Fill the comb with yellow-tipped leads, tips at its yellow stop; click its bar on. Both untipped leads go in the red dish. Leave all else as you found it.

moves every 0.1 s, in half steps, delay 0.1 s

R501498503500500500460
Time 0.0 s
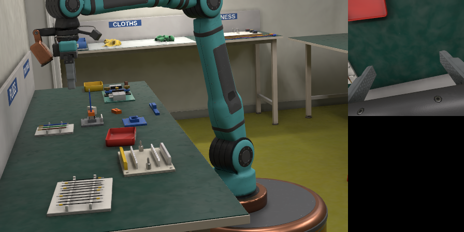C513 R422570664500600500515500401110

R505502487499500502460
R510512465498500506460
R515526431497502514460
R521540399497502525460
R525548372495504535468
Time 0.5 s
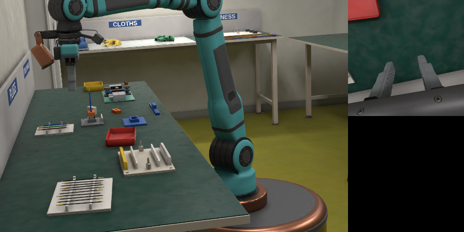C513 R424573657496600499514500401031

R528550360494504543500
R529548357494506547500
R533548358493506549500
R537552360493506551500
R540554363493504551500
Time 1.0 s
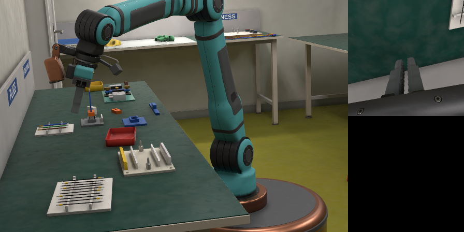C513 R429585627465594497510501401008

R541558366494504552500
R540564367495504550500
R538572373495504545500
R535580380494504541500
R530578398496504533500
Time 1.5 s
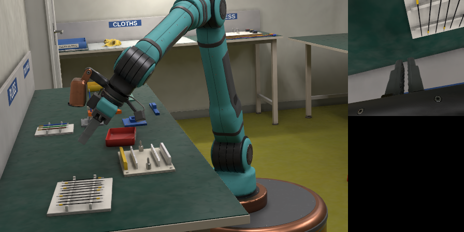C513 R437598599435576496507501400008

R523568421497502525500
R516544450
R509522478500500506500
hold
hold
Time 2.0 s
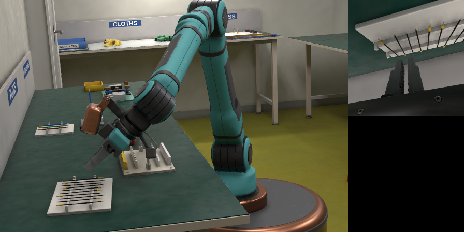C513 R441610586425566496505500400008

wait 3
R501496503
R500494504
hold
R503494503
hold
hold
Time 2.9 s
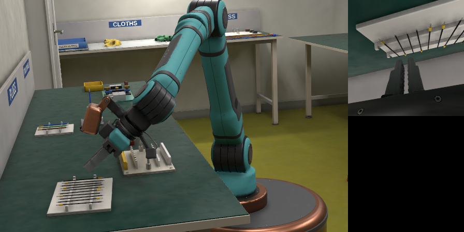C513 R441610586425566496505500400008

R501496503
hold
R494504504
R487518506
R480530507
R478536506
R481530505
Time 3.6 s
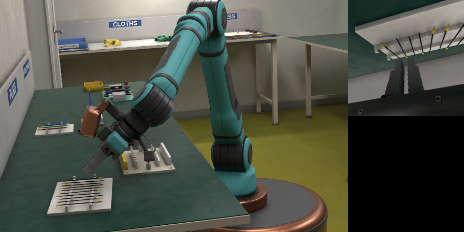C513 R440613586425566496505500400008

R486520503499500502500
R492510503
hold
hold
hold
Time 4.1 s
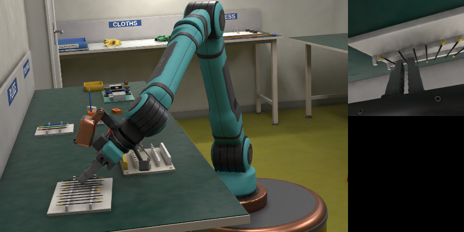C513 R436618587424565496505500400008

R502496501500500500492
hold
hold
hold
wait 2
R501476503
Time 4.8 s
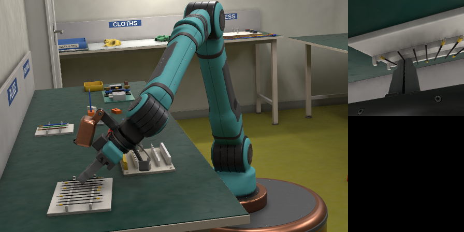C513 R436618587424565496505500400001

R508454507
R529430524498498499500
R557424546500494500500
R584436570500492500500
R600458583500490500500
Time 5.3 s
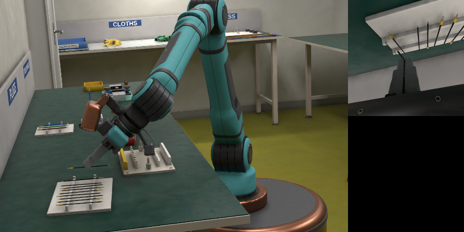C513 R442607591425566495507500400001

R608482591500490500500
R610498591500488500500
R610508591500490500500
R605516587501490498500
R585522573
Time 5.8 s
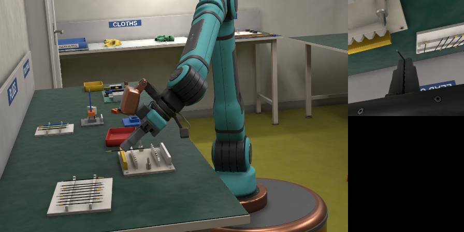C513 R464605610425565489515500401001

R563522553501496498500
R537516532
hold
R506500507500500500500
hold
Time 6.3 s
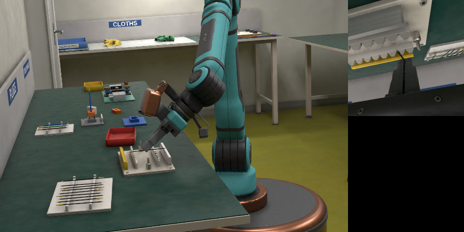C513 R475609618426566487517500402001

hold
hold
R502510501
R503522499
R503532499
R502532501
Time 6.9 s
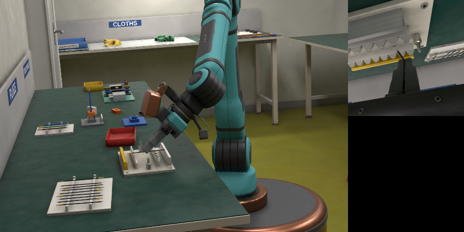C513 R475610618426565487517500402001

R501524503
R501514503
R502506501
R502502501500500500510
R502498501500500500508
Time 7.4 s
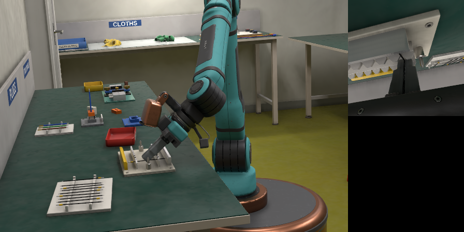C513 R475616618426565487517500402001

hold
R501496503
hold
hold
R499472497
R494448487
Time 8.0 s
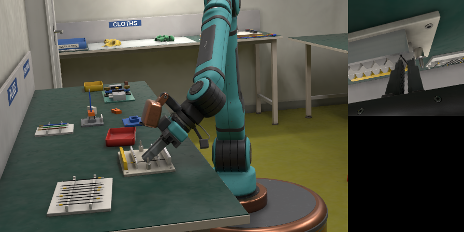C513 R475616618426566487517500402008

R479432451500502500500
R460438411500504500500
R445458374500506500500
R438476359500506500500
R438486354499508502500
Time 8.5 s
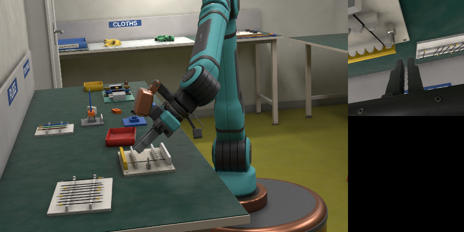C513 R469606606426566488515500401008

R436492354499508502500
R436498354499508502500
R436504354497508501500
R438512354497506501500
R440520360497506501500
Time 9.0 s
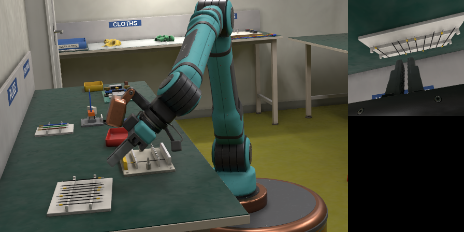C513 R456605574425566493509501400008

R451528386
R463530414499502502500
R480520453
hold
hold
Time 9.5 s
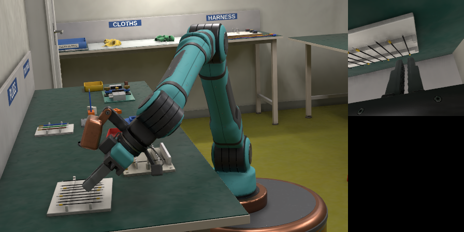C513 R446611551425566495506500400008

hold
hold
R493510501
R485520500
R478530500
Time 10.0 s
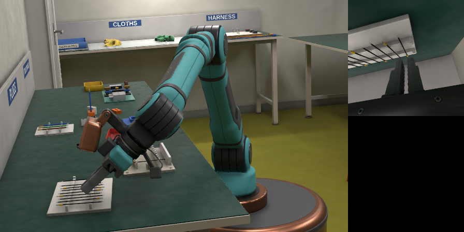C513 R445611550425566495507500400008

R478530500
R485522500
R489514500
R496506500
hold
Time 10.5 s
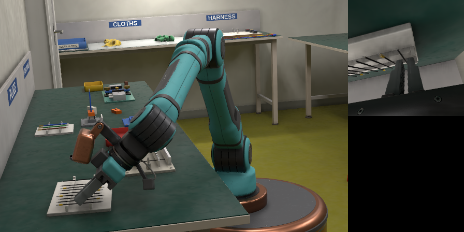C513 R441617550425566495507500400008

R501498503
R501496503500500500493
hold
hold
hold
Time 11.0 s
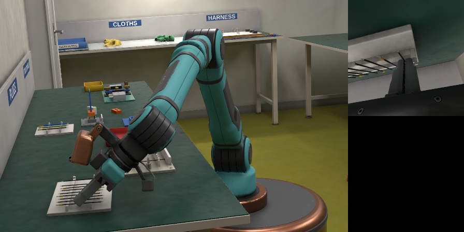C513 R441618550425566495507500400001

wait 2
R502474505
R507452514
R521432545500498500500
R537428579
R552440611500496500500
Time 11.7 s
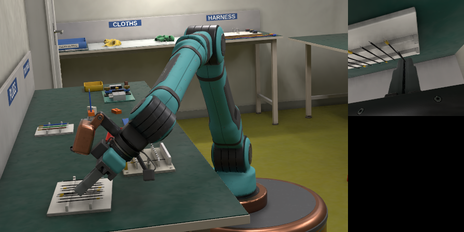C513 R442611554425566495507500400002

R561458628500494500500
R564478636500494500500
R565490638500494500500
R565494640500494500500
R565498640501494498500
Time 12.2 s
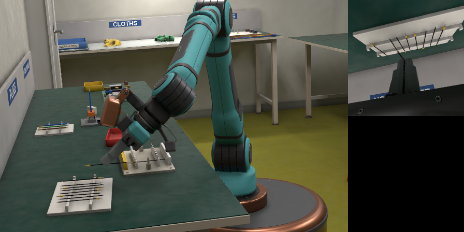C513 R455604580425565491511500401001

R565500640501494498500
R564504637501494498500
R564510636500494500500
R562516630
R551520609
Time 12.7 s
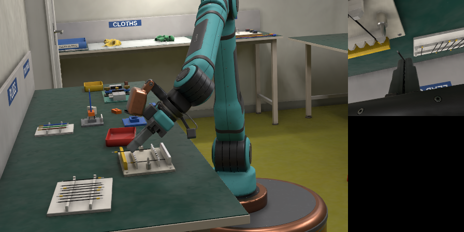C513 R468606609425565487516499401001

R538520582501498498500
R522516548
hold
hold
hold
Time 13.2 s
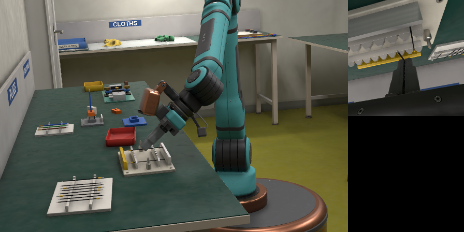C513 R474609623426565486518499402001

hold
R501508503
R501520503
R501530503
R502530501
R502522501
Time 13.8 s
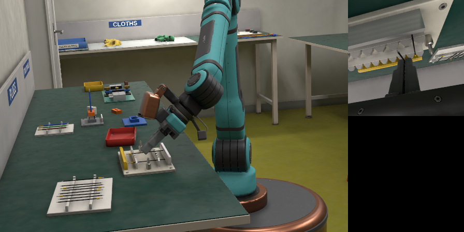C513 R474612623426566486518500402001

R502514501
R501506503
R501502503500500500510
R501500503500500500508
hold
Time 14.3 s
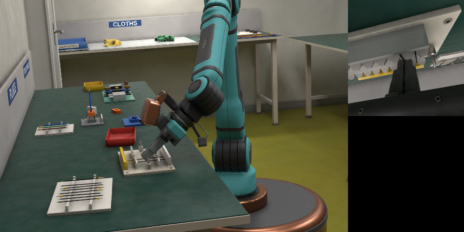C513 R474616623426566486518500402002

hold
hold
hold
hold
hold
R502474501
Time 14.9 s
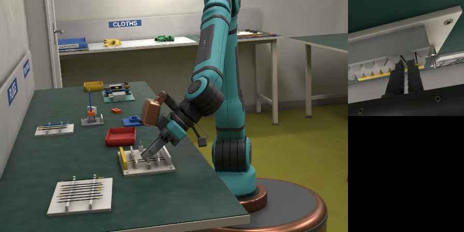C513 R474616623426566487518500402008

R497452492
R481434462500502500500
R460436428500504500500
R444454393500506500500
R435470377499506502500
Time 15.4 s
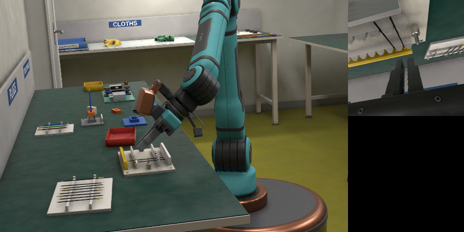C513 R470607615426566488516500401008

R430484373499508502500
R429492370499508502500
R429498370499508502500
R431504371499506502500
R432514374499506502500
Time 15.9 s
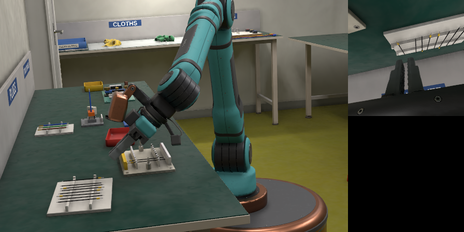C513 R455605587425566492510500401008

R435522382
R447528401499504502500
R462526429
R479516461
R491506484
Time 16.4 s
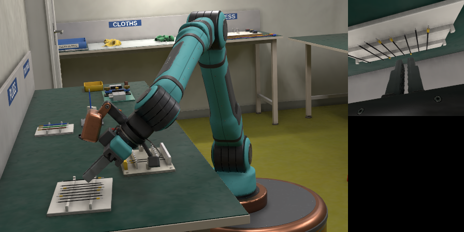C513 R443610566425566495507501400008

hold
hold
R493510501
R487522501
R478532500
R478530500
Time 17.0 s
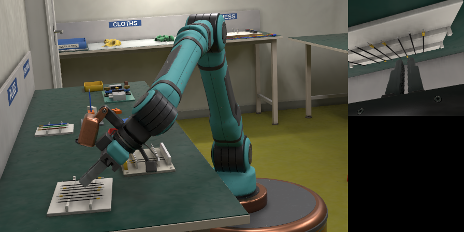C513 R442612564425565495507500400008

R482522501
R488514502
hold
hold
hold
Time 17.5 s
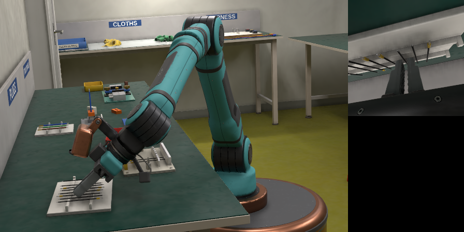C513 R438618564425565495507500400008

R502496501500500500493
hold
hold
hold
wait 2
R504472506
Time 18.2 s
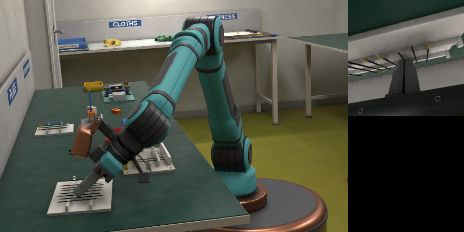C513 R438618564425565495507500400001

R509448514
R528428548498498499500
R548426584498496499500
R565442617500494500500
R574460633500494500500
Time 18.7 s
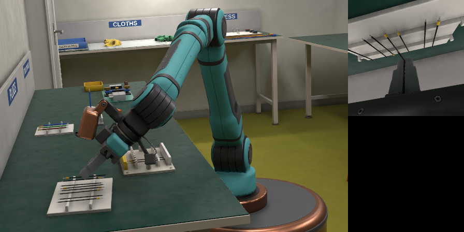C513 R443607572425566493509500400001

R578482639500494500500
R579492641500494500500
R581500642500494500500
R579504641501494498500
R580510640501494498500
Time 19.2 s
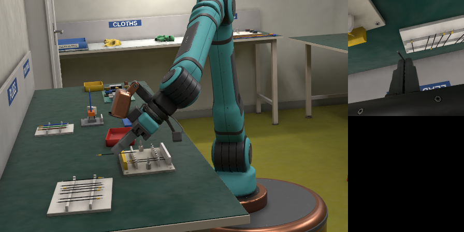C513 R459604601425565489514499401001

R576516634501494498500
R564520614
R548522586
R528516550
hold
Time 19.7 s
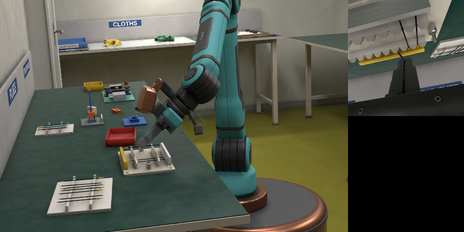C513 R472608626425565487517499401001

R506500507
hold
hold
R501496503500498500500
hold
hold
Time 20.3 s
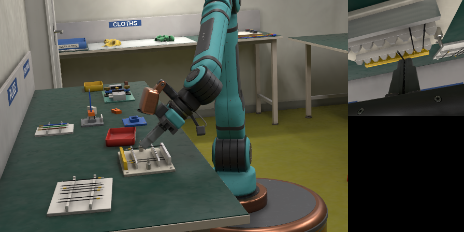C513 R473609627426566487517500402001

hold
R502510501
R502522501
R502532501
R501530503
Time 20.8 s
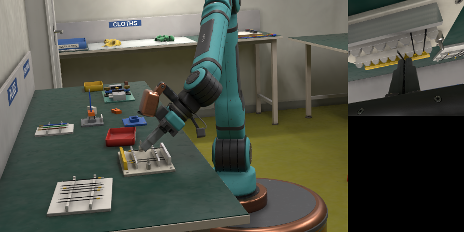C513 R473612627426566486518500402001

R501524503
R501516503
hold
R501502503500500500510
R501498503500500500507
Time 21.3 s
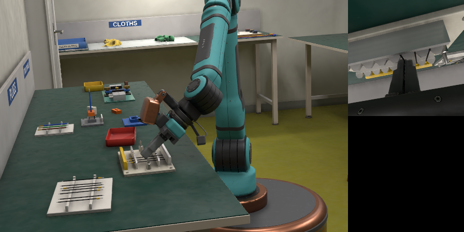C513 R473616627426566486518500402001

hold
hold
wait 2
R500474500
R495450491
R475432460500502500500
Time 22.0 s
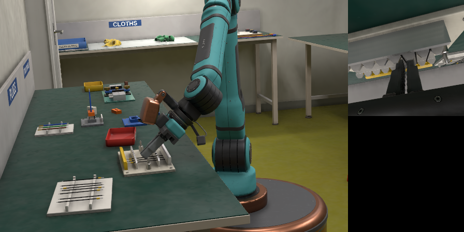C513 R473616627426566487518500402006

R451434422
R430454390500504500500
R419474375
R416488370499504502500
R416498370
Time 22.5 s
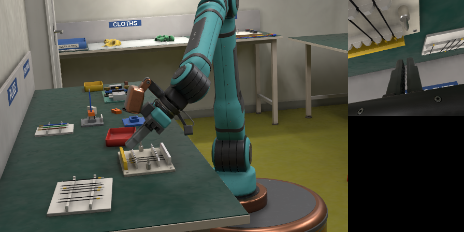C513 R463605611426566488516500401006

R416510370
R420522376499502502500
R433530398
R452530425
R473520459
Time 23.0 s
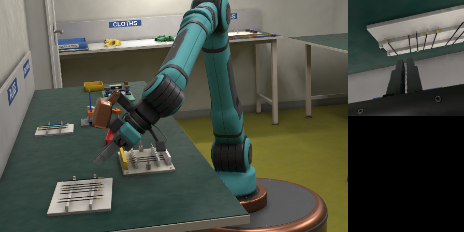C513 R446608584426566490514501401006

hold
hold
hold
hold
R494508500
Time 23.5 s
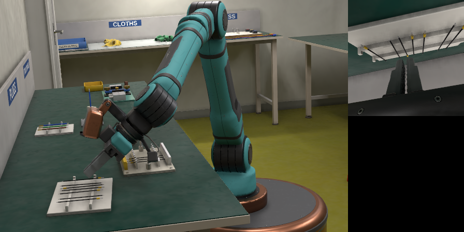C513 R442611579425566490514500401006

R486520499
R479530498
R479530498
R483524500
R489516500
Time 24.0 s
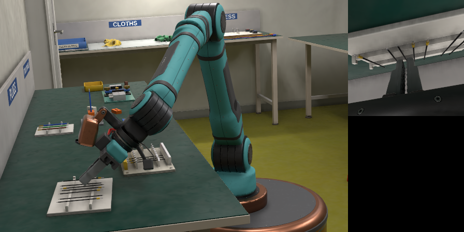C513 R439616578425566490514500401006

hold
R499500502
hold
R501496503500500500495
hold
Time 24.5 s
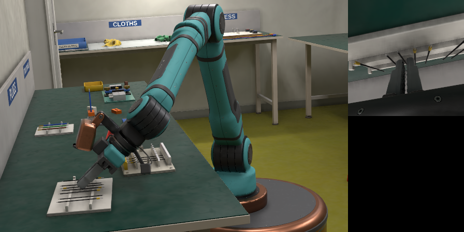C513 R438618578425565490514500401003

hold
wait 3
R501476503
R507454509
R523432535
R544426567
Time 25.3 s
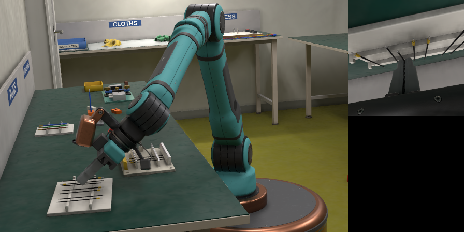C513 R438614578425566490514500401001

R563438596
R575458614500498500500
R578478622500498500500
R581492625500496500500
R582498623
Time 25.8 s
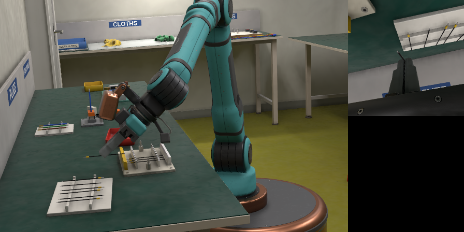C513 R451604599425565489515500401001

R581504625
R580510623501498498500
R576516617
R563520596
R546522572
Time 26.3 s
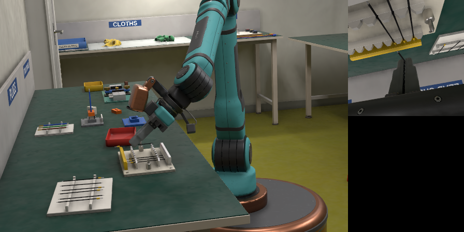C513 R468606624425565487517500402001

R529516542
R513508520500500500500
hold
hold
hold
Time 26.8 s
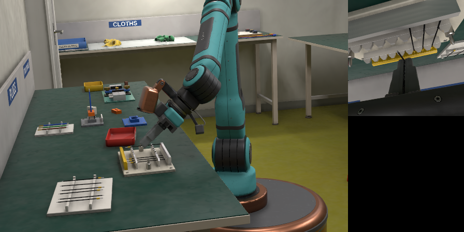C513 R473609631426565487517500402001

R502508501
R502522501
R502532501
R499532502
R501524503
R501516503
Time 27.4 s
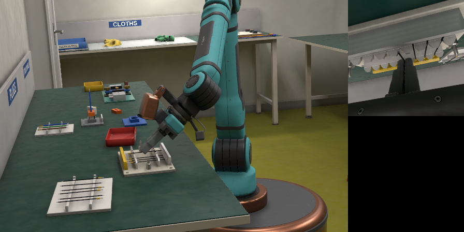C513 R472614631425565487517500402001

hold
R502500501500500500510
R502498501500500500508
hold
R501498503
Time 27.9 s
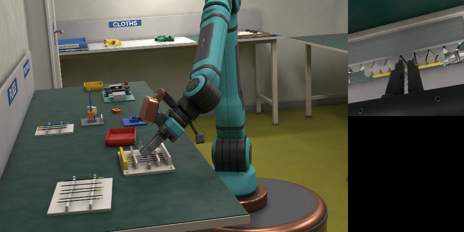C513 R473616631426565487517500402008

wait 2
R500476500501500498500
R496454494501500496500
R479438466503500488500
R462440433503502477500
R444456402505502465500
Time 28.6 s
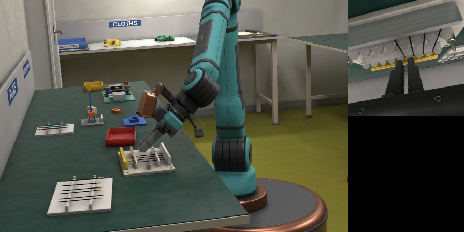C513 R472611630427567487517500402008

R438472387506502457500
R433484383508502454500
R433492383507502451500
R435498383507502449500
R436502386506502447500
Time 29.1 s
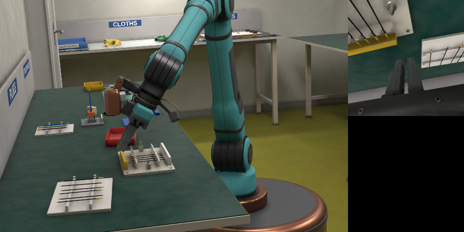C513 R459605607450586493515501401008

R440506386506502448500
R444512387505502450500
R449518389504502457500
R454524395505502461500
R459528413503502471500
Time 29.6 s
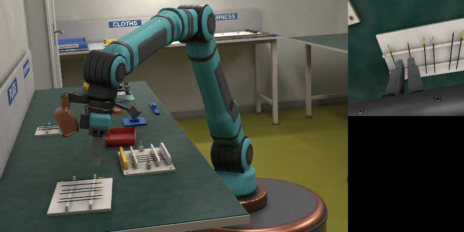C513 R446607582485599498514500401008

R470528434502500479500
R484518464500500489500
hold
hold
hold
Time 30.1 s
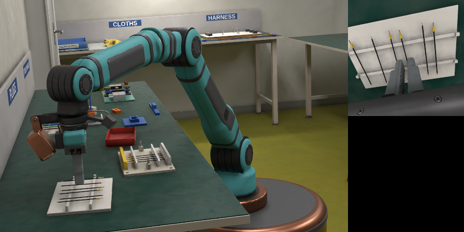C513 R440613569500600500514500401008

hold
hold
R501510503
R501520503
R502530501
R502530501
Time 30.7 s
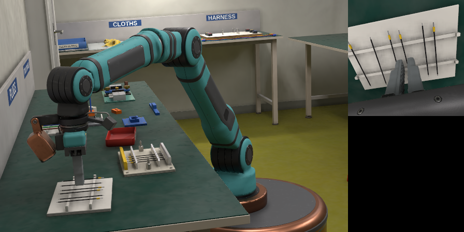C513 R440614569500600500513500401008

R502524501
R501516503
hold
hold
hold
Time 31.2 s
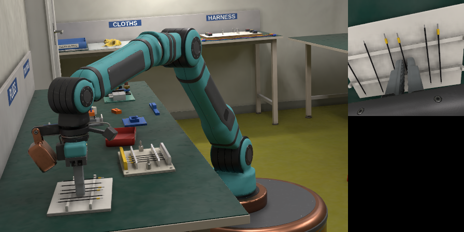C513 R440620569500600500513500401008

R501496503500500500493
hold
hold
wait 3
R503474503500492500500
R508450512500480500500
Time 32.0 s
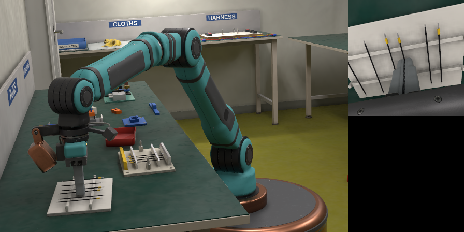C513 R440620569500600500513500401001

R519432538500450500500
R534432565500420500500
R542448584500398500500
R546464589500390500500
R544478584500388500500
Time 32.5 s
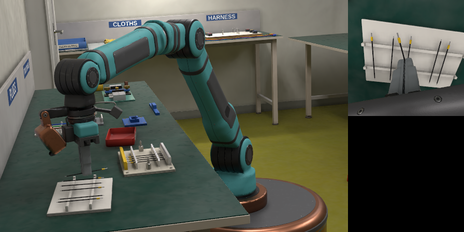C513 R444609577500600500550500414001

R541486581500386500500
R540490578500386500500
R539492576500386500500
R538494573500388500500
R536496571500390500500
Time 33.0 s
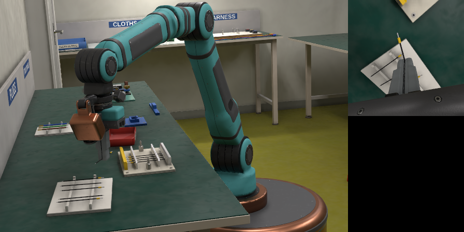C513 R452606594500600500598500479001

R536498571500390500500
R536498572500388500500
R537498575500388500500
R539498576500386500500
R542502579500386500500
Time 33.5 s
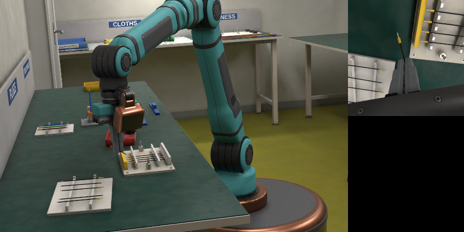C513 R460606609500600500582501557001

R543502582500386500500
R546508589502388501500
R546512594502392501500
R545516587502410501500
R538518573503432499500
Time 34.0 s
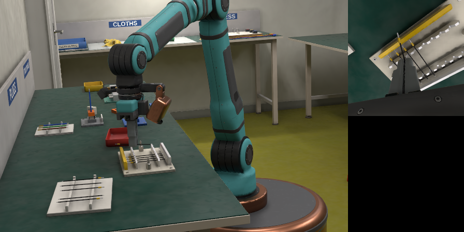C513 R469608627499600499514501599001

R523514546501460498500
hold
hold
hold
hold
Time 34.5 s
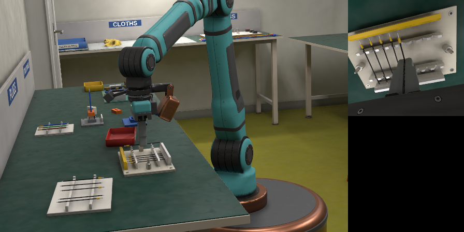C513 R473611636500600500483500598001

R504508501
R504520501
R504530501
R501530503
R501524503
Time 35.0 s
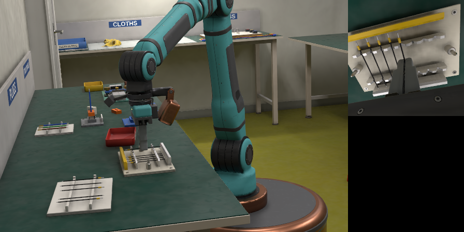C513 R474615636500600500483500598001

R501516503
hold
R502502501499500502510
R502498501499500502508
hold
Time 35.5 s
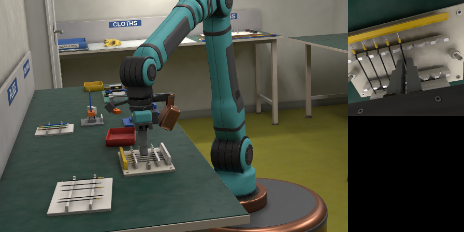C513 R473618636500600500483500599011

R501496503500500500500
hold
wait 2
R500474500
R495452491
R477436456500502500500
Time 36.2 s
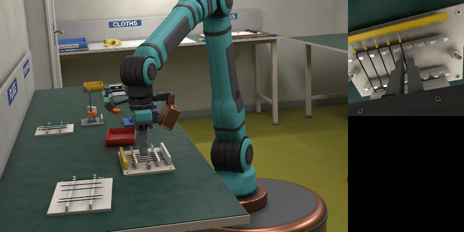C513 R473616636500600500483500598008

R457438418
R439456383500504500500
R430472369500504500500
R427486365500506500500
R425494364500506500500
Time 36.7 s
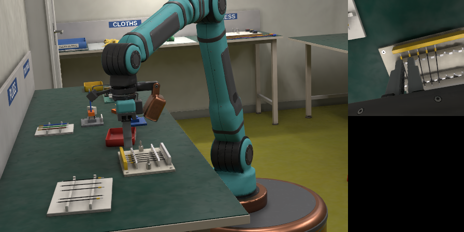C513 R463606616500600500485500599008

R426500363499506502500
R426506363497506501500
R427514365
R431522371497504501500
R442528393
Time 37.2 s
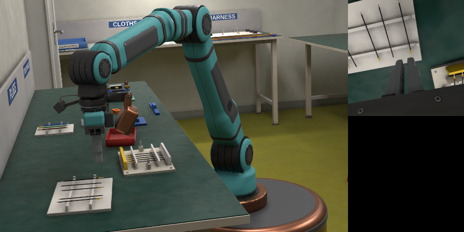C513 R447608587500600500489500599008

R458530421499502502500
R477520456
hold
hold
hold
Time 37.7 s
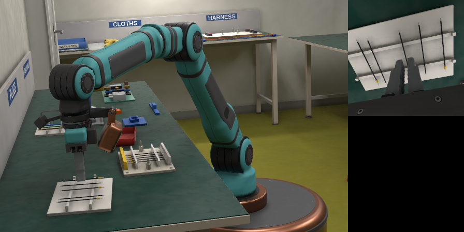C513 R440613574500600500490500600008

hold
R502510501
R502522501
R502530501
R501530503
R501524503
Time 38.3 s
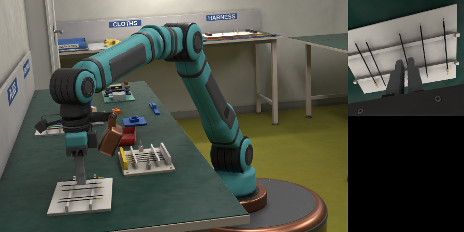C513 R440616574500600500490500600008

R501516503
hold
hold
hold
R501496503500500500493
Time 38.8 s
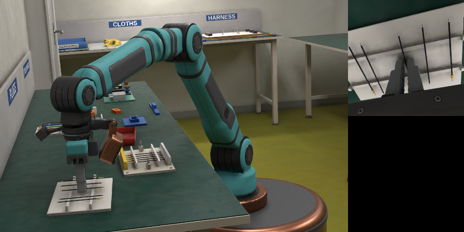C513 R440620574500600500490500600008

hold
hold
hold
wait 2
R503474503500508500500
R506452511500518500500
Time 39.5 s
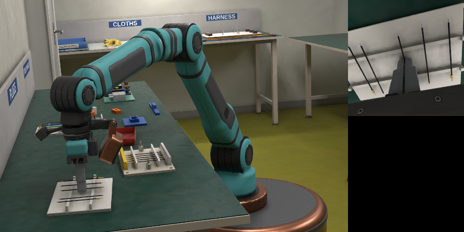C513 R440620574500600500490500600001

R518434535500548500500
R531432562500576500500
R542446584500598500500
R544462589500606500500
R543478586500608500500
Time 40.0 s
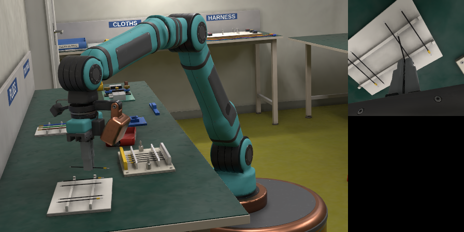C513 R445608584500600500535500594001

R541486581500608500500
R539490576500610500500
R539492576500610500500
R538494573500610500500
R538496573500610500500
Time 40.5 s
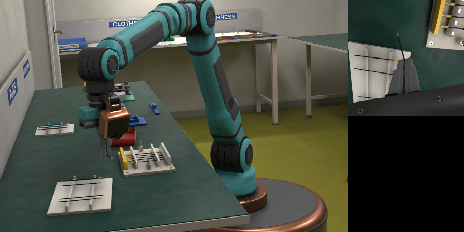C513 R453606600500600500591500540001

R536496572500610500500
R536498572500610500500
R537498575499608502500
R539500576500608500500
R542500579500608500500
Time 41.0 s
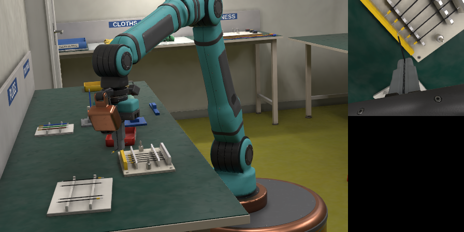C513 R460606615500600500593500462001

R543504582500610500500
R546508589500608500500
R546512594500604500500
R541516585500586500500
R535518570500564500500
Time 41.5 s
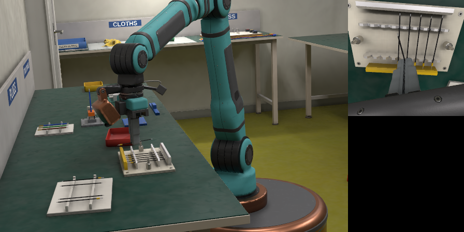C513 R469609633500600499539499408001

R522514543502538501500
hold
hold
R501498503500500500500
R501496503
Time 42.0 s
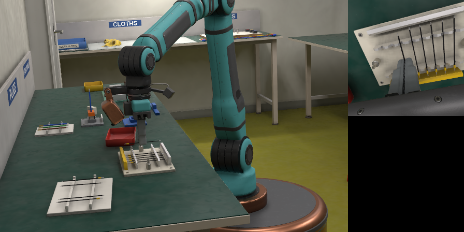C513 R473611640500600500517500401001

hold
R502502501
R502514501
R501526503
R501532503
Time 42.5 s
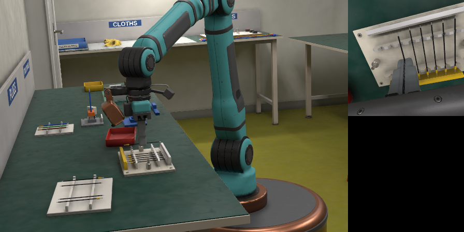C513 R473612640500600500517500401001

R501528503
R501520503
R501510503
hold
R502500501500500500510
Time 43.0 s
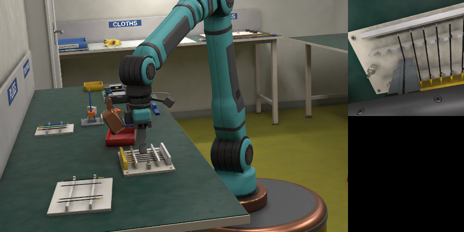C513 R473618641500600500517500402001

R502498501500500500508
hold
R501496503
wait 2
R500472500
R493448491
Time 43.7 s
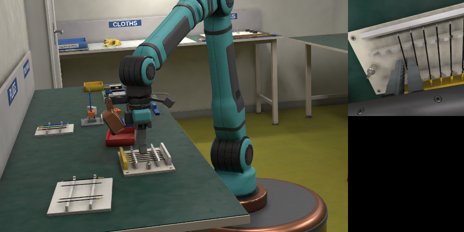C513 R473618641500600500517500402008

R470432458
R443438421500502500500
R420458388500504500500
R409476373
R406490370500504500500
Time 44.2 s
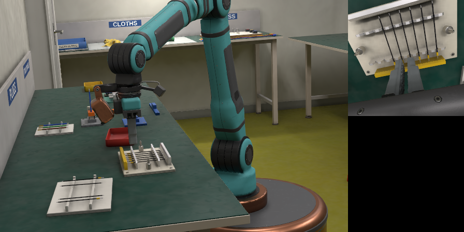C513 R465607630500600500516500401008

R404500367500504500500
R406512370
R410522374499504502500
R425532397
R445532422
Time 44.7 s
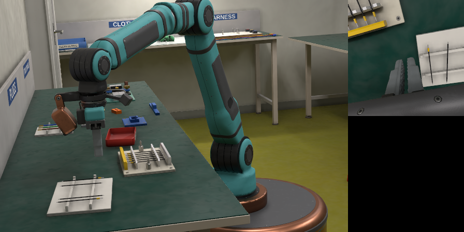C513 R445608602500600501514501401008

R470522458
hold
R497500497
hold
hold
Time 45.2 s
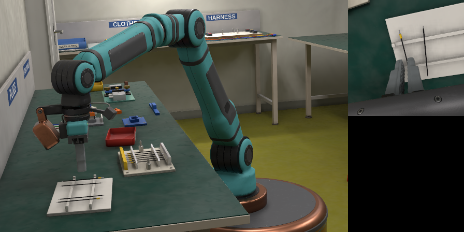C513 R438612592500600500513500401008

R501498503
R501504503
R501514503
R502526501
R502532501
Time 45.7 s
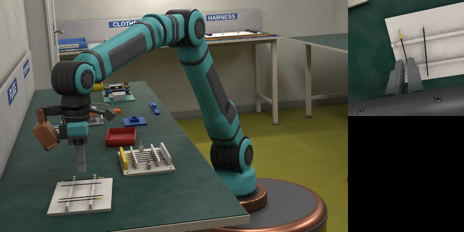C513 R437614591500600500513500401008

R503528503
R501520503
R501510503
hold
hold
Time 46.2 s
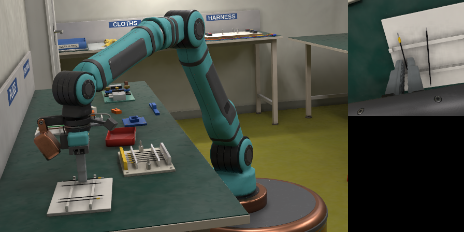C513 R437619591500600500513500401008

R501498503498500499493
hold
hold
R502496501
hold
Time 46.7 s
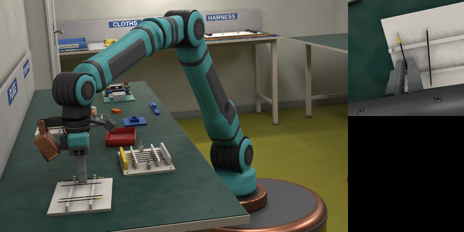C513 R437620592500600500513500401004

hold
hold
hold
R502474505500492500500
R507450509500480500500
R519432529500450500500
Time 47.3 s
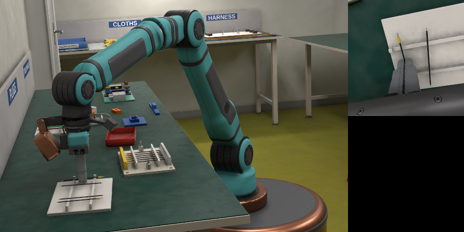C513 R437618592500600500515500401001

R533434548500420500500
R541448564500398500500
R545462570500390500500
R544476567500388500500
R543484565500388500500
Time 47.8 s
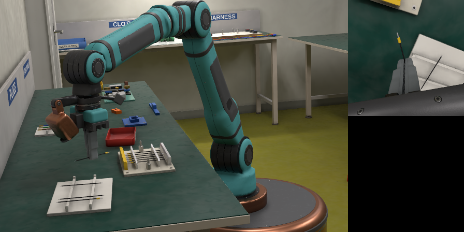C513 R444607602500600500570500428001

R540490561500388500500
R540494561500388500500
R538494561500386500500
R538496561500386500500
R538496561500388500500
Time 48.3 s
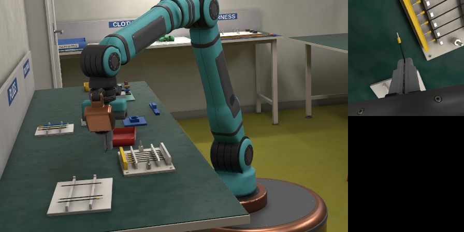C513 R452606615500600500600500503001

R539498559500388500500
R539500559500388500500
R540500561500386500500
R541502564500388500500
R544504567500388500500
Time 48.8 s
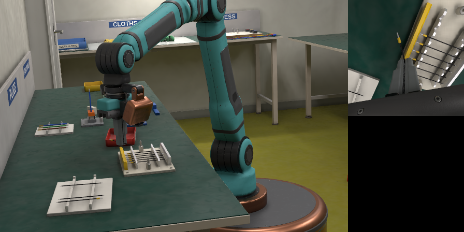C513 R460607627500600500566501575001

R546508572500388500500
R549512576502392501500
R545516570502408501500
R537518558502430501500
R525514536501460498500
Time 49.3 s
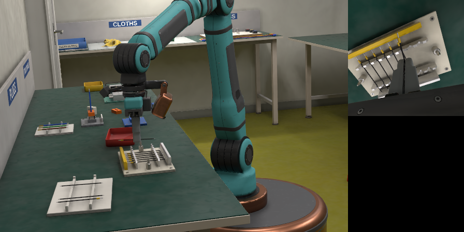C513 R470609642499600500495500600001

R512506518501482498500
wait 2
R501496503
hold
R501504503
R501516503
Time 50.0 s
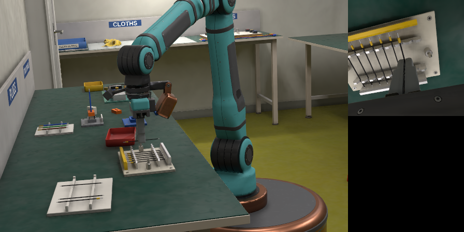C513 R472611645500600500483500599001

R501526503
R501530503
R501526503
R503520503
R501512503
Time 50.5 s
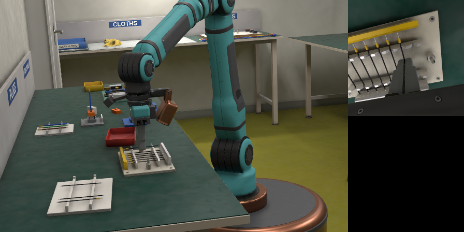C513 R472617645500600500483500599001

hold
R501500503500500500510
R501498503500500500508
hold
hold
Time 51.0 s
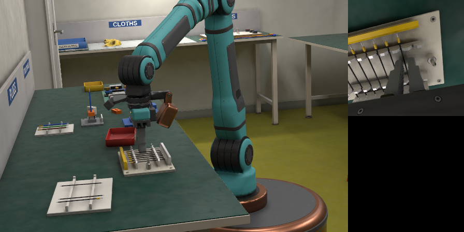C513 R472618645500600500483500599008

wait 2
R501474498
R497454490
R486438454
R471442415500502500500
R458458378
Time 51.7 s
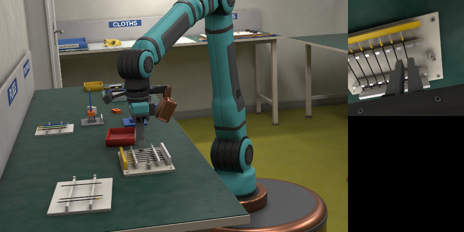C513 R471612643500600500483500599008

R454474363
R451484358500502500500
R452488356499504502500
R452494356
R453496354497504501500
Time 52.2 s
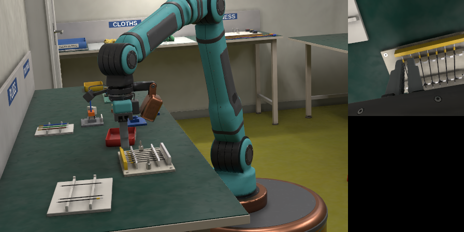C513 R461606615500600501484499599008

R450500355
R450502355498504499500
R450506355
R452508356
R452514360499502502500
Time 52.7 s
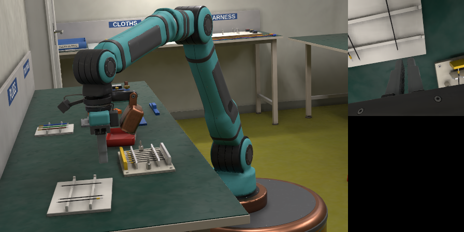C513 R451606584501600500487500599008

R456520368
R464526391
R474528419
R485518455
hold
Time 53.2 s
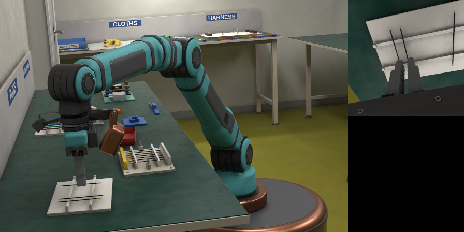C513 R442611558500600501488499599008

R499498497
hold
hold
R500498500500502500500
hold
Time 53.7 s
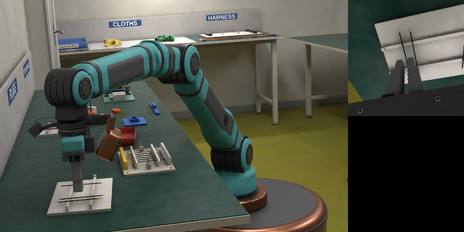C513 R441613555500600500488500599008

R501504503
R501516503
R501526503
R501530503
R501526503
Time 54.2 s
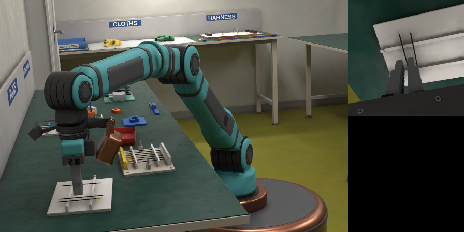C513 R441615555500600500489500599008

R501518503
R502510501
hold
hold
hold
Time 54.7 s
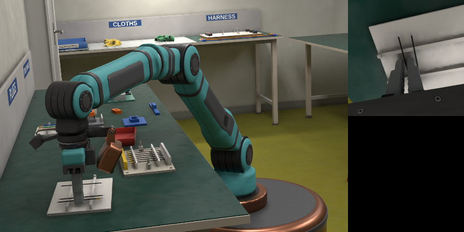C513 R441620555500600500489500599008

R503496503500500500493
hold
hold
R501496503
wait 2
R502474505500506500500
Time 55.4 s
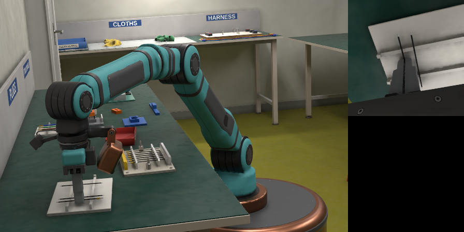C513 R441620555500600500489500599001

R507450516500516500500
R516432552498542499500
R529430589498568499500
R539444619499594502500
R542462627500606500500
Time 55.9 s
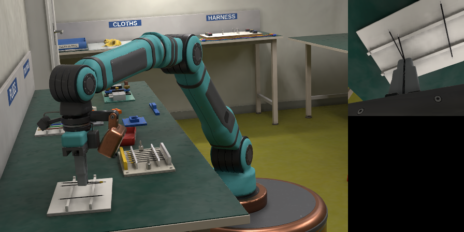C513 R444610564500600500515500599001

R542480622500612500500
R538486616500614500500
R537490612500614500500
R535492607500614500500
R534494604500612500500
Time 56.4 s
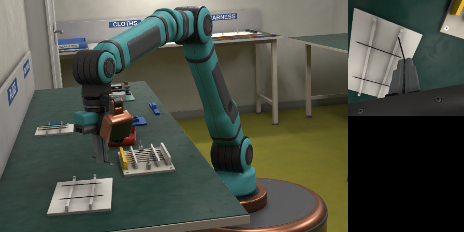C513 R452606589500600500583500556001

R534496604500612500500
R533496601500612500500
R534498604500614500500
R534498604500614500500
R536500609500614500500
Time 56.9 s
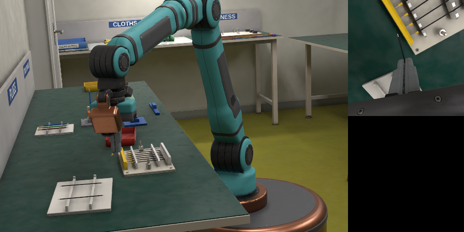C513 R459606610500600500597500477001

R539500613500614500500
R539502619500612500500
R542508627500610500500
R542512631500604500500
R538518614500584500500
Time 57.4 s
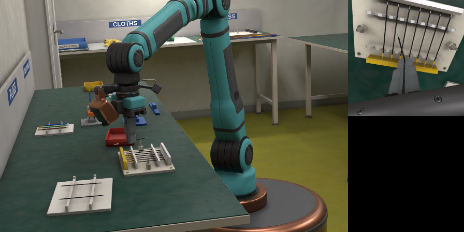C513 R466608635500600499549500413001

R529518589500558500500
R518514552503532499500
hold
R503500508
R501498503500500500500
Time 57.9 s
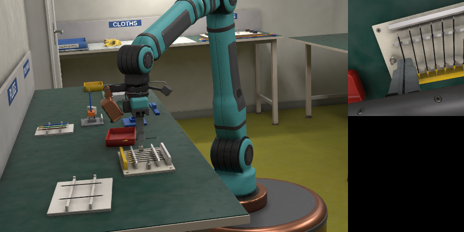C513 R471611649500600500517500401001

hold
hold
R501508503
R501520503
R499530502
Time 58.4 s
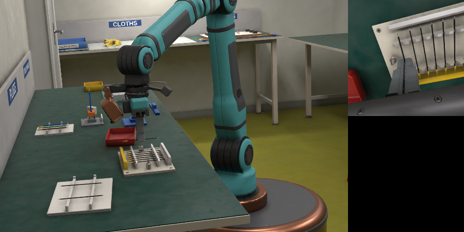C513 R471612649500600500517500401001

R500530500
R502524501
R502518501
hold
R501504503500500500510
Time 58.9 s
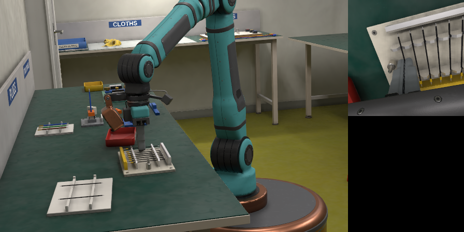C513 R471618649500600500517500401001

R501498503500500500508
hold
hold
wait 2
R501474507
R501452520
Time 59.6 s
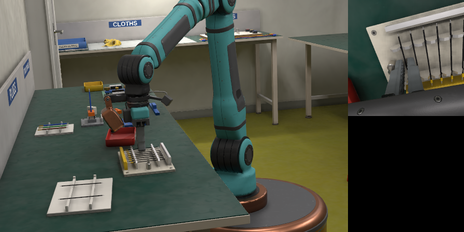C513 R471618649500600500517500401008

R503440562
R505446607499500502540
R506460647500500500540
R505470661500500500540
R505484661500500500533
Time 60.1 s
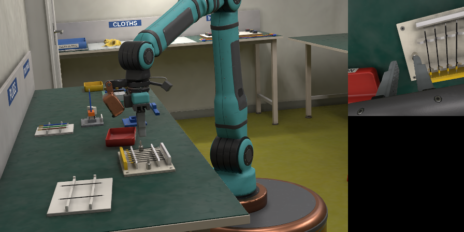C513 R471609664500600499517499401037

R505490661
R506492664
R506492664
R505494666
R506496664
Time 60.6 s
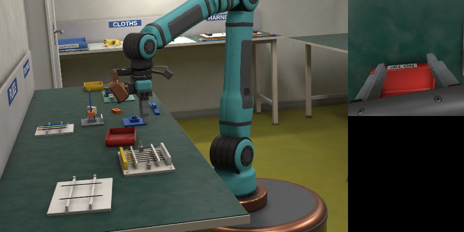C513 R472606698500600499517499401070

R505498666
R506500664
R505500661
R506500657
R505500650
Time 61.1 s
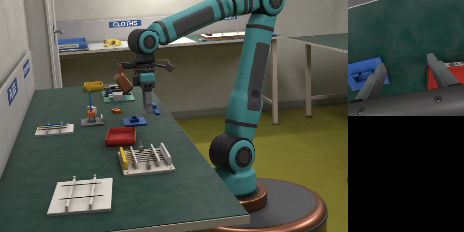C513 R473606732500600498517498401070

R505500644
R503500637
R503502633
R503504628
R503504626
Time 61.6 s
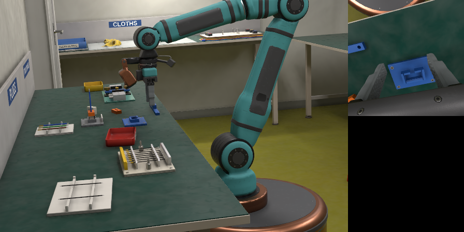C513 R473607762500600498517498401070

R502504626
R502506626
R502510626
R503512626
R502516615
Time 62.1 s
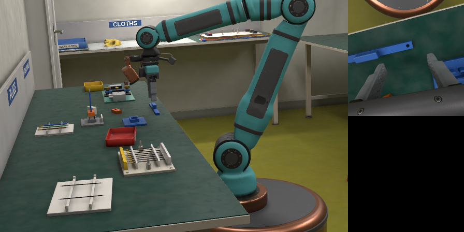C513 R474608788500600498517498401070

R503518596
R500516565
hold
hold
hold
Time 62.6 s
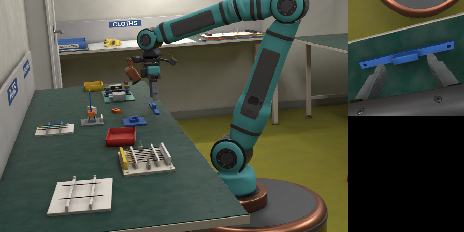C513 R474611806500600499517499401070

R502498501
hold
hold
hold
R501500498
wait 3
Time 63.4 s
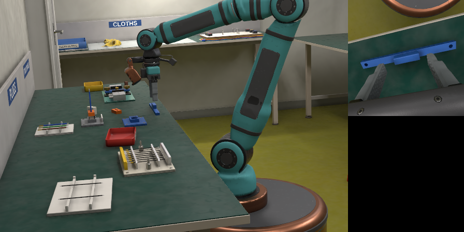C513 R474612806500600500517500401070

R502516501
R500530500
R500540500
R500538500
R500528500
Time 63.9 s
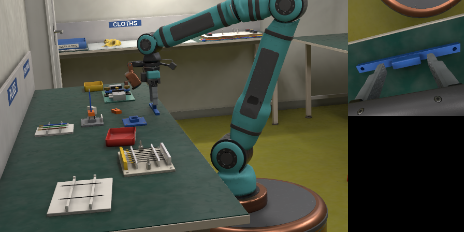C513 R474616806500600499517500401070

R500520500
hold
hold
hold
R503498499500500500460
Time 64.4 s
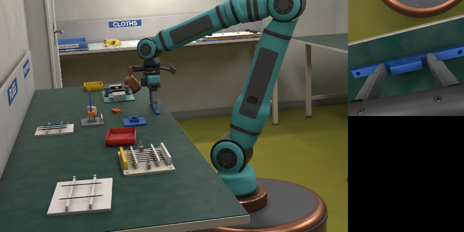C513 R474620806500600499517499401070

R503498499500500500460
R502498501500500500460
R502500501500500500490
R500500500500500500490
R500500500500500500490
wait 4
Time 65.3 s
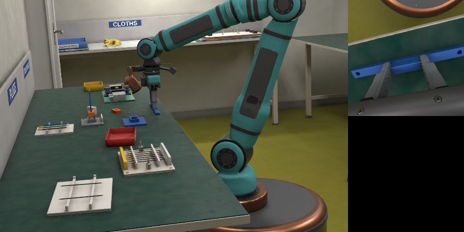C513 R474620806500600500517500401049

R502476501
R502450494
R501428466
R501424432
R501438399
R503458385
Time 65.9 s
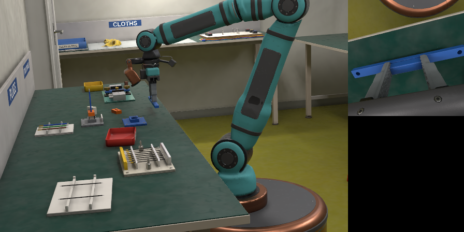C513 R474611801500600500517500401049

R501476378
R501486378
R502490376
R502492376
R500494375
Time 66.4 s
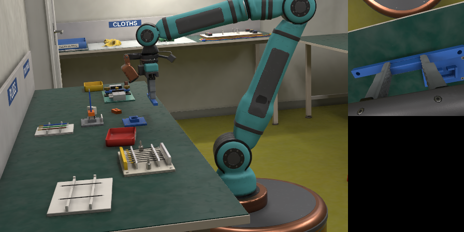C513 R474605776500600501517501401049

R499494373
R499496368
R501496363
R501498356
R503498353
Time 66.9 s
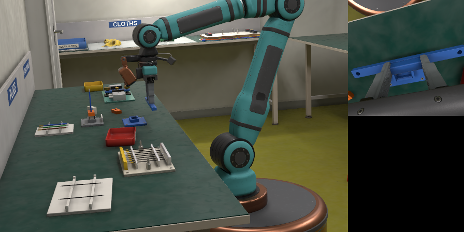C513 R474603750500600501517501401049

R503498348
R501498346
R501500341
R501500341
R501502341
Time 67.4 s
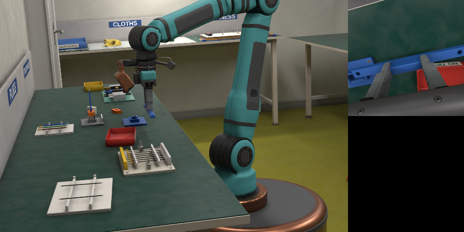C513 R474603718500600500517500401049

R501502341
R501502341
R501502341
R503502342
R503504342
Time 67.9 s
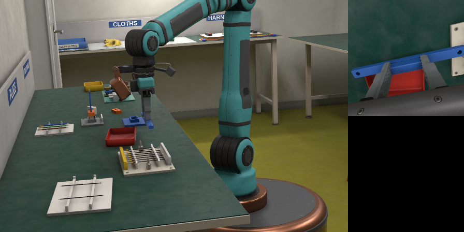C513 R474604685500600500517500401049

R503506342
R500508343
R500510345
R500512354
R501516378
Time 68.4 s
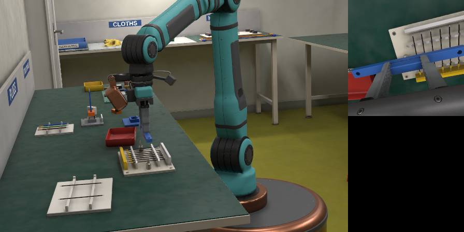C513 R474605652500600500517500401049

R501516410
R501510449
hold
R501498496500500500500
hold
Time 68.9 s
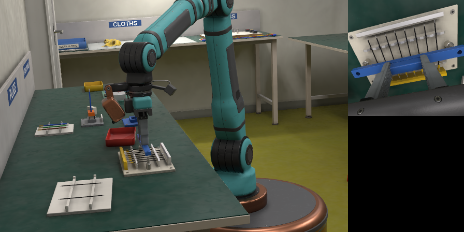C513 R474608634500600500517500401049

hold
hold
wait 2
R500496504
hold
hold
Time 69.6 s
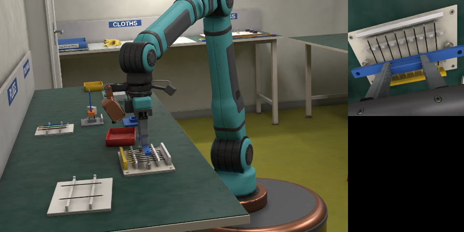C513 R474608634500600500517500401049

hold
R502498501
R502504501
R502510501
R501516503
R501518503
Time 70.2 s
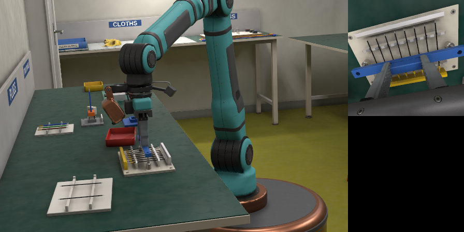C513 R474609634500600500517500401049

R501520503
R501520503
R501514503
hold
hold
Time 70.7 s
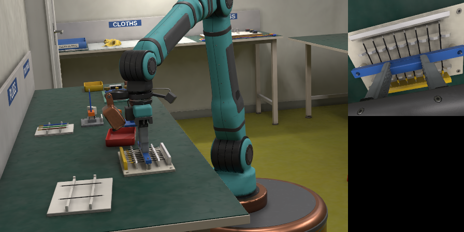C513 R474613634500600500517500401049

hold
R502504501
R502510501
R502516501
R502520501
R502524501
R501526503
R501526503
hold
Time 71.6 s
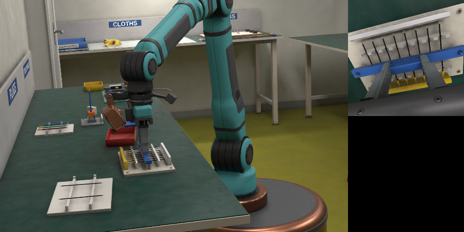C513 R474614634500600500517500401049

hold
R502516501
R502508501
R502500501
R501494503
hold
R501492503
hold
hold
R502496501
R502498501500500500522
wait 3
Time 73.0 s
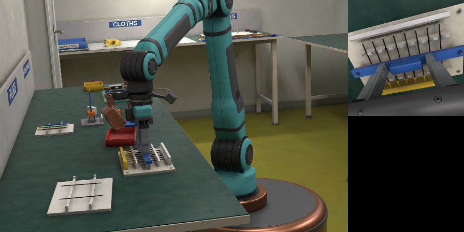C513 R474614634500600500517500401071

hold
hold
R501474503
R498454495499500502500
R481442460497502512500
R464448419496502522500
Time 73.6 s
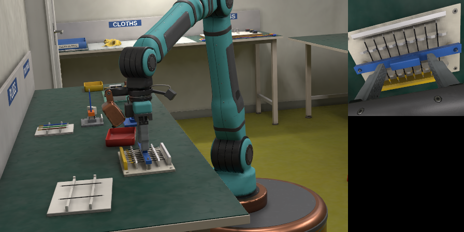C513 R474610633500600500517500401071

R446464382496502533500
R439474366494502541460
R439484361494504547460
R443488361492504553460
R446492360491504555470
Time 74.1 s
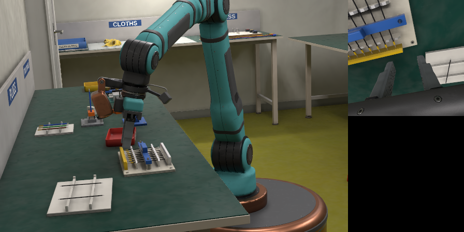C513 R462603608474597497515501401028

R449494359490504556500
R451500360490504556500
R450508361491502555500
R453518365493502549500
R454528372494502543500
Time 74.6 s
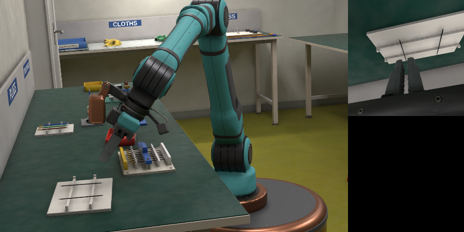C513 R451604579439579493512500401008

R464534395496502533500
R474534425497500525500
R486522460
hold
R499500497
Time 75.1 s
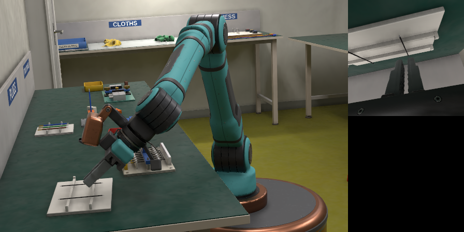C513 R445611560425566492511501401008

hold
hold
R493510501
R485520500
R478530500
R478530500
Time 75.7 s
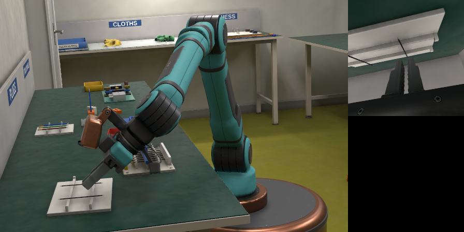C513 R444612560425566492511500401008

R482524501
R487516501
hold
hold
hold
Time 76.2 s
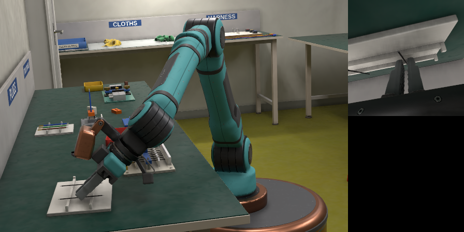C513 R440618560425566492511500401008

R501496503498500499492
hold
hold
hold
hold
hold
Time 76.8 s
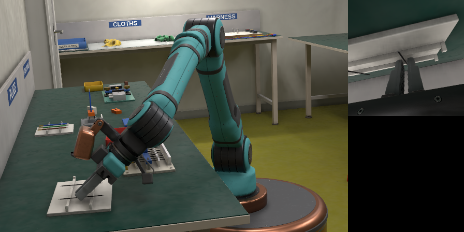C513 R440618560425566491511500401007

hold
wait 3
R501474507
R503452519500498500500
R506434556500492500500
R510436599500484500500
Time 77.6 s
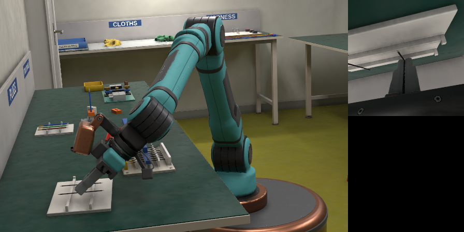C513 R440614561425566491512500401001

R512450632500478500500
R514464648501474498500
R513478652501472498500
R512484653501470496500
R515488652501468496500
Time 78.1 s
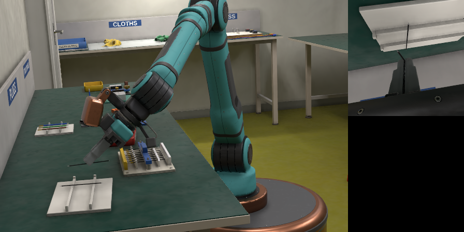C513 R442605588428566479528500404001

R516492653501466496500
R516496653501464496500
R514496654501464498500
R514496654501464496500
R515498652501464498500
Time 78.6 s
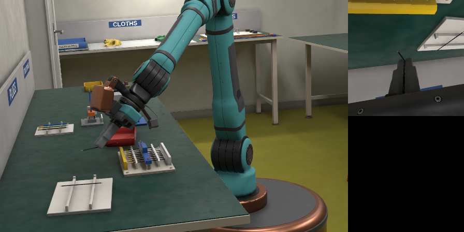C513 R445605620437568462552500414001

R515498641501466496500
R513500628503470499500
R512500610503474499500
R509500596503478499500
R508500587501482498500
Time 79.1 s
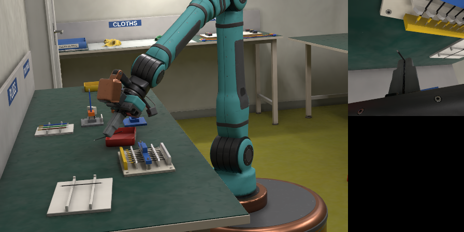C513 R447605648448569449570500429001

R509500581501484498500
R509502579502484501500
R509502579502484501500
R509504585502484501500
R509506592501484498500
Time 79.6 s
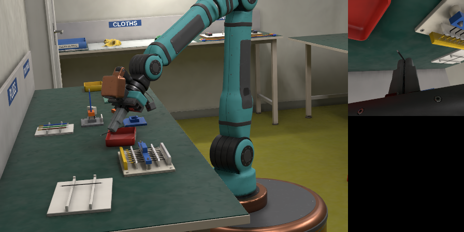C513 R448606665455570444578500438001

R510510603501482498500
R511516612503482499500
R510522603502484501500
R508524583502488501500
R504518549
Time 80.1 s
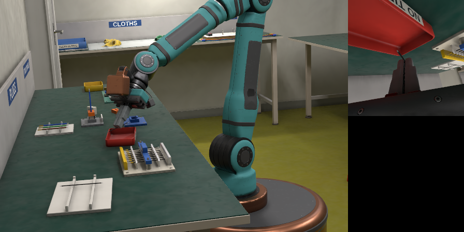C513 R450609687463570439585500447001

R502508522
hold
hold
hold
hold
hold
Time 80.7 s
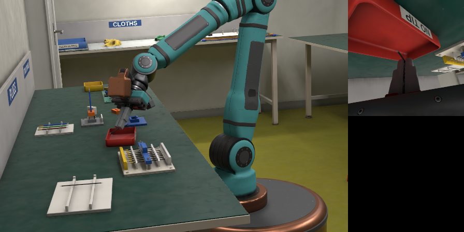C513 R450611691464571439586500449001

R502500501
hold
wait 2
R502512501
R502528501
R500538500
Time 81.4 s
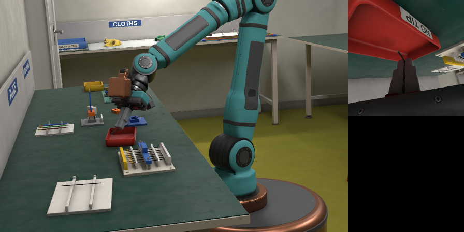C513 R450612691464571439586500449001

R500538500
R500528500
R502522501
hold
R502504501500500500510
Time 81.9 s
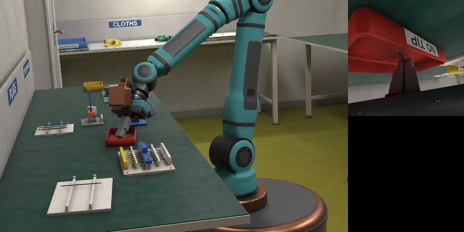C513 R450619691464571439586500449001

R502498501500500500508
hold
hold
hold
hold
R501474498500502500500
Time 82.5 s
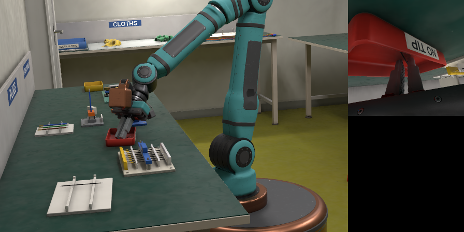C513 R450620691464571439586500449008

R501452492500504500500
R498434462499508502500
R496434434499514502500
R494446412497518501500
R493462409497518501500
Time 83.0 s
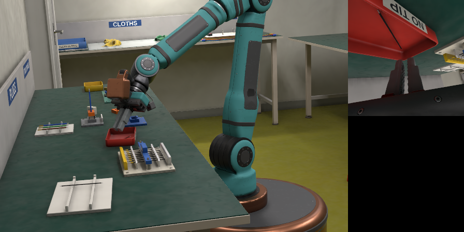C513 R450610684460571441583500444008

R495478416497518501500
R496484425497518501500
R496488429497518501500
R496490434497516501500
R496492434497518501500
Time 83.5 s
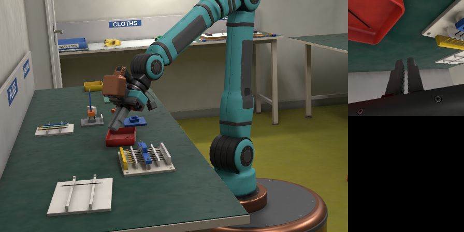C513 R448606667453570446575500434008

R496492434497518501500
R496492429497520501500
R493492420499522502500
R491496404499528502500
R490496386499536502500
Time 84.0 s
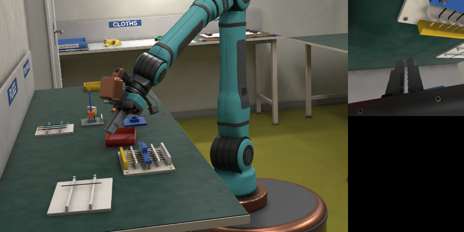C513 R447605652445569453565500424008

R488496368497542503500
R488496357497544503500
R488498351496544505500
R489500349499544504500
R489504349499542504500
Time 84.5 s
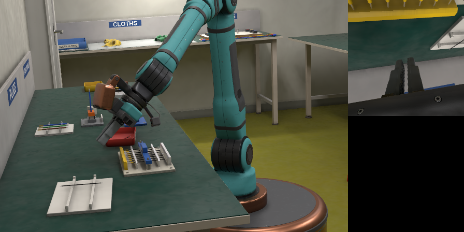C513 R444605623432568471539500408008

R489506349499540504500
R488514351499536504500
R490518358499532504500
R491524382499524504500
R494524412499516502500
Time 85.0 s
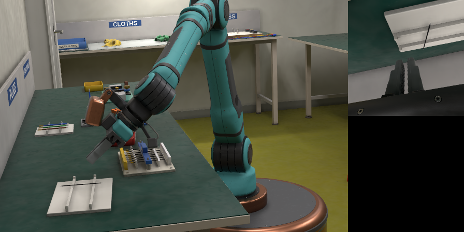C513 R442608591426566491513500401008

R496516451
hold
hold
hold
hold
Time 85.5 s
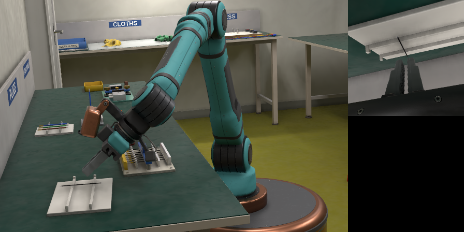C513 R441611582425566494508500400008

hold
hold
hold
R503494503
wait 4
R491508501
R483520500
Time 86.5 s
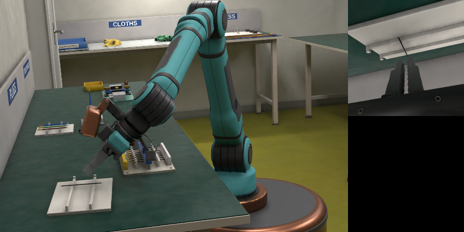C513 R441611582425566494508500400008

R477530499
R478530500
R484524502
R488516502
hold
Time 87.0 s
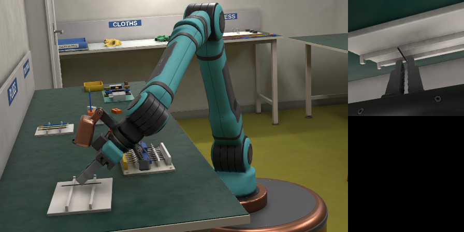C513 R437617582425566494508500400008

hold
hold
R502496501499500502493
hold
hold
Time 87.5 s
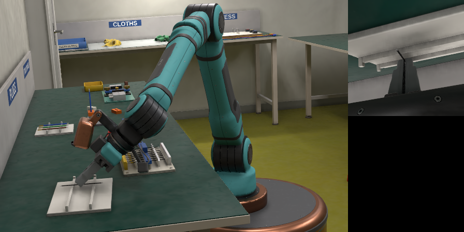C513 R436618582425566494508500400001

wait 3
R501476507
R502454516500496500500
R507436552498490499500
R511436591499484497500
R515448624499478497500
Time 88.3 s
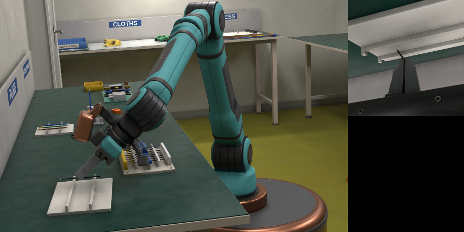C513 R436612584425565493510500400001

R518462639501472498500
R520478644501468498500
R519484646501466498500
R519490647501464496500
R519492647501462496500
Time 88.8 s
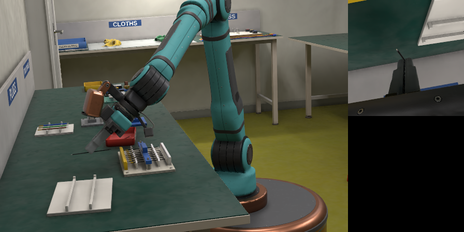C513 R439605612429566478529500404001

R519496646501460496500
R519496646501460498500
R520498637501462498500
R518498628503466499500
R515500609503472499500
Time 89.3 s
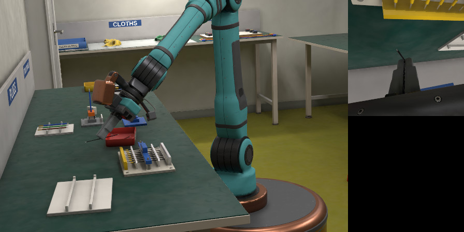C513 R443604642439568459555500417001

R512500593503476499500
R511500580501478498500
R510498573501480498500
R509498568501482498500
R510500566503484499500
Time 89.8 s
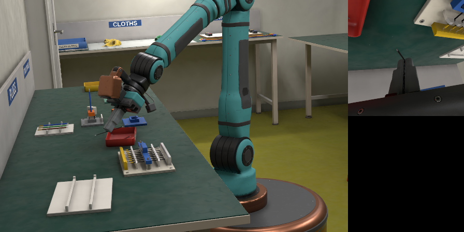C513 R446605662448569449570500428001

R510502566503484499500
R511504569502484501500
R511504575500484500500
R513506585500482500500
R514512600503480499500
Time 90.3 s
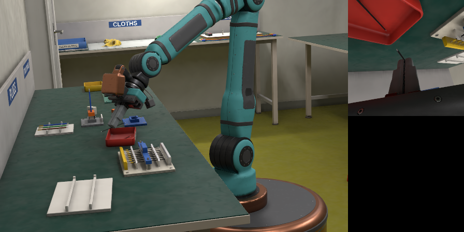C513 R447606677455570444578500437001

R516518610503480499500
R514522600503484499500
R512524578500488500500
R507518546
R504510521502496501500
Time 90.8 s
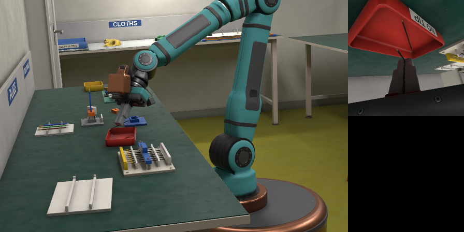C513 R450610697463570439585500447001

hold
hold
hold
hold
hold
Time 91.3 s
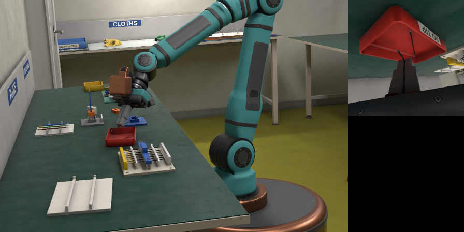C513 R450611700464571439586500449001

R503500499
hold
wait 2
R502512501
R502526501
R502538501
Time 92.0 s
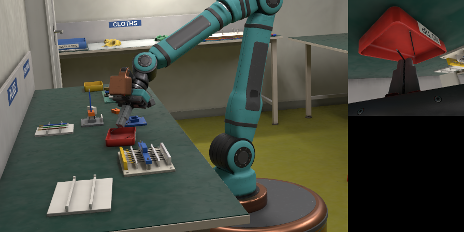C513 R450612699464571439586500449001

R502538501
R502530501
R502520501
R502510501
R500504500500500500510
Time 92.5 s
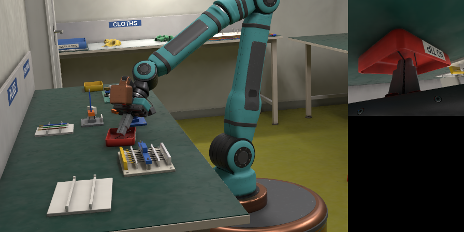C513 R450619699464571439586500449001

R502500501500500500508
hold
hold
hold
hold
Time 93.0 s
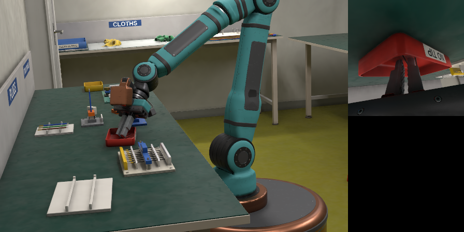C513 R450620699464571439586500449008

R500478500
R502452501
R507416505
R514392512500500500540
R531380525500500500540
R545386537500500500540
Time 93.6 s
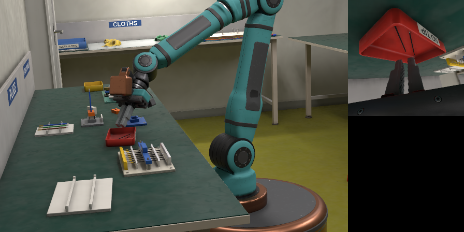C513 R451609700464571439586500449018

R551410540500500500531
R546438536
R528468522
R515486510
hold
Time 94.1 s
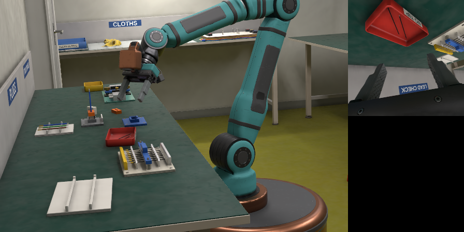C513 R460591707464571439586500449071

hold
hold
hold
hold
hold
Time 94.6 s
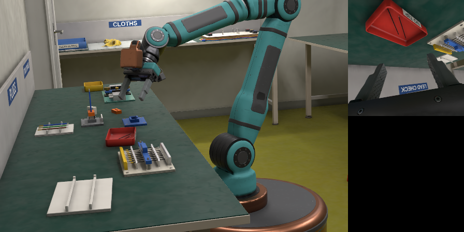C513 R460591707464571439586500449071

hold
hold
hold
hold
hold
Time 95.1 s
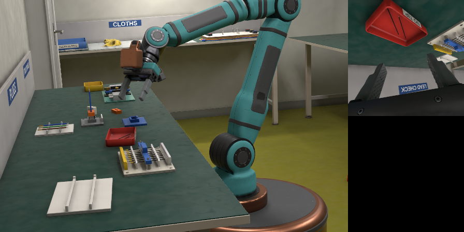C513 R460591707464571439586500449071

done
